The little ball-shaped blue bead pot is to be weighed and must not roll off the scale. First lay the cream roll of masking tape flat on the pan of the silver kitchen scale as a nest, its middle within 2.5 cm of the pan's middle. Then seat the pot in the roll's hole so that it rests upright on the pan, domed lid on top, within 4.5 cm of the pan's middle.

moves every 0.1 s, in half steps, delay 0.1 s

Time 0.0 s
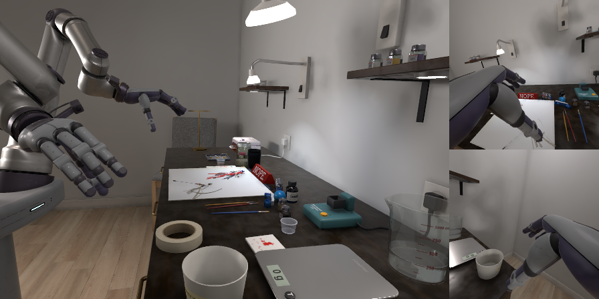C511 R457535347563577494548456424106t516488636i528615637m505616638r482616634 L456519471562579493437544436106t517512636i528385637m505384638r482384634

hold
Rm500498500
Rm500480500r501490502
Rm500458495r504459498
Rm500436476r506431479
Rm500441461r505431459
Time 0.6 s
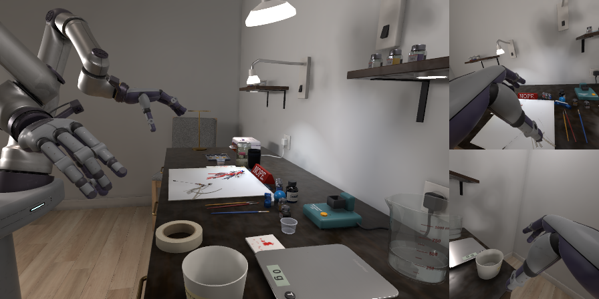C511 R457535347563578494548456424096t516488636i528615637m505586636r485590635 L456519471562579493437544436106t517512636i528385637m506384638r482384634

Rr503458464
Rr501482473
Rm500496494r500494487
Rr500497492
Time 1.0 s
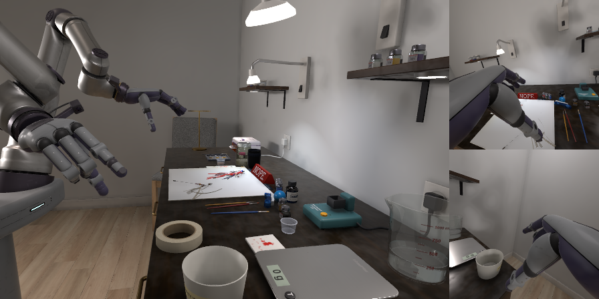C511 R457536347563578494548456424072t517488636i528615637m505537600r489533594 L456519471562579493437543436106t517512636i528385637m506384638r482384634

Lm500501500
Lm500519500r501510502
Lm500542495r504541499
Lm500565476r506569479
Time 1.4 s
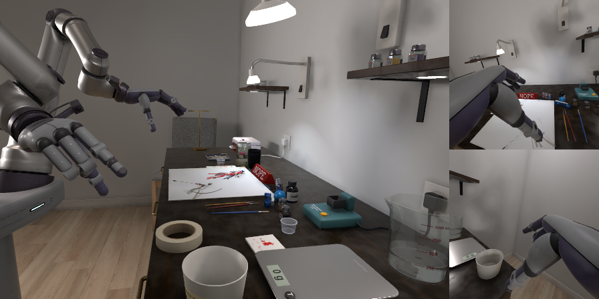C511 R457536347563578494548456424071t517488636i528615637m506536599r489531588 L456519471561579493437543436106t517512636i528385637m505395638r483390635

Li500501500m500560461r505569459
Lr503543463
hold
Lr500505490
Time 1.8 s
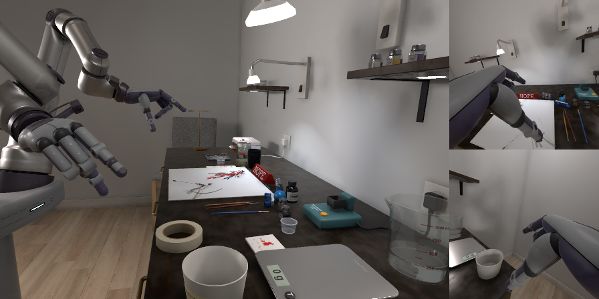C511 R457536347563578494548456424071t517488636i528615637m505536599r489531588 L456519471562579493437543436072t517512636i528386637m506462602r489465599

Ri500499500 Lr500503491
R501504510502500500500t500506501i499494501
R503512525506498501500t500511501i499488501
R504524547510496501500t500512501i499486501
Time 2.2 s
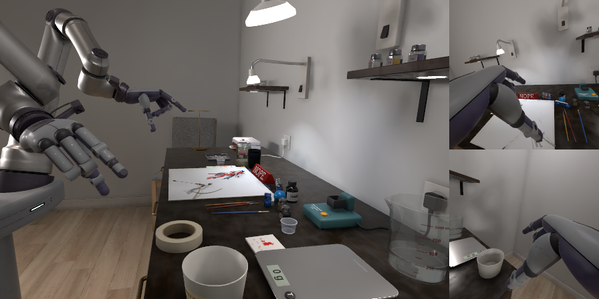C511 R457536349563578495548456424066t517491636i528611638m506536599r489531588 L456519471562579493437543436071t517512636i528386637m506463599r489469589

R505534565514494502500t500512500i499489500
R507540582518494502500t500511500i499490500
R508544590520494503500t500512500i499490500
R508544592520492503500t500512500i499490500
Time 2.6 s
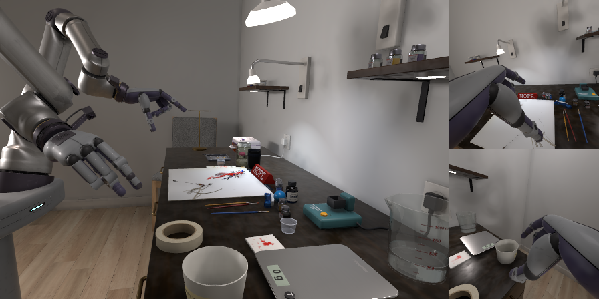C511 R458544364562578507552466421044t517506637i527596639m505536599r489531588 L456519471561579493437544436071t517512636i528386637m506463599r489469588

R508546592520492503500t500511500i499490500
R508546590520492503500t500510500i499490500
R508548592520492503500t500504499i499494499m500500499r500500499
R507548584520492503500t501519496i498480495m500499496r500499496
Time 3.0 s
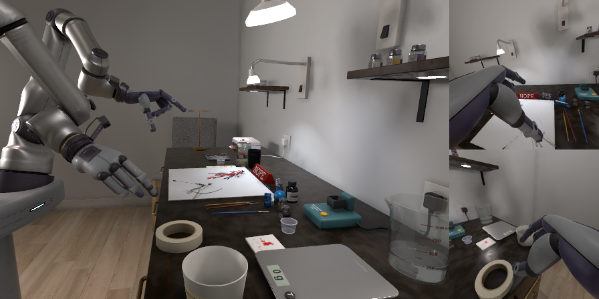C511 R460554385560577521556478420024t517519637i525583639m505536599r489531588 L456519471561579493437544436071t517512636i528386637m505463599r489469588

R507552580518492502500t500501500i500499500m500501500r500499500
R508548560514494502500t500506500i499493499m500499500r500499500
R508544542512496502500t499492502i501509502m500501502r500501502
R507536523508496501500r500501501
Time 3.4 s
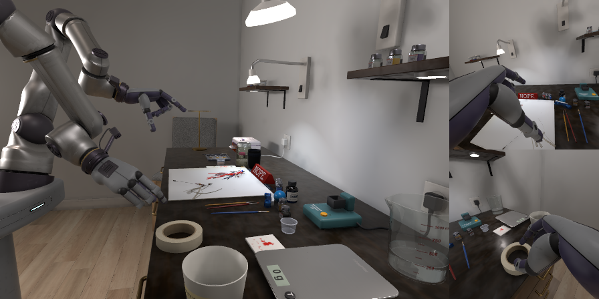C511 R462564401557575533560489421013t517526636i525575637m506536597r489530587 L456519471561579493437544436071t517512636i528386637m505463599r489469588

R505526511504498501500
R502516502t500498500
hold
hold
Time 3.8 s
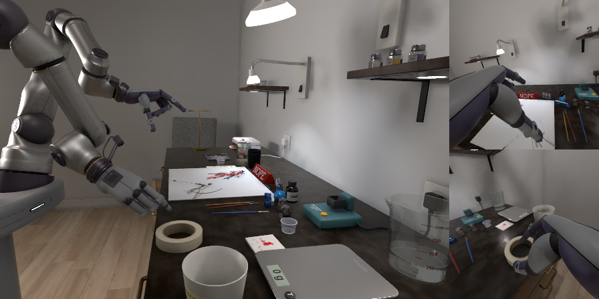C511 R463569403557574536561491421021t516521637i525581638m505537598r489531588 L456519471561579493437544436071t517512636i528386637m506463599r489469588

R500500500
hold
R502508498
R505520497
R505534497
R505542497
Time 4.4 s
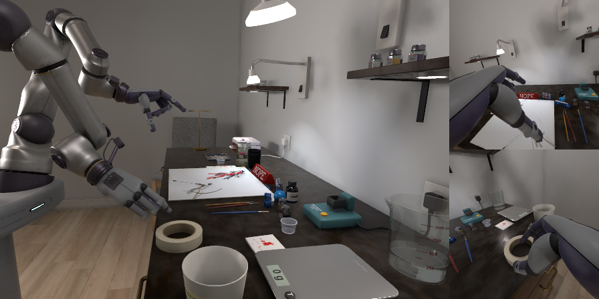C511 R463571403557574536561491421021t516521637i525581638m505537598r489531588 L456519471562579493437543436071t517512636i528386637m505463599r489469588

R506542499
R506538501
R504528503
R504520503
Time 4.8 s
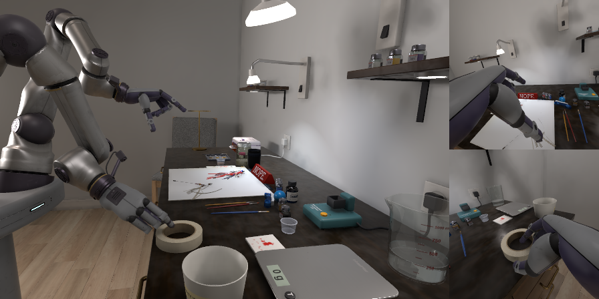C511 R464580403557574536561491421021t516521637i525581638m506537598r489531588 L456519471562579493437544436071t517512636i528386637m505463599r489469588

hold
R500504500
hold
hold
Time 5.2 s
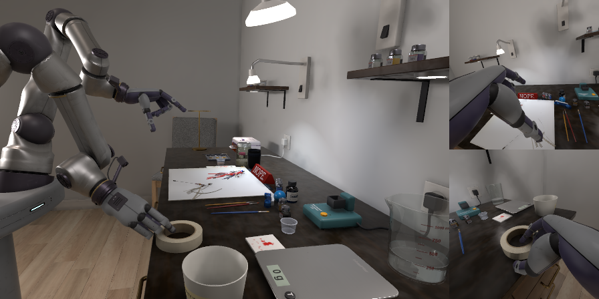C511 R465583403557574536561491421021t516521637i525581638m506537598r489531588 L456519471561579493437543436071t517512636i528386637m506463599r489469588

Rt500501500
R500502500t500506500i499495500
hold
Rt500505500
Rt500504500i499495500
Rt500504500i499495500
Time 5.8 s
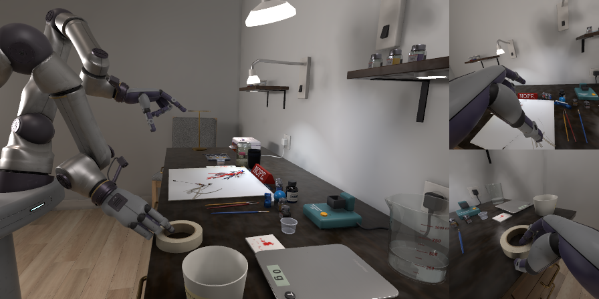C511 R465583403557574536561491421014t516527637i525576638m505537598r489531588 L456519471562579493437543436071t517512636i528386637m505463599r489469588

Rt500504500i500495500
Rt500504500i500495500
Rt500504500i500495500
Rt500504500i500495500
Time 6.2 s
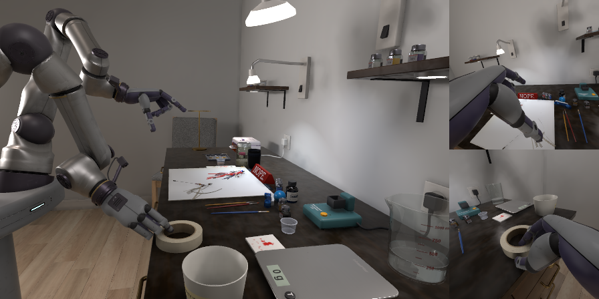C511 R465583403557574536561491421006t517531637i524571638m505537598r489531588 L456519471562579493437543436071t517512636i528386637m506463599r489469588

Rt500505500i500495500
Rt500505500i500495500
Rt500503499i500496499
Rt501510497i499489496m500498497r500499497
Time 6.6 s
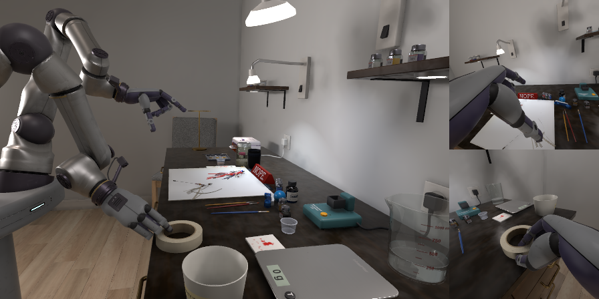C511 R465583403557574536561491421000t517535637i524566639m505537598r489531588 L456519471562579493437543436071t517512636i528386637m506463599r489469588

R500498500t502517494i499483492m500498495r500498495
R498484498t502519493i499482492m500498495
R499464496t502520493i499482492m500498495r500499495
R509446491m500498495r500499495
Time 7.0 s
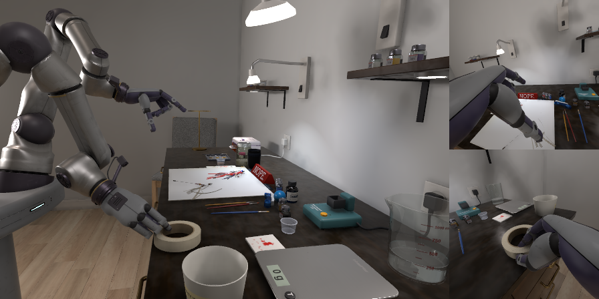C511 R465582403557574536561491421000t516536636i524563637m506535594r489529584 L456519471561579493437543436071t517512636i528386637m506463599r489469588

R526438485m500498495r500499495
R554450475500502500500m500498495r500499495
R577472468m500498495r500499495
R589488466500502500500m500499495r500499495
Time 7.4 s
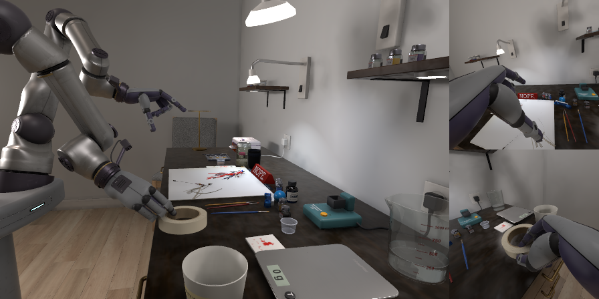C511 R471571399557574535560491421000t516536636i524563637m505533590r489528578 L456519471562578493437543436071t517512636i528386637m505463599r489469588

R594494464m500499495r500500495
R594496464m500499495r500500496
R594496464500502498500m500499495
R592496464
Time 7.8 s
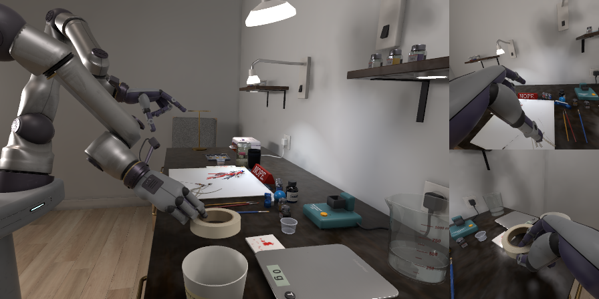C511 R491569392557574535560492420000t516536636i524563637m505532585r489528572 L456519471562578493437544436071t517512636i528386637m506463599r489469588

R591496466500502500500m500500496r500500499
R594496464500502500500
R595498467500502498500
R591500466500502498500
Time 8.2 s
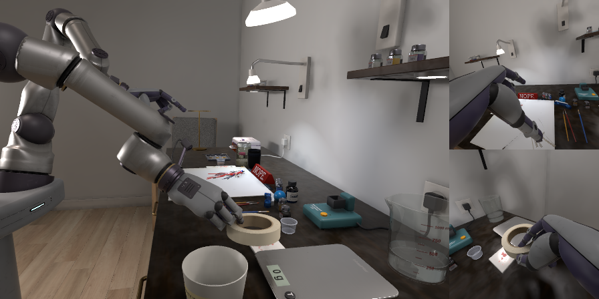C511 R511568384557575534558492419000t516536636i524563637m506532580r489527571 L456519471562579493437544436071t517512636i528386637m505463599r489469588

R591502466
R585508469500502498500
R574516474500502498500
R555524479
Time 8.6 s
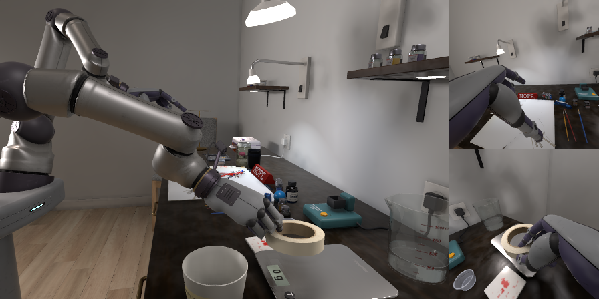C511 R530569376558575533557492418000t515536636i524563637m506532580r489527570 L456519471562579493437544436071t517512636i528386637m506463599r489469588

R540528485
R525526493
R513518496
R506510499
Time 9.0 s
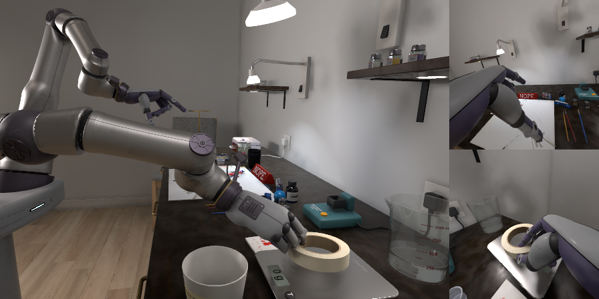C511 R539574373558574533557492418000t515536636i524563637m505532579r489527570 L456519471562579493437544436071t517512636i528386637m505463599r489469588

hold
hold
hold
R498502500t505520494m500500499
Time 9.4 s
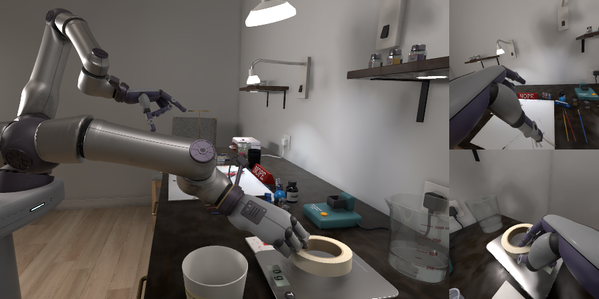C511 R540575372559574533557491418000t515536636i524563637m505532579r489527570 L456519471561579493437543436071t517512636i528386637m506463599r489469588

R499504496
R497506494
R497510494
R499510496
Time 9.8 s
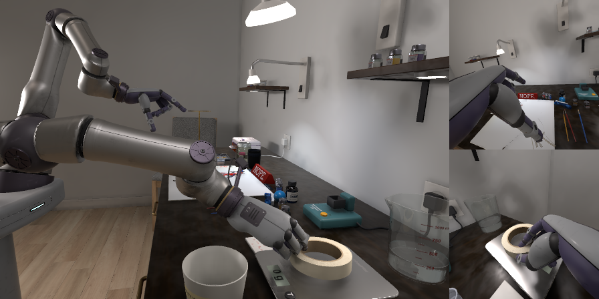C511 R540576372559574533557491418000t516536637i524563637m506532579r489527570 L456519471561579493437543436071t517512636i528386637m505463599r489469588

R500510498
R500510500
R500510500
R500512500
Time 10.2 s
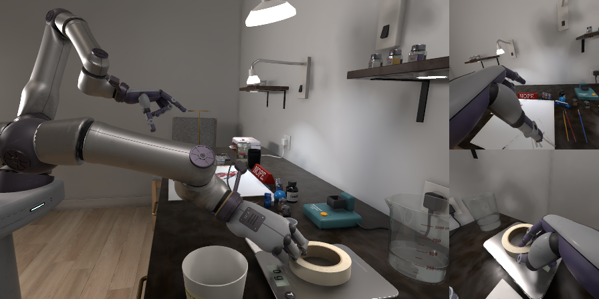C511 R539578371559574533557491418000t517536637i524563637m505532579r489527570 L456519471562579493437543436071t517512636i528386637m506463599r489469588

R500512500
R500514500
R500498500
Rt501519493
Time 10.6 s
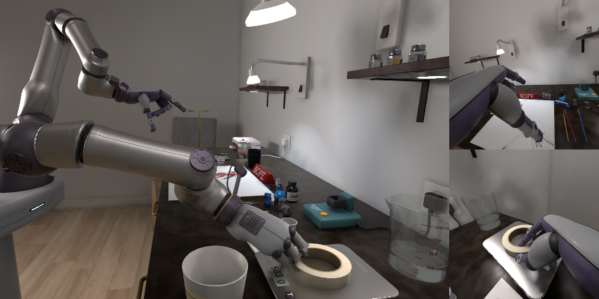C511 R540579371559574533557491418000t518536637i524564637m506532579r489527570 L456519471562578493437544436071t517512636i528386637m505463599r489469588

hold
hold
hold
hold
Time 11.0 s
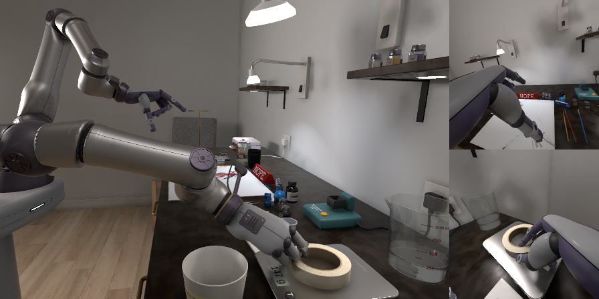C511 R539579371559574533557491418000t517536637i524563637m506532579r489527570 L456519471562579493437543436071t517512636i528386637m505463599r489469588

Rt501510497i499491497 L514506498498498500500t500495501i499509501
R500498500t500500501i500499500 L533516498496496499500t500489501i499514501
Rt500499500i500501500 L551526497492494501500t500488501i499514501
R500494500t500499500i500501500 L565530495488490500500t500488500i499511500
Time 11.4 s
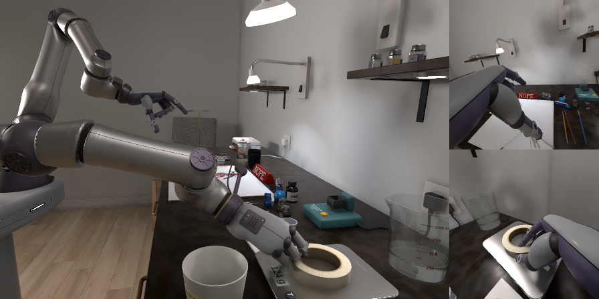C511 R539579371559574533557491418000t517536637i524564638m505532579r489527570 L459521471562578493438543434062t517507637i528394638m505463599r489469588

R498482500t500499499i500502499 L578536493488488500500t500489500i499511500
R494464497t500498499i500502499 L586540492488488500500t500488500i499510500
R488446496500502500500t500491500i501509500m500501508r500501507 L588542492486488500500t500497500i500499500
R480434495t500487500i501515501m500502510r500501510 L590542494486488500500t500488500i499510499m500501497r500501498
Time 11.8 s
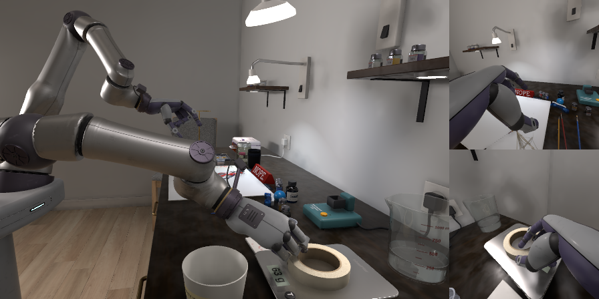C511 R539575371559574533557491418000t517533637i524567637m505532579r489527570 L476529469562578490443536426040t517493637i526409638m505463599r489469588

R462428499502506500500t500484500i502518501m500502510r500501510 L590542494486488500500t500499500i500502500m500500499r500501500
R442430496502510500500m500503510r500502510 L590542492486488500500t500497500i500504500r500500501
R426434498504514499500m500503509r500502508 L588540492486488498500t500494499i499507499r500500501
R417442499504516499500m500502508r500502506 L590542492486488498500t501480497i498521496m500502496r500501496
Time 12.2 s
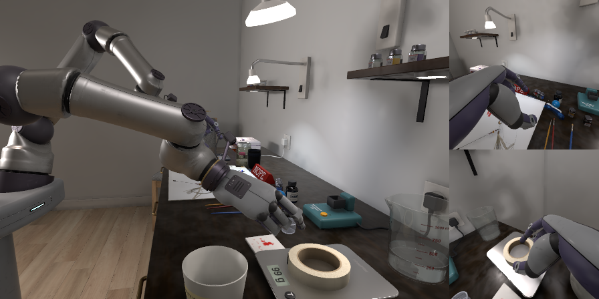C511 R531560370561573531553492416025t516518637i526585638m505534590r489529582 L495538468562577487450527418032t517487637i526413638m506464598r489470588

R421450501504516501500 L588542492486488500500t500501500i500501500m500500501r500499500
R427456500504514501500 L590542492486486500500t500505501i501492501r500499501
R439464500502512500500 L590540492486488500500t499510501
R456472500502510500500 L590542492486488500500r500500501
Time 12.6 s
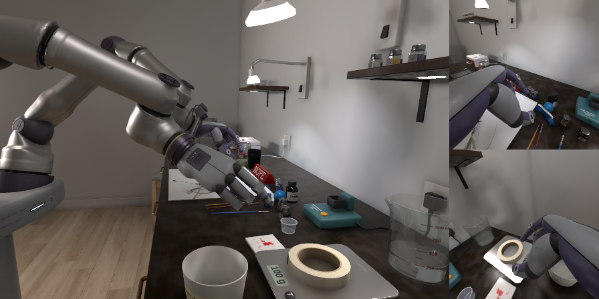C511 R515548370565571526543494410029t516515636i526587638m506536598r489531588 L514547466563576485458518411024t517482637i525419638m506464598r489469587

R470482500 L590544492486488500500
R482490500500504502500 L586544492486488500500
R492496501 L578544493486490498500
L564544493488492498500
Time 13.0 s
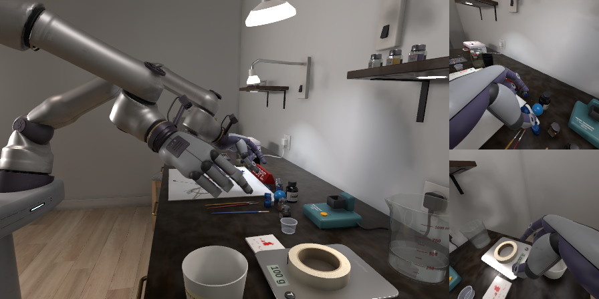C511 R507543370567570524538494408029t516515636i526587638m505536598r489531588 L534557465564575483467508406030t516485637i526413638m505464599r489469588

L547540494492492499500
R500500500 L531536496494494499500
L518528498
L508518499496498499500
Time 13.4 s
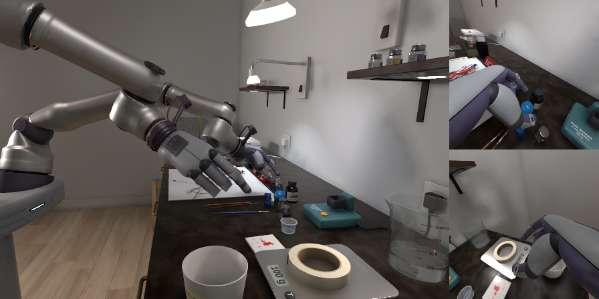C511 R507544370567571523538494408029t516515636i526587638m506536598r489531588 L544566464565574482473501404030t516485637i526413638m505464599r489469588

L504508499
hold
L500500498
hold
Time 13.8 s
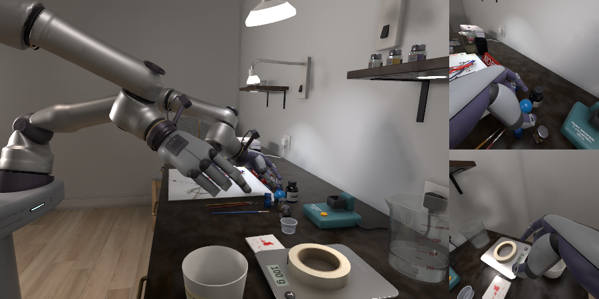C511 R507544370567571523538494408029t516515636i526587638m505536598r489531588 L546568464566573482474499404030t516485637i526413638m506464599r489469588

hold
hold
L503508508
L506520517
L509532519
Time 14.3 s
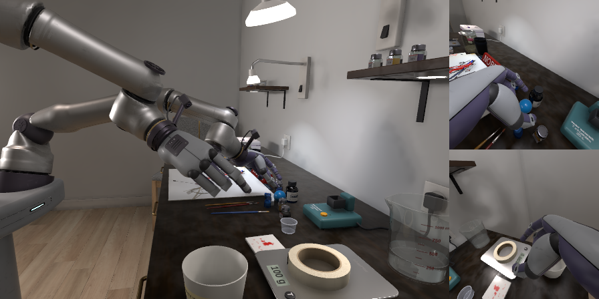C511 R507543370567571523538494408029t516515636i526587638m506536598r489531588 L546569464566573482473500404030t516485637i526413638m506464599r489469588

L512536518
L511538512
L510532503
L506524499
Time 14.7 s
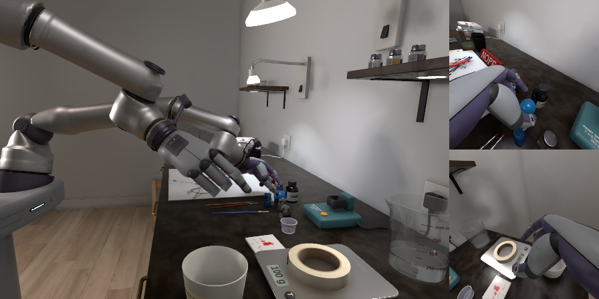C511 R507544370567571523538494408029t516515636i526587638m505536598r489531588 L548576468565573482473500404030t516485637i526413638m505464599r489469588

L504516499
hold
L502502500
hold
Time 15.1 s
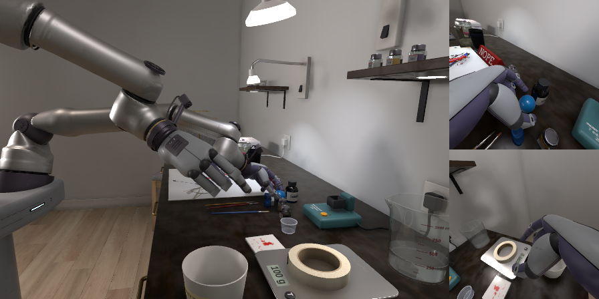C511 R507544370567571523538494408029t516515636i526587638m506536598r489531588 L549580467565573482473500404030t516485637i526413638m506464599r489469588

hold
L500502502t500496500i500503500
L500504502t500494500i500505500
Lt500494500
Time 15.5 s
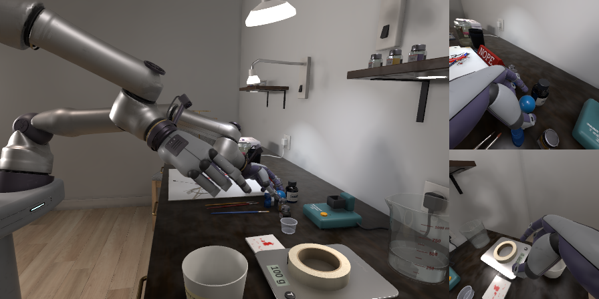C511 R507544370567571523538494408029t516515636i526587638m505536598r489531588 L549580468566573482474500404027t517483637i526415638m506464599r489469588

Lt500496500i500505500
Lt500496500i500505500
Li500505500
Lt500497500i500505500
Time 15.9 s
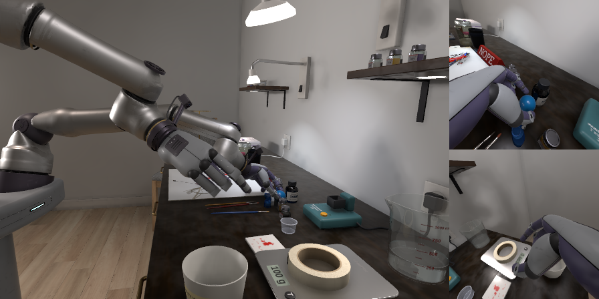C511 R507544370567571523538494408029t516515636i526587638m505536598r489531588 L549581468566573482473500404018t517477637i525421638m505464599r489469588

Lt500496500i500505500
Li500505500
Lt500499500i500502500
Lt500495499i499506498m500501497r500501498
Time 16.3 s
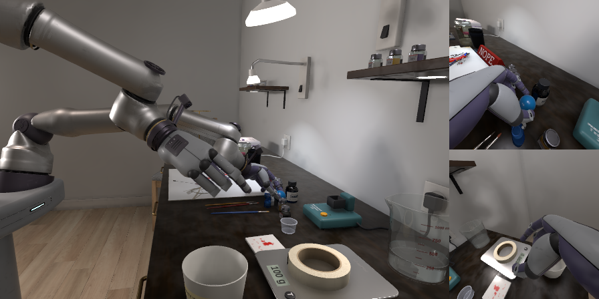C511 R507544370567571523538494408029t516515636i526587638m506536598r489531588 L549580468566573482473500404015t517475637i525425639m506464599r489469588

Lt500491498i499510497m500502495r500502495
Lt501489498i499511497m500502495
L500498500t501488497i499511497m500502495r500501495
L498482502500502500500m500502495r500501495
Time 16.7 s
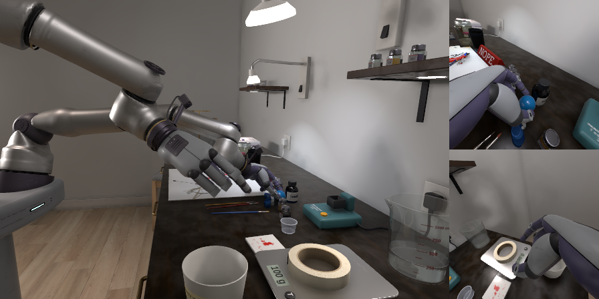C511 R507544370567571523538494408029t516515636i526587638m505536598r489531588 L549580468566573482473500404012t516475637i524426638m505466594r489471584

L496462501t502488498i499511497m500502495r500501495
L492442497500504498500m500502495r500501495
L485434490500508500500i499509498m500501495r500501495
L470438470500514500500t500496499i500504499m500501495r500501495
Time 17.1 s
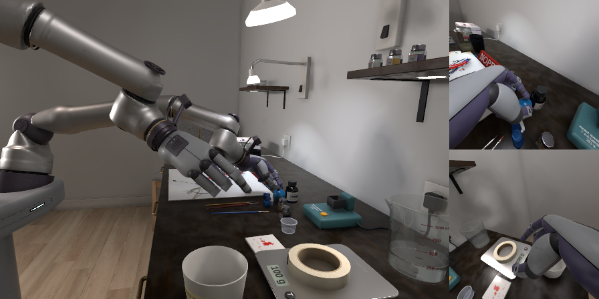C511 R507544370567571523538494408029t516515636i526587638m505536598r489531588 L548571467566573480471500404000t518464635i524437635m505468588r489472578

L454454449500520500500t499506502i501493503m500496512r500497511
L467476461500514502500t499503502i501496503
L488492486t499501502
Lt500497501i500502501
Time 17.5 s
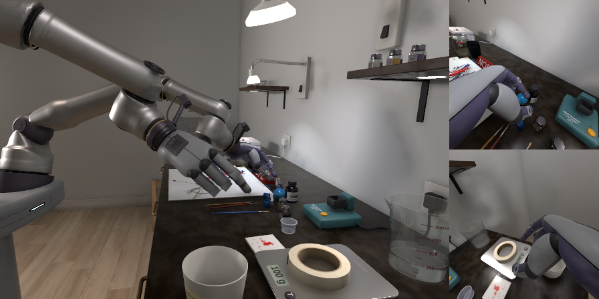C511 R507544370567571523538495408029t516515636i526587638m505536598r489531588 L541563459563573474461500408001t517467636i524433638m505465597r489470586

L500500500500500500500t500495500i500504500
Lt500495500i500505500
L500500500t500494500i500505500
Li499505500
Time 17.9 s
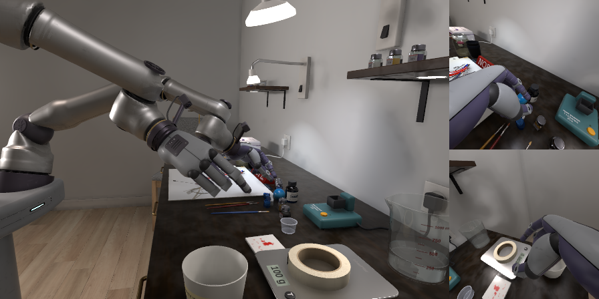C511 R507544370567571523538494408029t516515636i526587638m505536598r489531588 L541563459563573473461500408000t517463637i523438638m505464599r489469588

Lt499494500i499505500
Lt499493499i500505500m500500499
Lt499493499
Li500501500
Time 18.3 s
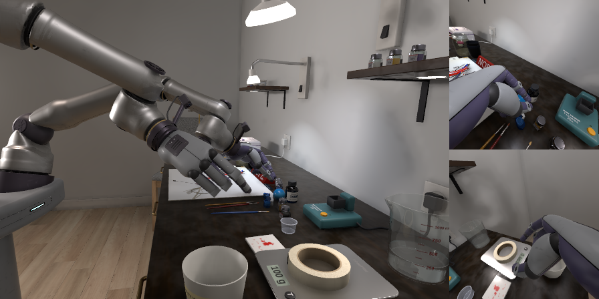C511 R507544370567571523538494408029t516515636i526587638m505536598r489531588 L541563459563573473461500408000t518459638i523444638m505463599r489469588

L503504506500496500500t499504500i501492501
L506508513500490500500t498518501i502479502
L508512517500488500500t499526500i503472501
L508510515500490500500t499523499i502477498
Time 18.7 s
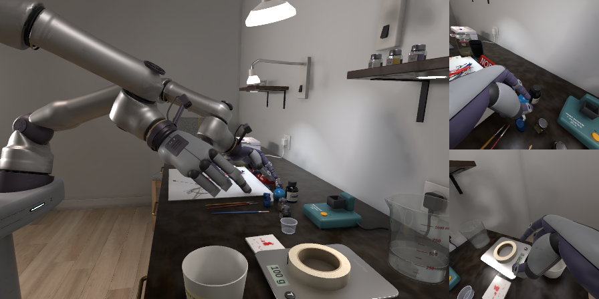C511 R507544370567571523538494408029t516515636i526587638m506536598r489531588 L542564461564573476466500406004t517467638i524431640m506463599r489469588

L508512515500490500500
L508510515500488500500t500505499
L508510515500488500500i500499500
L508510513502490500500
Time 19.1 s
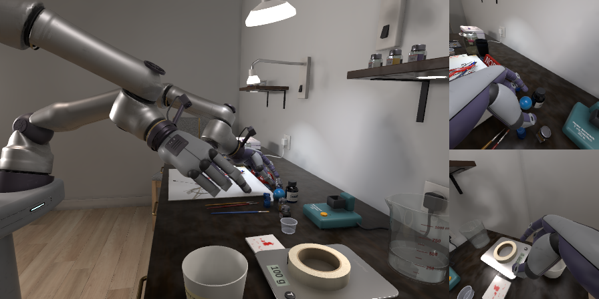C511 R507544370567571523538494408029t516515636i526587638m505536598r489531588 L544567465565573482473499404030t517485637i526413638m506463599r489469588

L506510513502490500500
L505508509500492500500
L503504506
hold
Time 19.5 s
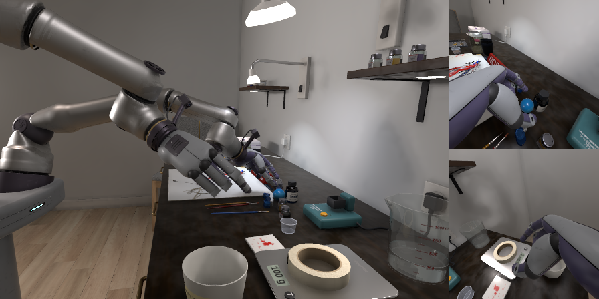C511 R507544370567571523538494408029t516515636i526587638m505536598r489531588 L545569468566573486480500402030t517485637i526413638m505463599r489469588

hold
hold
L503508506496500499500
L508518513490500501500
L513530520486500500500
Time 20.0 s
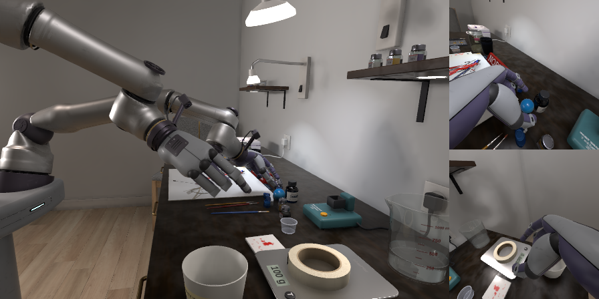C511 R507544370567571523538494408029t516515636i526587638m506536598r489531588 L546570469567573485480498402030t517485637i526413638m505463599r489469588

L515534520486500500500
L513538512
L512534504496500499500
L508526499
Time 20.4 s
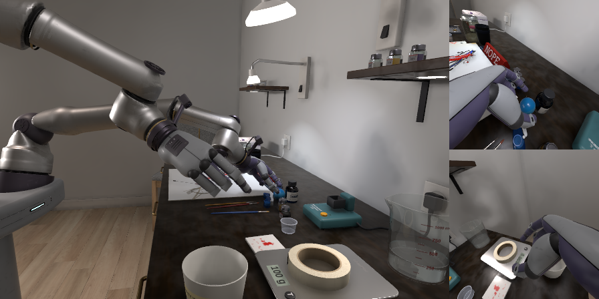C511 R507544370567571523538494408029t516515636i526587638m506536598r489531588 L548577471566572479480490403030t517485637i526413638m506463599r489469588

L504518501
L502508498
hold
hold
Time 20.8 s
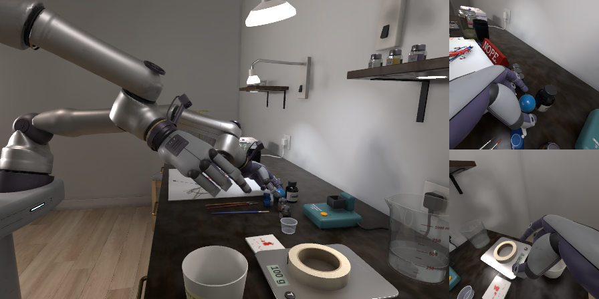C511 R507544370567571523538494408029t516515636i526587638m505536598r489531588 L549580472566572479480490403030t517485637i526413638m505463599r489469588

hold
L500502500t500494500i500505500
L500504500
Li500505500
Lt500496500i500506500
Lt500496500i500506500
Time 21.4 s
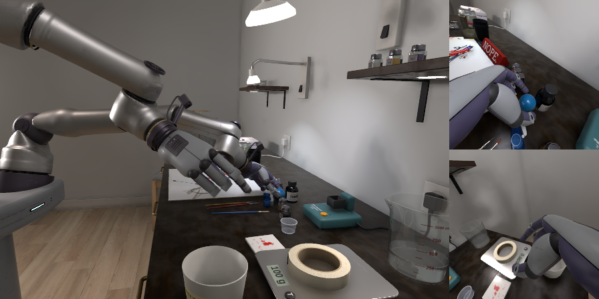C511 R507544370567571523538494408029t516515636i526587638m505536598r489531588 L549581472566572479480490403023t517480637i525418638m505463599r489469588

Lt500496500i500506500
Lt500496500i500506500
Lt500495500i500506500
Lt500498499i500502499
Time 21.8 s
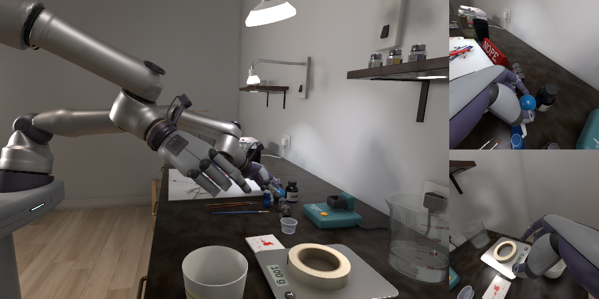C511 R507544370567571523538494408029t516515636i526587638m505536598r489531588 L549581472566572479480490403016t517476637i525425638m506463599r489469588

Lt500494499i499506498m500501498r500501498
Lt500490498i499510497m500502495r500502495
Lt501488498i499512497m500502495
Lm500502495r500501495
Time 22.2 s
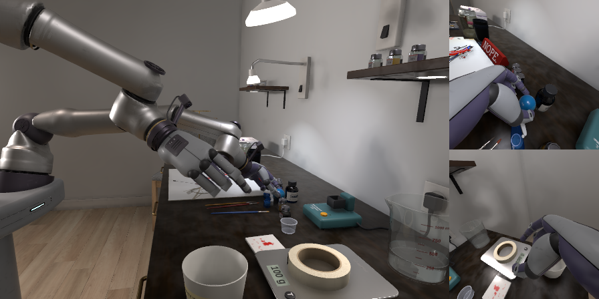C511 R507544370567571523538494408029t516515636i526587638m506536598r489531588 L549581472566572479480490403013t516475637i525426638m505464597r489470586

L500498500t502488498i499512497m500502495r500501495
L498482502502502500500m500502495r500501495
L496464501502504500500i499512497m500502495r500501495
L494444499504506501500m500501495r500501495
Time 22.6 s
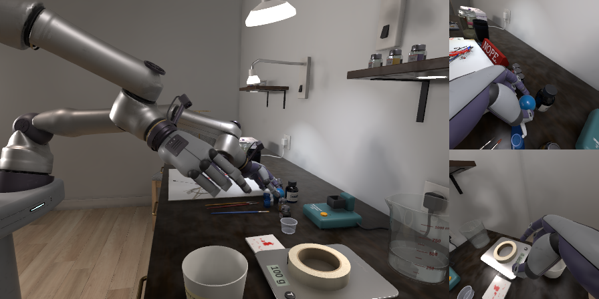C511 R507544370567571523538494408029t516515636i526587638m505536598r489531588 L549580472566572479479490403011t516474637i524427638m505467590r489472579

L489434494508510501500m500501495r500501495
L479434479514516502500m500501495r500500495
L469450461520522503500m500501495r500500496
L463470446522526501500t503488498m500500496r500499497
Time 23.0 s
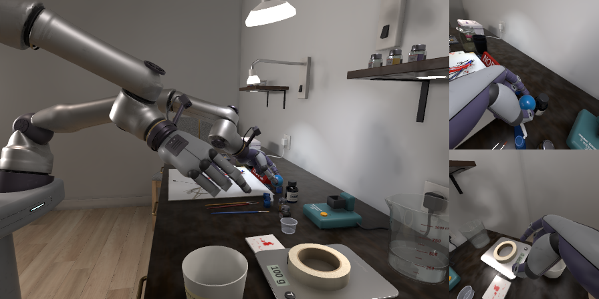C511 R507544370567571523538494408029t516515636i526587638m506536598r489531588 L546567470564573478472496404010t516474637i524427638m506468584r489473573

L460486438524528501500m500500497
L458498436524528503500m500499497
L458500436524528503500t502488497
L457498433526528502500
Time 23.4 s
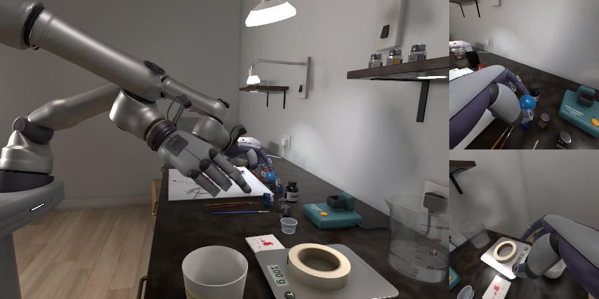C511 R507544370567571523538495408029t516515636i526587638m505536598r489531588 L538563457559578479453512413010t516474637i524426638m505468579r489472571

L459498434526528502500
L459498432524528503500
L459502434524526503500i499513496
L457506431524526501500
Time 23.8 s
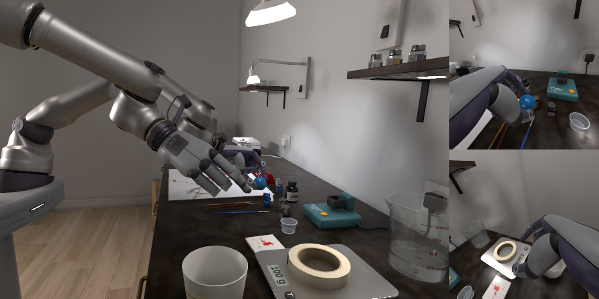C511 R507544370567571523538494408029t516515636i526587638m506536598r489531588 L528563442553583482435526428010t516474637i524426638m505468578r489472571

L459516434524526501500
L463532442520522503500
L470548453514516502500i499512497
L478550467508510501500
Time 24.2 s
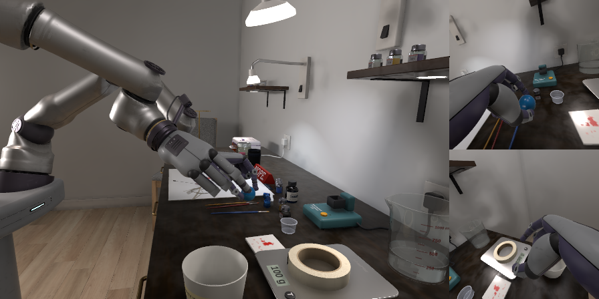C511 R507544370567571523538494408029t516515636i526587638m506536598r489531588 L519567429549586487423536447011t516474637i524427638m506468578r489472571

L485546478504506501500
L491534489
L497522494
L498512498t503488498
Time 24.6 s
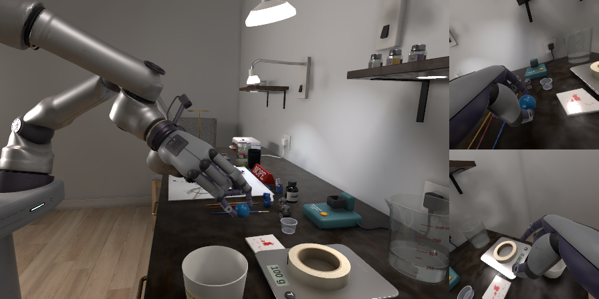C511 R507544370567571523538494408029t516515636i526587638m506536598r489531588 L516576423548587488420538452010t516474636i524426638m505468578r489472571

hold
hold
Lt502488498
hold
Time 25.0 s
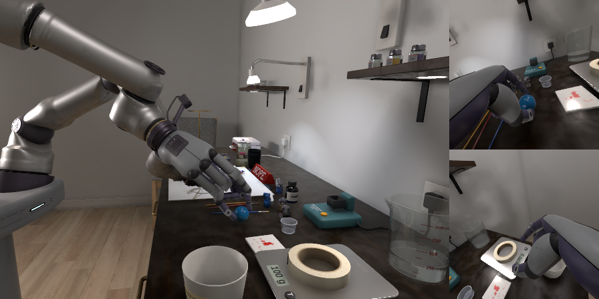C511 R507544370567571523538494408029t516515636i526587638m506536598r489531588 L516578423548587488420537452011t517474637i524426638m505468578r489472571

hold
Li499513496
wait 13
Lt501488498
hold
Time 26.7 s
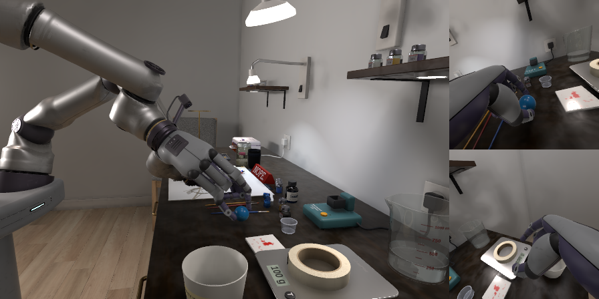C511 R507544370567571523538494408029t516515636i526587638m506536598r489531588 L516578423548587488420537452011t517475637i524427638m505468578r489472571

Li499512497
hold
hold
Lt502488497
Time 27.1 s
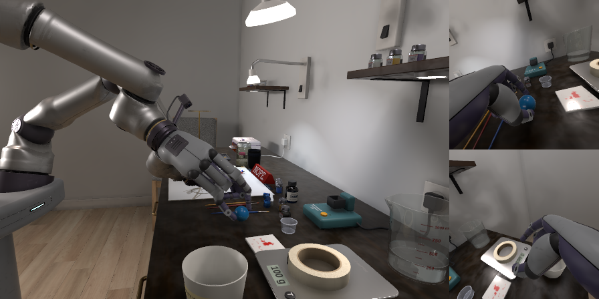C511 R507544370567571523538494408029t516515636i526587638m506536598r489531588 L516578423548587488420537452011t516475637i524427638m506468578r489472571

hold
hold
hold
Li499513496
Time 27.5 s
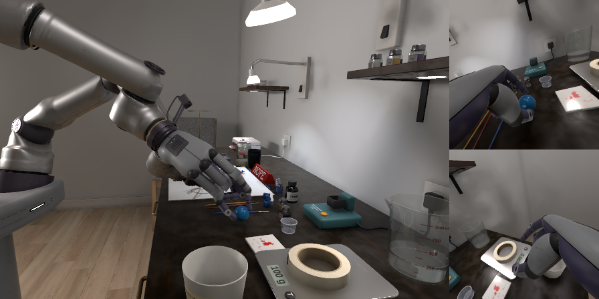C511 R507544370567571523538494408029t516515636i526587638m506536598r489531588 L516578423548587488420537452010t516474636i524426638m505468578r489472571

hold
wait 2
Lt503488498
hold
L500506500
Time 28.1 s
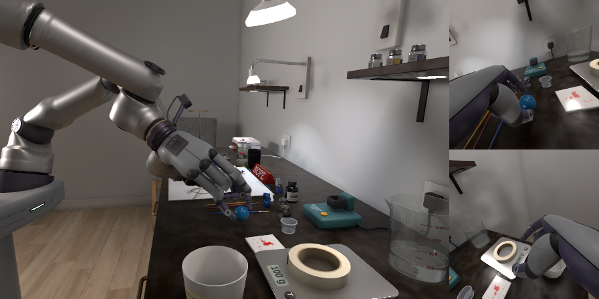C511 R507544370567571523538494408029t516515636i526587638m505536598r489531588 L516578423548587488420537452011t516475636i524427638m506468578r489472571

L500510500t502488498i499512497
L500512500
L500512500
L500512500
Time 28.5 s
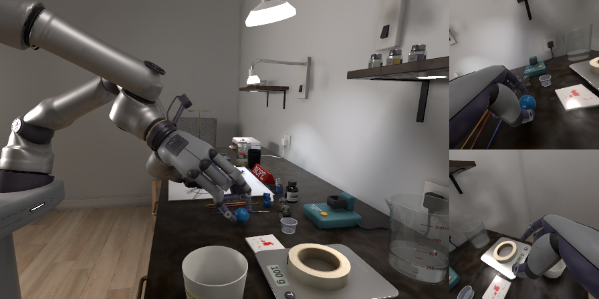C511 R507544370567571523538494408029t516515636i526587638m505536598r489531588 L516579423548587488420538452011t517475637i524427638m505468578r489472571

L500512500
L500512500
L500500500
hold
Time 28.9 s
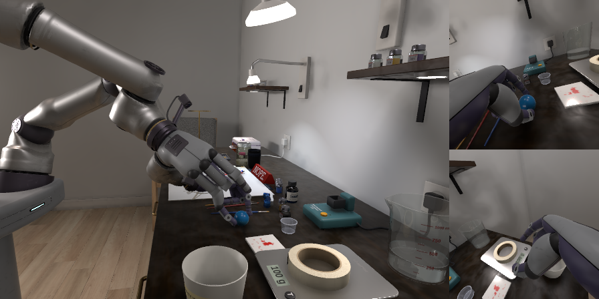C511 R507543370567571523538494408029t516515636i526587638m505536598r489531588 L516581423549587488421538452011t517474637i524427638m505468578r489472571

L500500500
hold
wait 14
Lt501488497
hold
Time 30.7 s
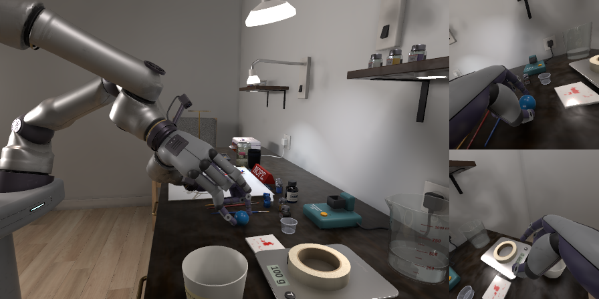C511 R507544370567571523538494408029t516515636i526587638m506536598r489531588 L516581423548587488421537452011t517475637i524427638m506468578r489472571

Lt501488498
Li499513496
hold
hold
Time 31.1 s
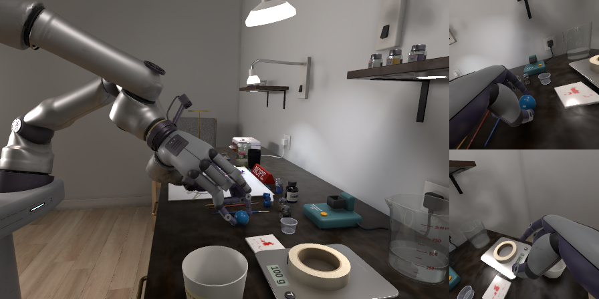C511 R507544370567571523538494408029t516515636i526587638m505536598r489531588 L516581423548587488421537452011t516474637i524427638m505468578r489472571

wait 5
Lt502488498
hold
hold
Li499512497
hold
hold
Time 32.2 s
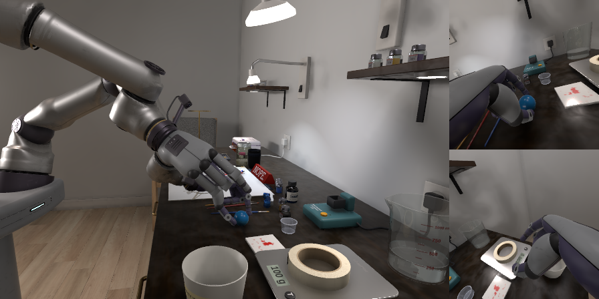C511 R507544370567571523538494408029t516515636i526587638m506536598r489531588 L516581423548587488421537452011t516475637i524427638m505468578r489472571

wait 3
Lt503488497
hold
hold
Lt502488498i499513496
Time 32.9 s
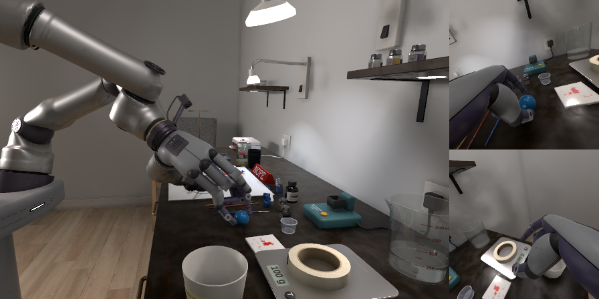C511 R507544370567571523538494408029t516515636i526587638m505536598r489531588 L516581423548587488420537452011t517474637i524427638m506468578r489472571

hold
hold
hold
hold
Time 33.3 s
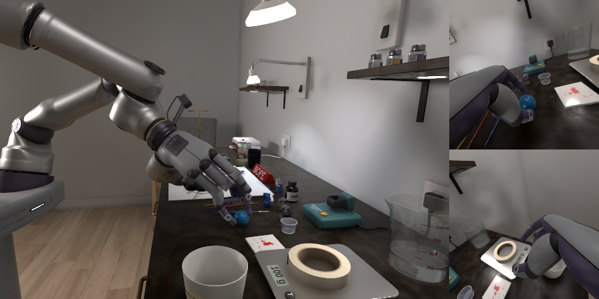C511 R507544370567571523538494408029t516515636i526587638m506536598r489531588 L516581423548587488421537452011t517475637i524427638m506468578r489472571

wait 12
Lt501488498
hold
hold
hold
Lt502487497
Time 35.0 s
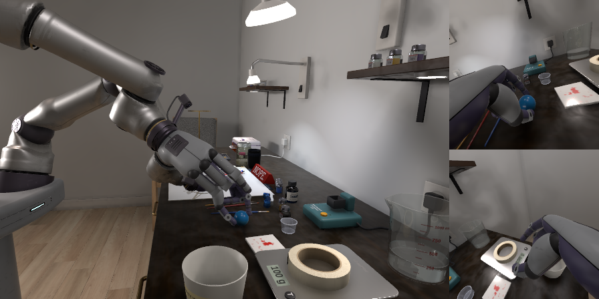C511 R507544370567571523538494408029t516515636i526587638m505536598r489531588 L516581423548587488421537452011t516475637i524427638m505468578r489472571

hold
hold
Lt502488498
hold
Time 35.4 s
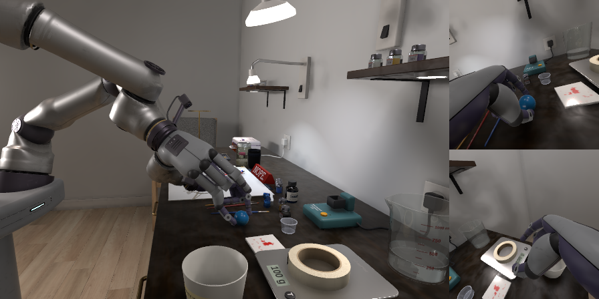C511 R507544370567571523538494408029t516515636i526587638m506536598r489531588 L516581423548587488421537452011t516474637i524427638m506468578r489472571

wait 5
Li499512497
R500498500 Lt501494499i499506499
L500498500t500501500i500499500
hold
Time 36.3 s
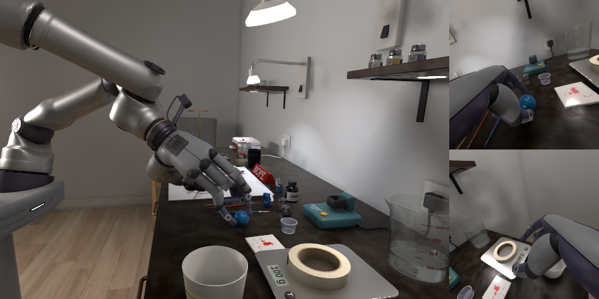C511 R507543370567571523538494408029t516515636i526587638m505536598r489531588 L516581423548587488421537452011t516475637i524427638m505468578r489472571

L500494500t500502500i500499500
L498482500t500502500i500498500
L496464501t500503500i500497500
L491446507t500508500i501490500m500499509r500500507
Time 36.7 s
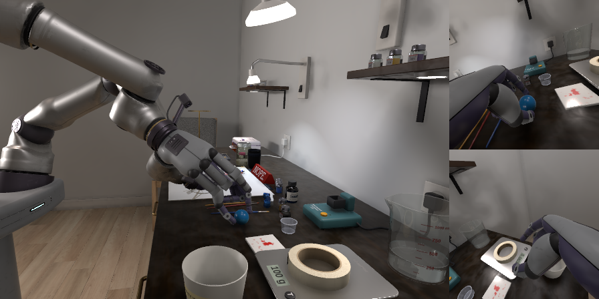C511 R507543370567571523538494408029t516515636i526587638m505536598r489531588 L515579423548587488421538452014t516477637i525425639m506468578r489472571

L486430514496496499500i501490500m500498510r500499512
L475432533488488498500m500498510r500499512
R500500502 L466436554482480498500m500497510r500498510
R500506514502498500500 L462448568478476495500m500498509r500498506
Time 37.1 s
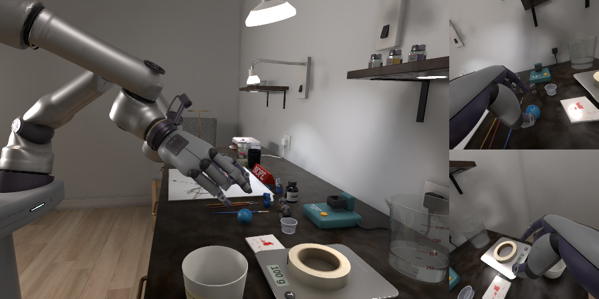C511 R507543370567571523538495408029t516515636i526587638m506536598r489531588 L512566427550586486423536448027t516484637i526414639m505466588r489471581

R500514528502496500500 L460454571475474494500m500498508r500498504
R500522546504494499500 L458460571474472496500
R499526563506492499500 L457460575475472494500
R500530575506490499500 L458460573476472495500r500500501
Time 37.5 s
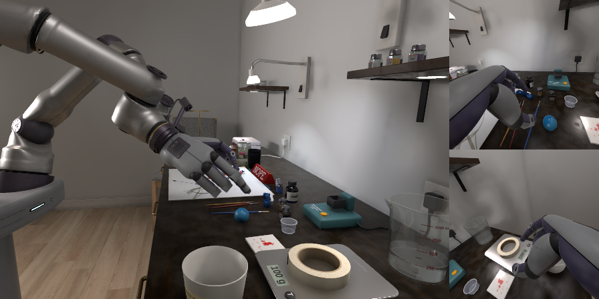C511 R507546376566570527541496409029t516515636i526587638m506536598r489531588 L504555441556581481436527428030t516485637i526414639m506464598r489469587

R500534585506488499500 L458460571476472497500
R500536587508488499500 L460462567476474497500
R500536587508488499500 L465468562478476497500
R500536585508488499500 L471474549484480498500
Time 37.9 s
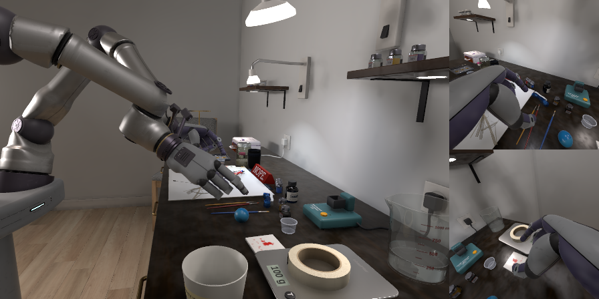C511 R507553394564568535548501412029t516515636i526587638m505536598r489531588 L495546456563575479453515413030t516485637i526414639m506464598r489469588

R501538581508488499500 L479480535488486498500
R502540571506490499500 L487486524492490499500
R504540561504492499500 L490492517494494499500
R504536541504494501500 L495496507
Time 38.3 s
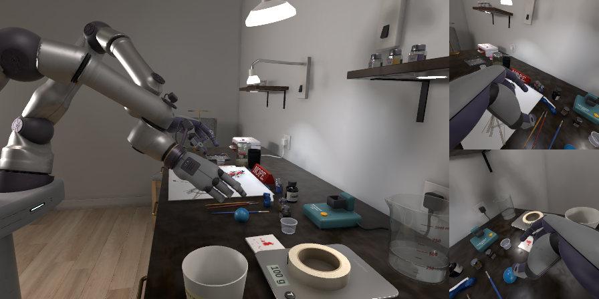C511 R508561412561566544555505417029t516515636i526587638m505536598r489531588 L490541465567571479463506407030t516485637i526414639m506464598r489469588

R504534529504496501500
R504526513 L502500498500500500500
R503518505500498500500
R502510500500498500500
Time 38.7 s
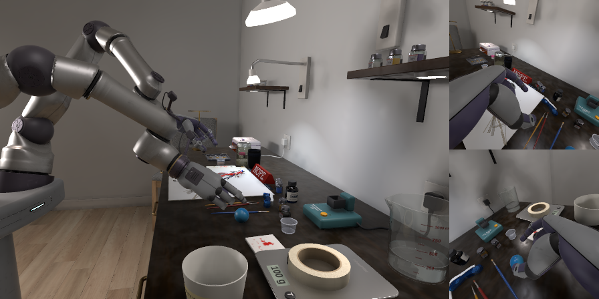C511 R509568418560565547557507418029t516515636i526587638m506536598r489531588 L490540466567571478464505407030t516485637i526414639m505464598r489469588

hold
hold
hold
R506506503498494498500
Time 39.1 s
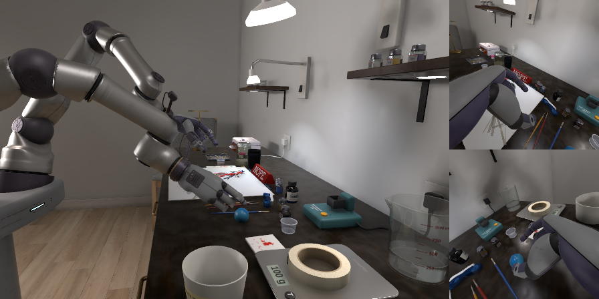C511 R509570418559565548558507419029t516515636i526587638m506536598r489531588 L490540466567571478464505407030t516485637i526414639m505464598r489469588

R511514508497488495500
R516524512495484495500
R520528515493480493500
R518538513495484495500
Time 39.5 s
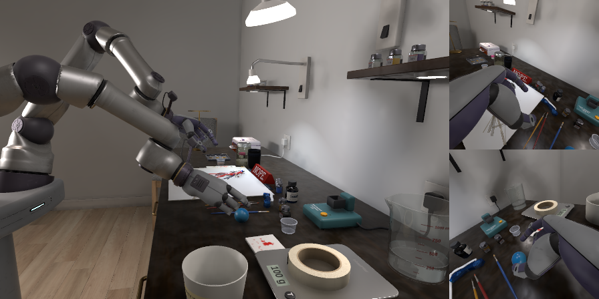C511 R511573421556565551566502425029t516515636i526587638m505536598r489531588 L490541466567571478464505407030t516485637i526414639m505464598r489469588

R514538512498492498500
R509534509
R505522505
R504510503
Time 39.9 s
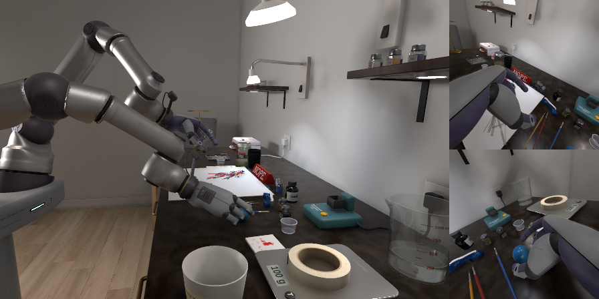C511 R514581423554565554570500429029t516515636i526587638m505536598r489531588 L490541466567571478464505407030t516485637i526414639m506464598r489469588

hold
hold
hold
R500498500494498503500
R502498500489496507500
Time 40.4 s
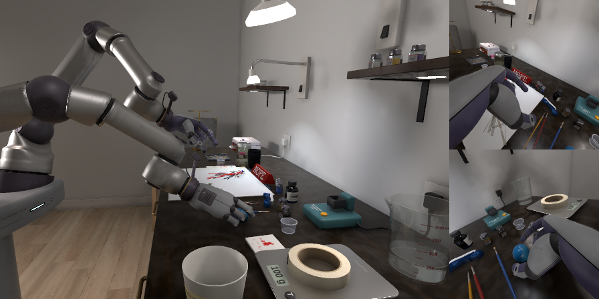C511 R514581423554564554570500429029t516515636i526587638m506536598r489531588 L490541466567571478464505407030t516485637i526414639m505464598r489469588

R504496501483494510500
R504496503478492513500
R504496503474490517500
R504496503471488518500
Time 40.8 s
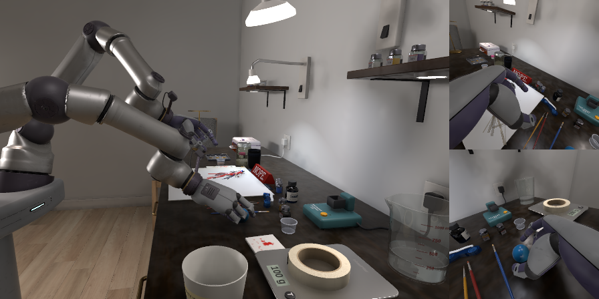C511 R515581423547574547573497432029t516515636i526587638m505536598r489531588 L490541466567571478464505407030t516485637i526414639m505464598r489469588

R504496503471488518500
R503498505474488517500
R505498505474490517500
R503498505474490515500
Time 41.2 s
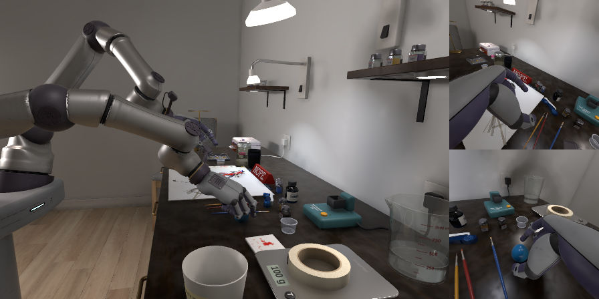C511 R515581423533588533579494439029t516515636i526587638m506536598r489531588 L490541466567571478464505407030t516485637i526414639m506464598r489469588

R503498505478490513500
R502498502484492510500
R500500502491496507500
R500500502494498503500
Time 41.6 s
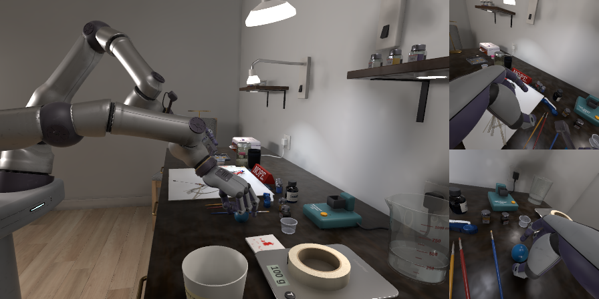C511 R515581424522595521584493446029t516515636i526587638m505536598r489531588 L490541466567571478464505407030t516485637i526414639m506464598r489469588

hold
hold
R500500498500500500500
hold
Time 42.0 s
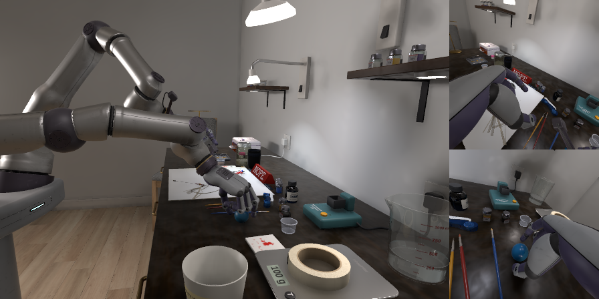C511 R515581424520596518584493447029t516515636i526587638m506536598r489531588 L490541466567571478464505407030t516485637i526414639m506464598r489469588

Rt500503500i500497500
R502502502t500506500i500495500
hold
Rt500504500i500495500
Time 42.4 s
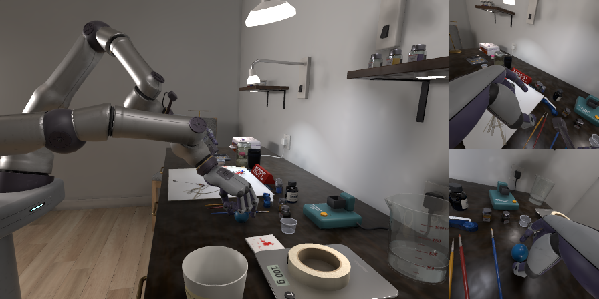C511 R515581424520596518584493447024t517519636i525583638m506536598r489531588 L490541466567571478464505407030t516485637i526414639m506464598r489469588

Rt500503500i500495500
Rt500503500i500495500
Rt500503500i500495500
Rt500503500i500495500
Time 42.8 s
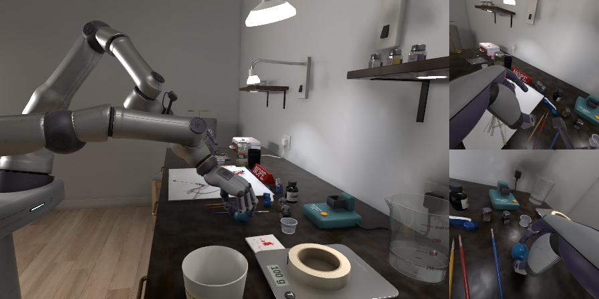C511 R515581424520596518584493447018t517523637i525578638m505536598r489531588 L490541466567571478464505407030t516485637i526414639m506464598r489469588

Rt500504500i500499500
R500502500t500502500i500497499
Rt500506499i499493498m500499496r500499497
Rt501510498i499488497m500498495r500498495
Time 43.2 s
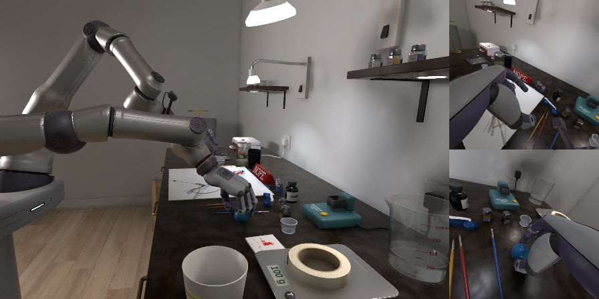C511 R515581424520596518584493447016t517524637i525576638m506536598r489531588 L490541466567571478464505407030t516485637i526414639m505464598r489469588

Rt501511498m500498495
Rt501511498i499488497m500498495r500499495
R500500498t501511498m500498495r500499495
R497488495504500499500m500498495r500499495
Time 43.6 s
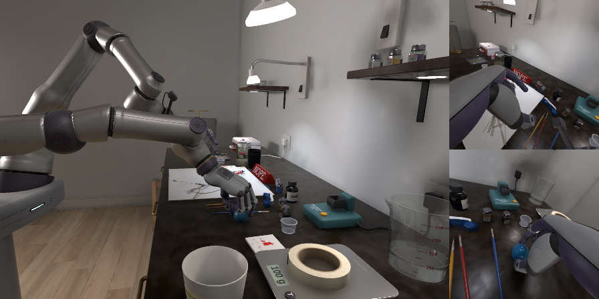C511 R515581424520596518584493447013t517525637i525575638m505533592r489529582 L490540466567571478464505407030t516485637i526414639m505464598r489469588

R495476493509502493500m500499495r500499495
R491470489516504488500t502512498m500499495r500499495
R486478488520504487500m500499495r500499495
R482490481524506485500m500499495r500500495
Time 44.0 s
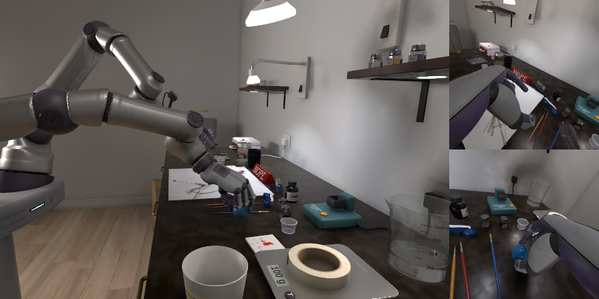C511 R514577422526593526583492444012t516525637i525574638m506532585r489527575 L490541466567571478464505407030t516485637i526414639m505464598r489469588

R480506481524506485500
R478512481526506483500m500500496r500501497
R478512483526506483500
R480512481526508483500
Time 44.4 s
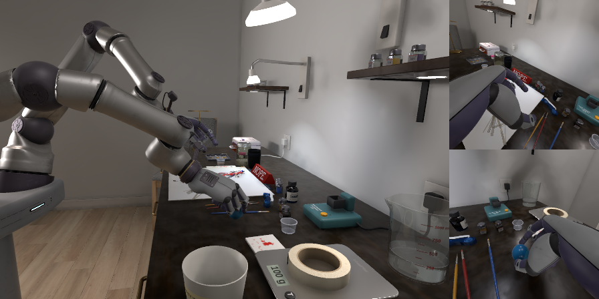C511 R510577419539583541579493440011t516525637i525574638m506531580r489528571 L490541466567571478464505407030t516485637i526414639m506464598r489469588

R482512483526508483500
R484512484524506485500
R486510486522506485500
R487506488518506486500
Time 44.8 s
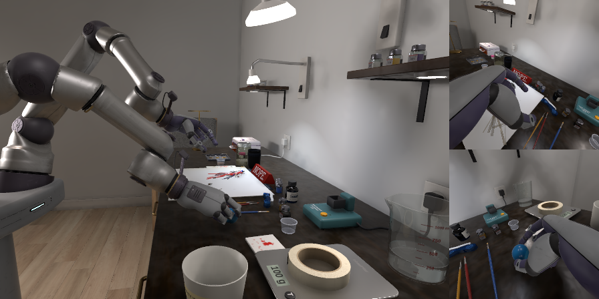C511 R506579416550569553576495435011t516525637i525574638m505531579r489528570 L490541466567571478464505407030t516485637i526414639m506464598r489469588

R491504495514504490500
R495504495509502493500
R496504497507502495500
hold
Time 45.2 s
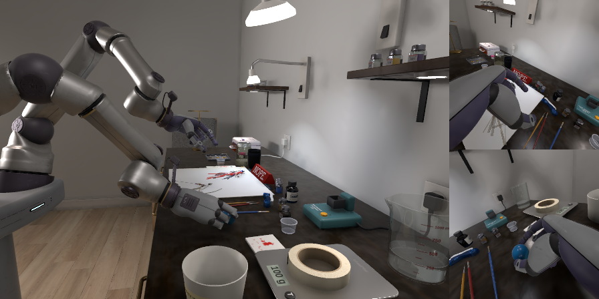C511 R505580414555560558574496433011t516525637i525574638m505531579r489528570 L490541466567571478464505407030t516485637i526414639m505464598r489469588

hold
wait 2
R500502500
R500506500
R500510500
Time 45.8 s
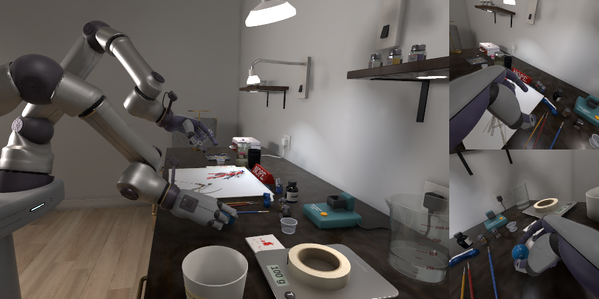C511 R505580414556559558574496433011t516525637i525574638m505531579r489528570 L490541466567571478464505407030t516485637i526414639m505464598r489469588

R500512498
R500512498
R500500500
hold
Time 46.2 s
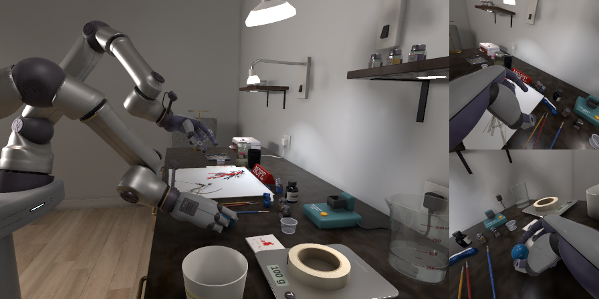C511 R505582414556559558574496433012t517525637i525574638m506531579r489528570 L490540466567571478464505407030t516485637i526414639m505464598r489469588

hold
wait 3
Rt501510498i499491498
R500498500t501504499i500497499
Rt500499500i500501500
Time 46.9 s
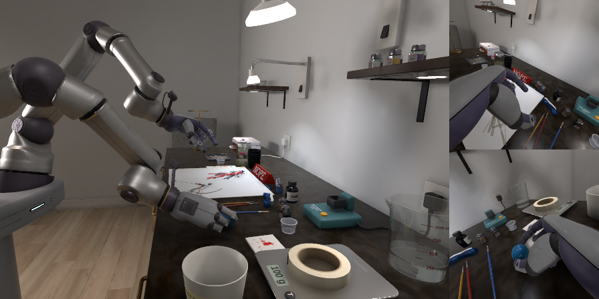C511 R505582414556559558574496433011t516525637i525574638m505531579r489528570 L490541466567571478464505407030t516485637i526414639m506464598r489469588

Ri500501500
Rt500498500i500501500
Rt500498500i500502500
R500498498495500503500t500495500i500505500m500500502r500500502
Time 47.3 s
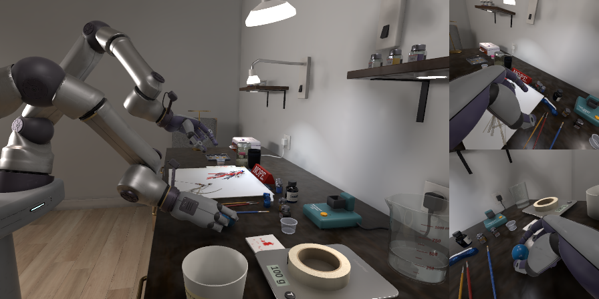C511 R505581414556559558574496433014t516523637i525576638m505531579r489528570 L490541466567571478464505407030t516485637i526414639m505464598r489469588

R502498500491500509500t501493500i501508500m500502510r500501509
R504496503486500516500i501507500m500502510r500501510
R502496502483500522500t500497500m500503510r500502510
R502494502481498524500i500502500m500503510r500502509
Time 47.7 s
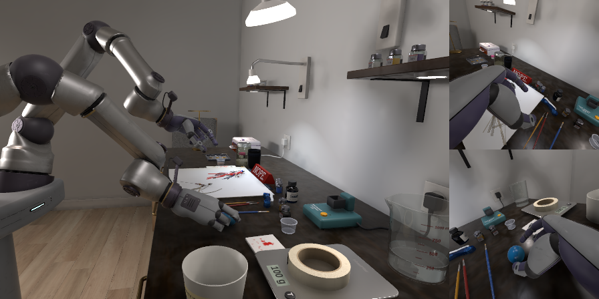C511 R505581414552566554574497433025t517517637i525584638m505533587r489529578 L490541466567571478464505407030t516485637i526414639m506464598r489469588

R505492505478498525500m500503509r500501507
R505492505481498524500r500501505
R503494506483496522500
R502498502485498518500
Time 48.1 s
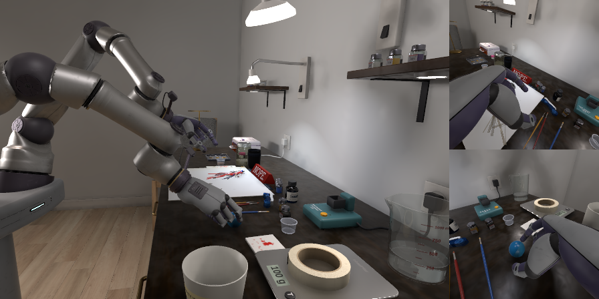C511 R505580415539581543574500433028t516516637i526585638m506536598r489530587 L490541466567571478464505407030t516485637i526414639m505464598r489469588

R502498502488498514500
R500500502492498511500
R500500502495498507500
hold
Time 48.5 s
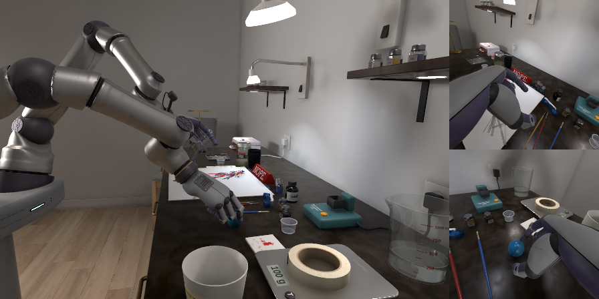C511 R505580415529589536575503434028t516516637i526585638m506536598r489531588 L490541466567571478464505407030t516485637i526414639m505464598r489469588

hold
hold
R506502501498506500500
R512502504496512501500
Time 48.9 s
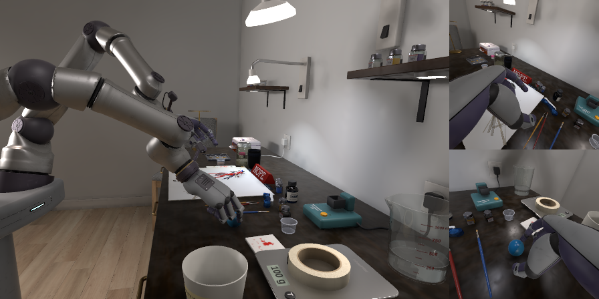C511 R505580415528589536575503434028t516516637i526586638m505536598r489531588 L490541466567571478464505407030t516485637i526414639m506464598r489469588

R515504506494514501500
R513504506494516501500
R509504505496514501500
R506502503496508499500
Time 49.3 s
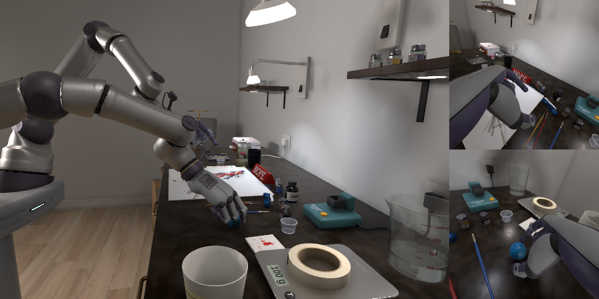C511 R508581416530591529568501427028t516516637i526586638m505536598r489531588 L490541466567571478464505407030t516485637i526414639m505464598r489469588

R504502501
R502500502
hold
hold
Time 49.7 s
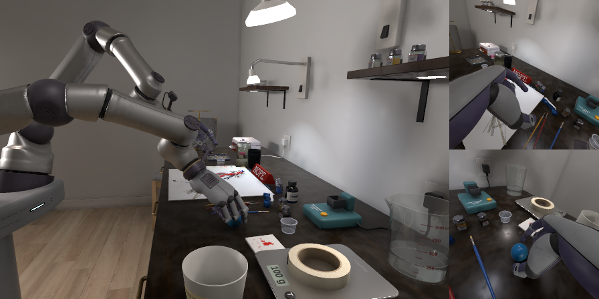C511 R509581416531591527566500424028t516516637i526586638m506536598r489531588 L490541466567571478464505407030t516485637i526414639m505464598r489469588

Rt500505500i499495500
R502502500
Rt500505500
Rt500504500i500496500
Rt500504500i500496500
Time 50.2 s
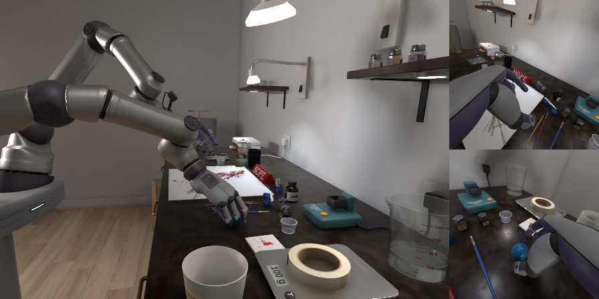C511 R509582416531591527566500424022t517520637i525581638m506536598r489531588 L490541466567571478464505407030t516485637i526414639m505464598r489469588

Rt500504500i500496500
Rt500504500i500496500
Rt500504500i500496500
Rt500503499i500497499
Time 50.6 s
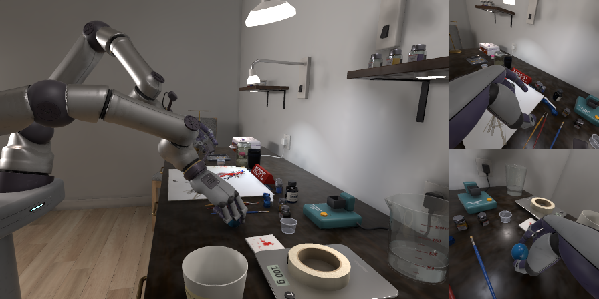C511 R509581416531591527566500424016t517524637i525577638m505536598r489531588 L490541466567571478464505407030t516485637i526414639m506464598r489469588

Rt501507498i500493498m500499497r500499497
Rt501511498i499489497m500498495r500498495
Rt501511498m500498495
Rt501511498i499489497m500498495r500499495
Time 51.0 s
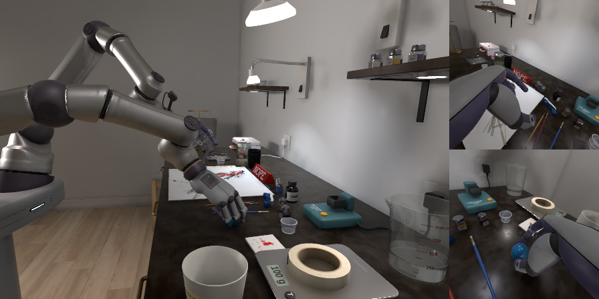C511 R509582416531591527566500424014t516525636i525576638m505535596r489530585 L490541466567571478464505407030t516485637i526414639m506464598r489469588

R500498500t502511498m500498495r500499495
R495486495m500498495r500499495
R489472490500498500500m500498495r500499495
R475462476502492498500m500499495r500499495
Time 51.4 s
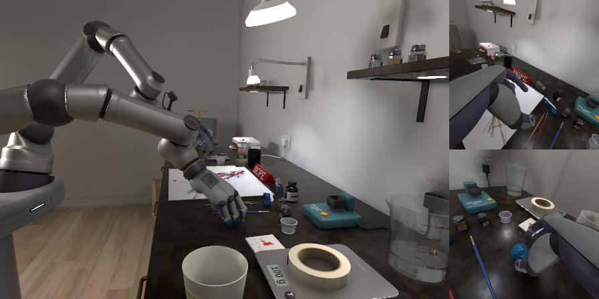C511 R509580416531591527565500424012t516526637i525575637m506533589r489528579 L490541466567571478464505407030t516485637i526414639m505464598r489469588

R459464462502488498500m500499495r500499495
R441476447505484497500m500499495r500500495
R433496442505482497500
R433504442504482499500m500500496r500501497
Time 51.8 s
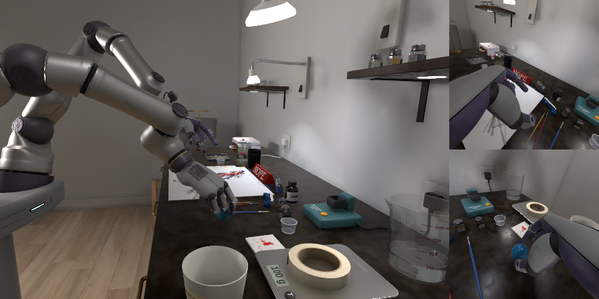C511 R500574409531590531571500430011t516526637i525575637m506531583r489527573 L490541466567571478464505407030t516485637i526414639m505464598r489469588

R442510454502484498500
R453516463502488498500
R465522473502492500500
R480520481
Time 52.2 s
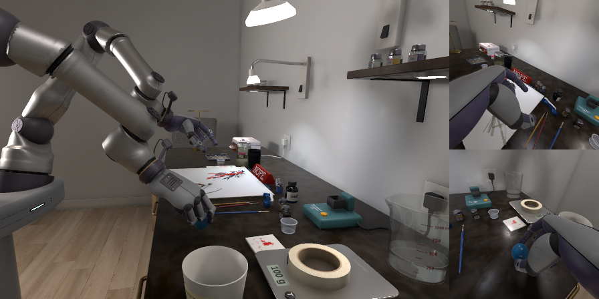C511 R487575399529588537579500439011t516526637i525575637m505531580r489528570 L490540466567571478464505407030t516485637i526414639m506464598r489469588

R489516490500498502500
R494510497
hold
hold
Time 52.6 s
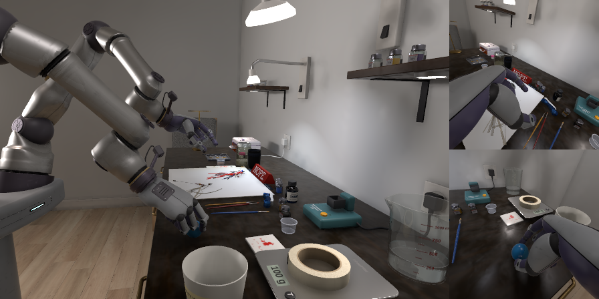C511 R484579396527588538581501441011t516526637i525575637m506531579r489528570 L490540466567571478464505407030t516485637i526414639m505464598r489469588

hold
R500502500
R500506500
R500510500
R500512500
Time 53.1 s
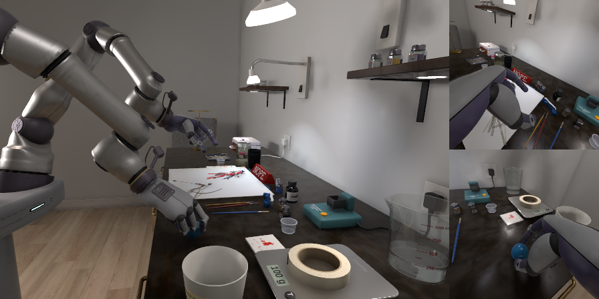C511 R484579396527588538581500441011t516526637i525575637m505531579r489528570 L490541466567571478464505407030t516485637i526414639m506464598r489469588

R500512500
R500512500
R500510500
R500498500
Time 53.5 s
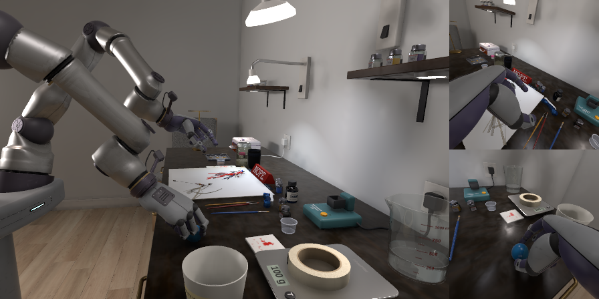C511 R484582396527588538581500441011t516525637i525575637m505531579r489528570 L490541466567571478464505407030t516485637i526414639m505464598r489469588

hold
R500500500
hold
hold
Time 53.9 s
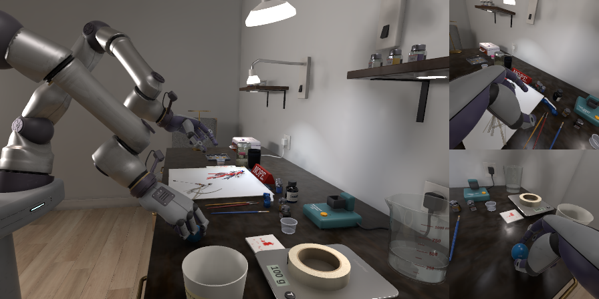C511 R484581396527588538581500441011t516526637i525575637m505531579r489528570 L490541466567571478464505407030t516485637i526414639m505464598r489469588

hold
Rt502508499i499493499
Rt501502500i500498500
Rt500499500i500501500
Rt500498500i500501500
Rt500498500i500502500
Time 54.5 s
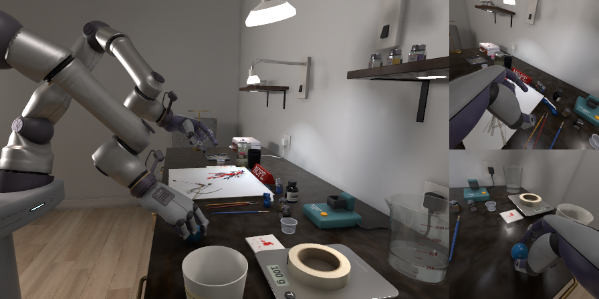C511 R484581396527588538580500441013t516525637i525576638m506531579r489528570 L490541466567571478464505407030t516485637i526414639m506464598r489469588

Rt500498500i500502500
Rt500494500i501506500m500501505r500500505
Rm500502510r500501510
Ri500505500m500504512r500501512
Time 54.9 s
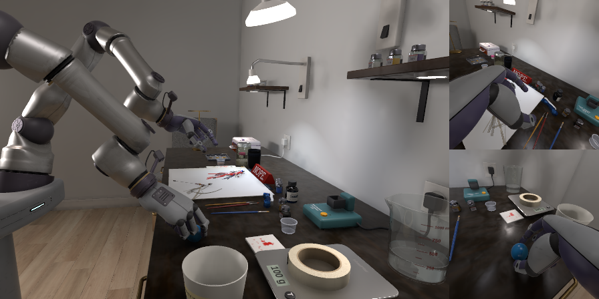C511 R484582396527588538580500441017t516522637i525579638m506531580r489528571 L490541466567571478464505407030t516485637i526414639m505464598r489469588

Rm500503510r500502510
Rm500503509r500502508
Ri500501500
Rm500501504r500501503
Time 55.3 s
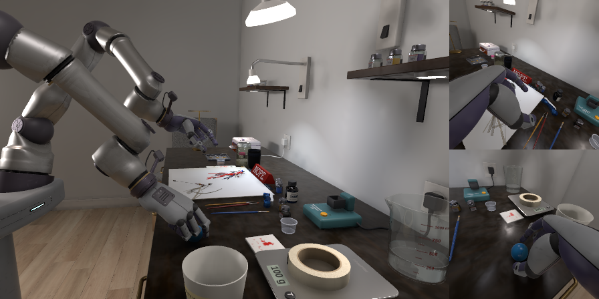C511 R484582396527588538581500441026t516518637i525584638m505535594r489530585 L490541466567571478464505407030t516485637i526414639m506464598r489469588

hold
Rm500500501r500500501
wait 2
R500500500496500501500
R502498502489500505500
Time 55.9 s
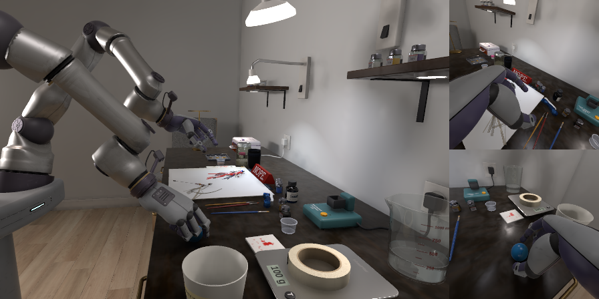C511 R484582396527589538580500441026t516517637i526585638m505536598r489531588 L490541466567571478464505407030t516485637i526414639m506464598r489469588

R503498505483500510500
R503498505480500515500
R505498507475498517500
R505496507473498519500
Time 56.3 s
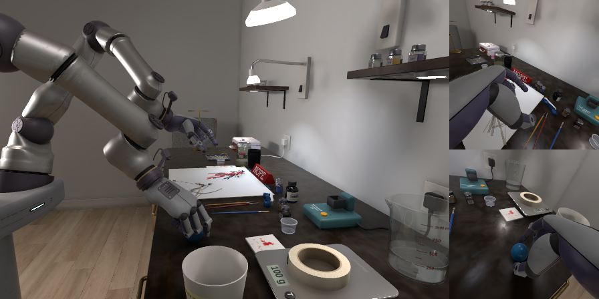C511 R485581396519595525580499441027t516517637i526585638m506536598r489531588 L490540466567571478464505407030t516485637i526414639m506464598r489469588

R505496507473500519500
R505498507475500519500
R505498509473498519500
R505500507473498519500
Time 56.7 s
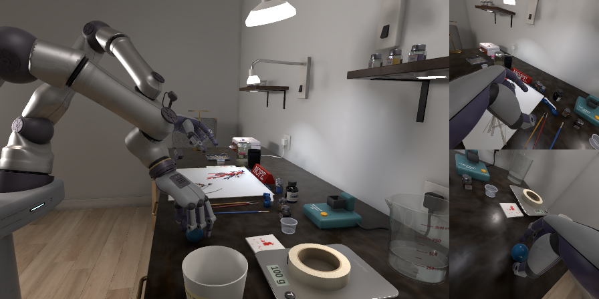C511 R485581397505600506581500441027t516517637i526585638m505536598r489531588 L490540466567571478464505407030t516485637i526414639m506464598r489469588

R503500506475498517500
R503500506478500515500
R503500506482500512500
R503500505486500510500
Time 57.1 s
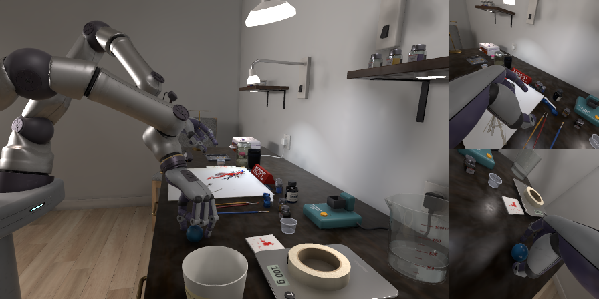C511 R485581398492599489581500442027t516517637i526585638m506536598r489531588 L490541466567571478464505407030t516485637i526414639m505464598r489469588

R502498502491500507500
R502500502494500503500
hold
R500502500
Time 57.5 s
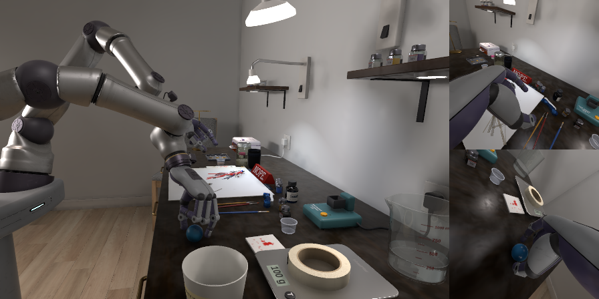C511 R486580398488598483581500442027t516517637i526585638m506536598r489531588 L490541466567571478464505407030t516485637i526414639m506464598r489469588

hold
hold
R500502500t501503500i500498500
R500504500t500505500i499496500
R500504500
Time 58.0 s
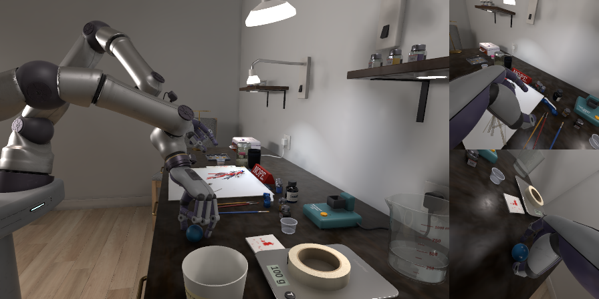C511 R486581398488598483581500442025t516519637i525584638m506536598r489531588 L490541466567571478464505407030t516485637i526414639m505464598r489469588

Rt500504500i500496500
Rt500504500i500496500
Rt500504500i499496500
Rt500504500i500496500
Rt500499500i500501500
Rt501504499i500496499m500500499r500500499
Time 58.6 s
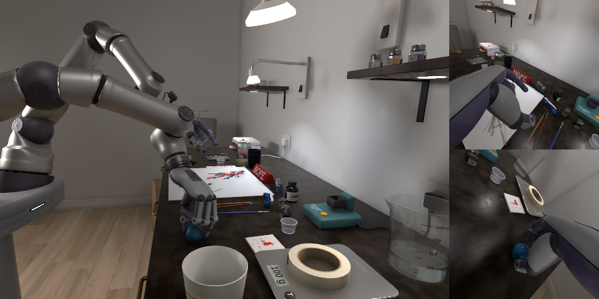C511 R486581398488598483581500442016t516525637i525578638m505536598r489531588 L490541466567571478464505407030t516485637i526414639m505464598r489469588

Rt501509498i500492498m500498495r500499495
Rt501512498i499488498
Ri499489498m500498495r500499495
Rt501511498i499489498m500498495r500499495
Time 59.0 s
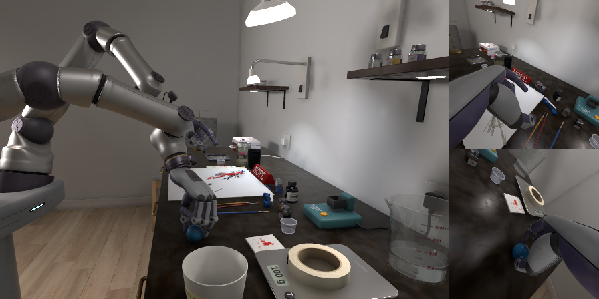C511 R486581398488598483581500442013t516526637i525576638m506534594r489530584 L490541466567571478464505407030t516485637i526414639m506464598r489469588

R500498500i499489497m500498495r500499495
R500482500502500498500m500498495r500499495
R502464500505502497500m500499495r500499495
R506444497509506491500t501512498m500499495r500499495
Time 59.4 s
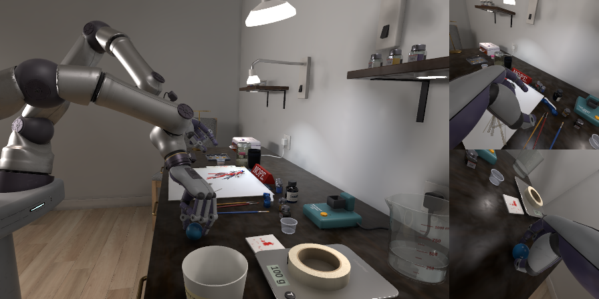C511 R486578398489598484581499442012t516526637i525576638m506532588r489529578 L490541466567571478464505407030t516485637i526414639m506464598r489469588

R514436490514508486500m500499495r500500495
R529446478519510480500m500499495r500500495
R545466468521512479500
R554484463523514477500
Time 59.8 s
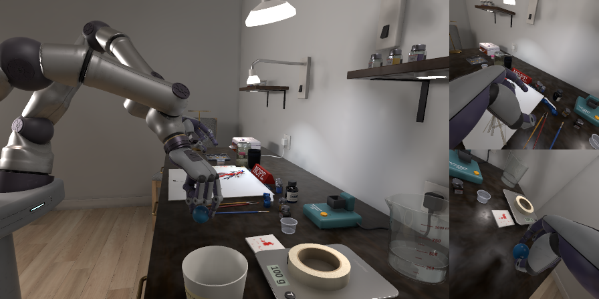C511 R491567395500600495577497436011t516526637i525576638m506531581r489528571 L490540466567571478464505407030t516485637i526414639m505464598r489469588

R558494460526514475500m500501498
R558498458524514475500
R561498456524514473500
R560500458526514473500
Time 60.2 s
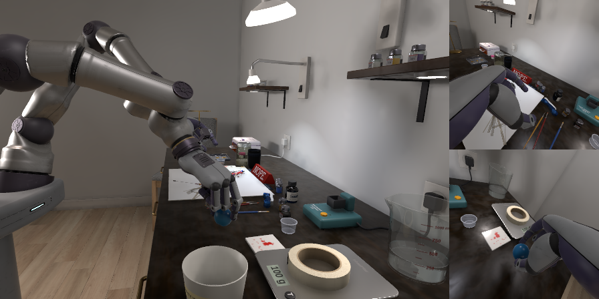C511 R504566387519598512569495428011t515526637i525576638m506532579r489528571 L490541466567571478464505407030t516485637i526414639m505464598r489469588

R558500458526514475500
R558500460524514475500
R560502458524514473500
R560502460524514475500
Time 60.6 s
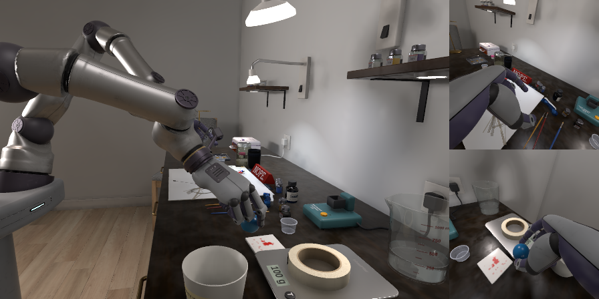C511 R518565379539589526560497420011t515526637i525576638m506532579r489528571 L490541466567571478464505407030t516485637i526414639m505464598r489469588

R560502460524514475500
R560504462524514473500
R560506460524514473500
R558512462521514477500
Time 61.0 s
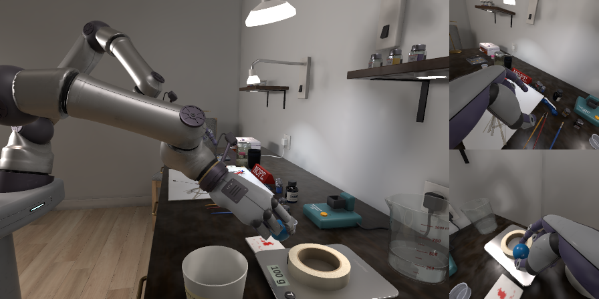C511 R532565370558574535551501414011t515526637i525576638m506532579r489528571 L490541466567571478464505407030t516485637i526414639m505464598r489469588

R553518465519512478500t503511497
R546526472514508484500
R535532479510506489500
R522528487507504493500
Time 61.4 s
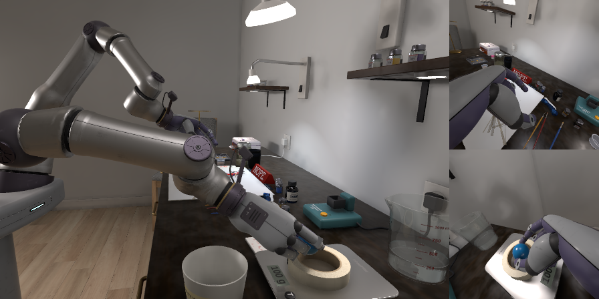C511 R543569363569561539545506411011t516526636i525576638m506532579r489528571 L490541466567571478464505407030t516485637i526414639m505464598r489469588

R513518494
R506510497
hold
hold
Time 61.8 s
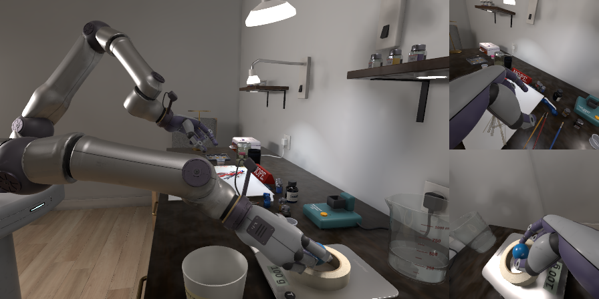C511 R545572362571558540544507411011t517526636i525576638m506532579r489528571 L490541466567571478464505407030t516485637i526414639m505464598r489469588

hold
R500504500
R500508500
R500510500502502500500
R500512500
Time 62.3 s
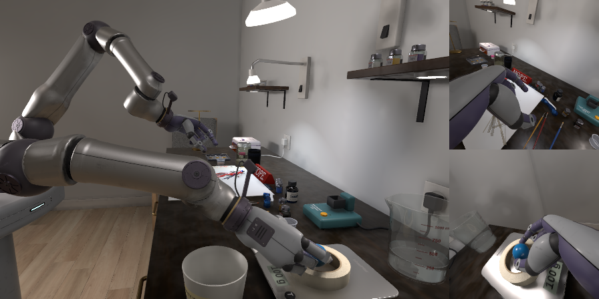C511 R545574362571558540544507410011t517526636i525576638m506532579r489528571 L490541466567571478464505407030t516485637i526414639m505464598r489469588

R500512500502500500500
R500510500
R500510500
R500512500
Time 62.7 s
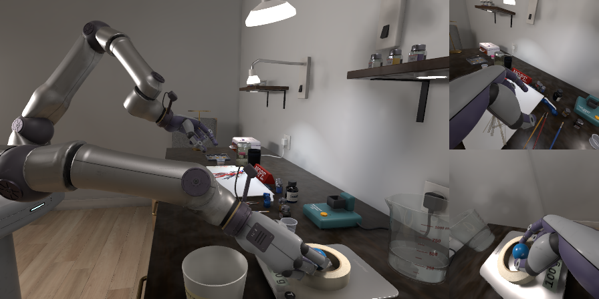C511 R545576362571558540544509410011t517526636i525576638m505532579r489528571 L490541466567571478464505407030t516485637i526414639m505464598r489469588

R500512500
R500512498
R500514500
R500498500t499511498
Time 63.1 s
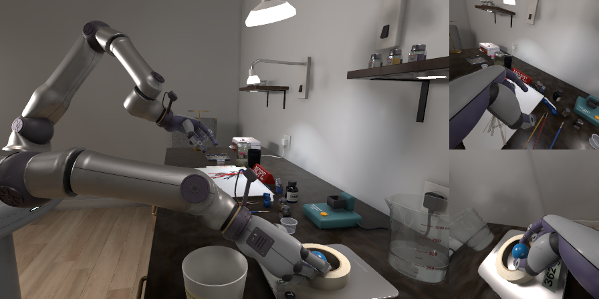C511 R545577362571557540544509410011t518526636i525576638m505532579r489528571 L490540466567571478464505407030t516485637i526414639m505464598r489469588

hold
hold
hold
hold
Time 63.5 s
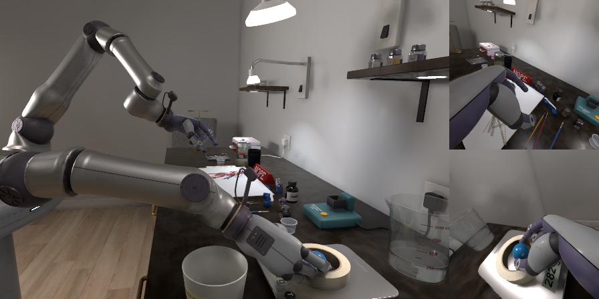C511 R545577362571558540544509410011t516526636i525576638m506532579r489528571 L490541466567571478464505407030t516485637i526414639m506464598r489469588

hold
Rt501506499i500494499
Rt500501500i500499500
Rt500499500i500501500
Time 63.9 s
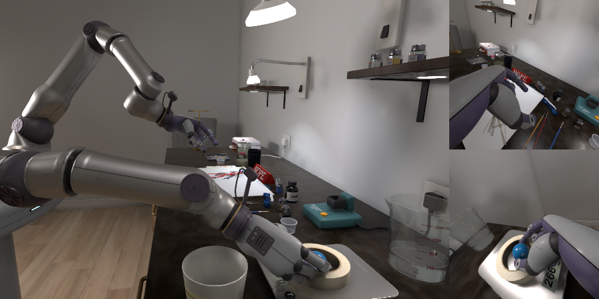C511 R545577362571558540544509410012t517526636i525576638m506532579r489528571 L490541466567571478464505407030t516485637i526414639m506464598r489469588

Rt500498500i500501500
Rt500498500i500502500
Rt499498500i500502500
Rt499498500i500502500
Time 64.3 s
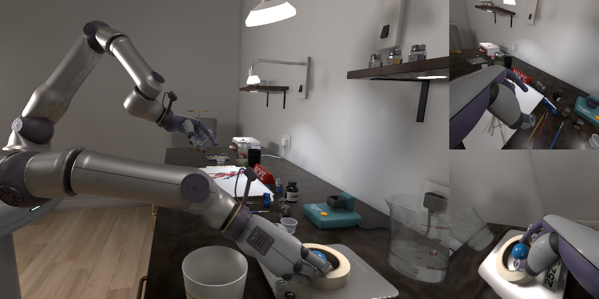C511 R545577362571558540544509410014t517524637i525578638m506532579r489528571 L490541466567571478464505407030t516485637i526414639m505464598r489469588

Rt499497500i500502500
Ri500503500
hold
Rt498497500
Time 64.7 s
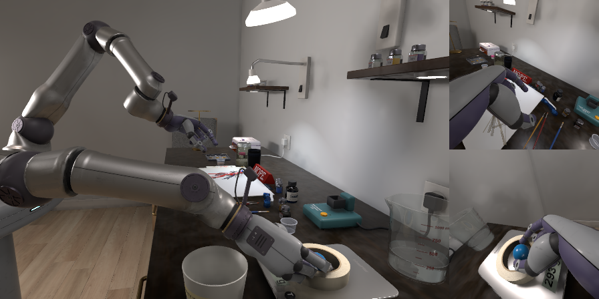C511 R545577362571558540544509410015t517524636i525578638m505532579r489528571 L490541466567571478464505407030t516485637i526414639m505464598r489469588

Rt498496500
Ri500504500
hold
hold
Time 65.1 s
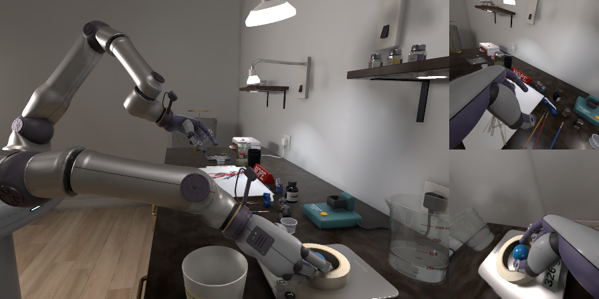C511 R545577362571558540544509410015t517523636i525578637m506532579r489528571 L490541466567571478464505407030t516485637i526414639m506464598r489469588

R500484500t497496500i500505501
R498464500
R494442499498500500500i500502500m500500503r500500503
R484434502496500501500t501500500i500499500m500502510r500501509
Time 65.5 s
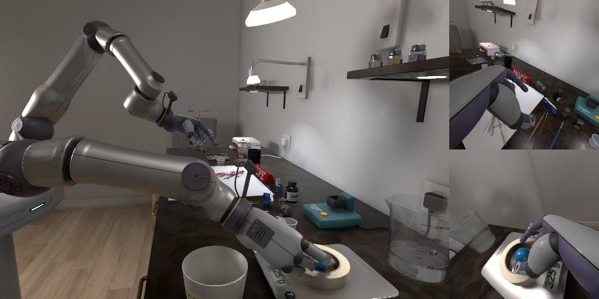C511 R545572361571558540544508410021t515520636i525583638m506532579r489528571 L490541466567571478464505407030t516485637i526414639m506464598r489469588

R462434501494498503500t502501500i500498500m500502510r500501512
R439436500491496507500m500503510r500501512
R423438502489496509500m500503509r500502509
R415440500487498508500m500502508
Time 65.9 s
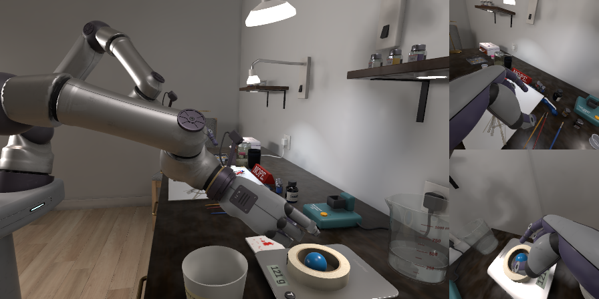C511 R535558362569562538545505411021t516521636i525581638m506534591r489529584 L490541466567571478464505407030t516485637i526414639m505464598r489469588

R415444500487498508500m500502506r500501503
R421450501487496508500
R435458501489496507500
R450468499491498505500m500500501
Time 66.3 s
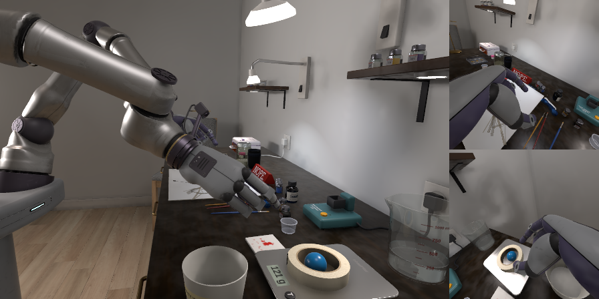C511 R517546362565568534547498412022t517521636i525581638m505536598r489530588 L490541466567571478464505407030t516485637i526414639m505464598r489469588

R466480499495500505500
R478486501497500504500
R488494500498498502500
hold
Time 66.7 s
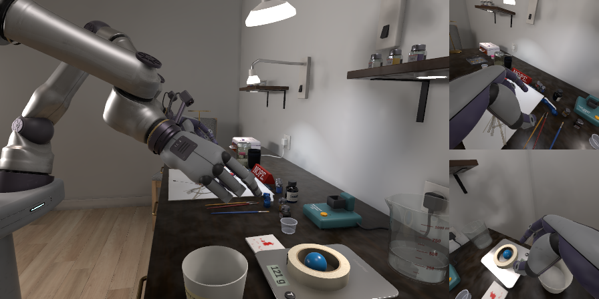C511 R511542362564570532548496412021t517521636i525581638m506536599r489530588 L490541466567571478464505407030t516485637i526414639m506464598r489469588

hold
hold
hold
hold
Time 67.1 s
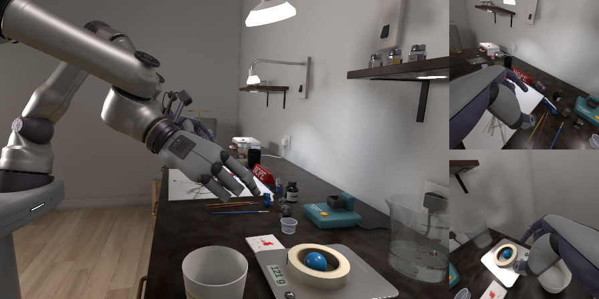C511 R510542362563571532548496412021t517521636i525581638m506536599r489530588 L490541466567571478464505407030t516485637i526414639m505464598r489469588

hold
hold
hold
hold
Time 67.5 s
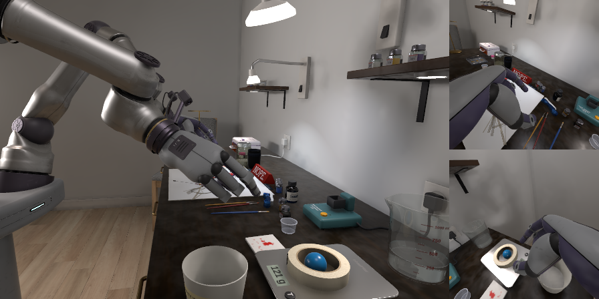C511 R510542362563571532548496412021t517521636i525581638m505536599r489530588 L490541466567571478464505407030t516485637i526414639m505464598r489469588

done
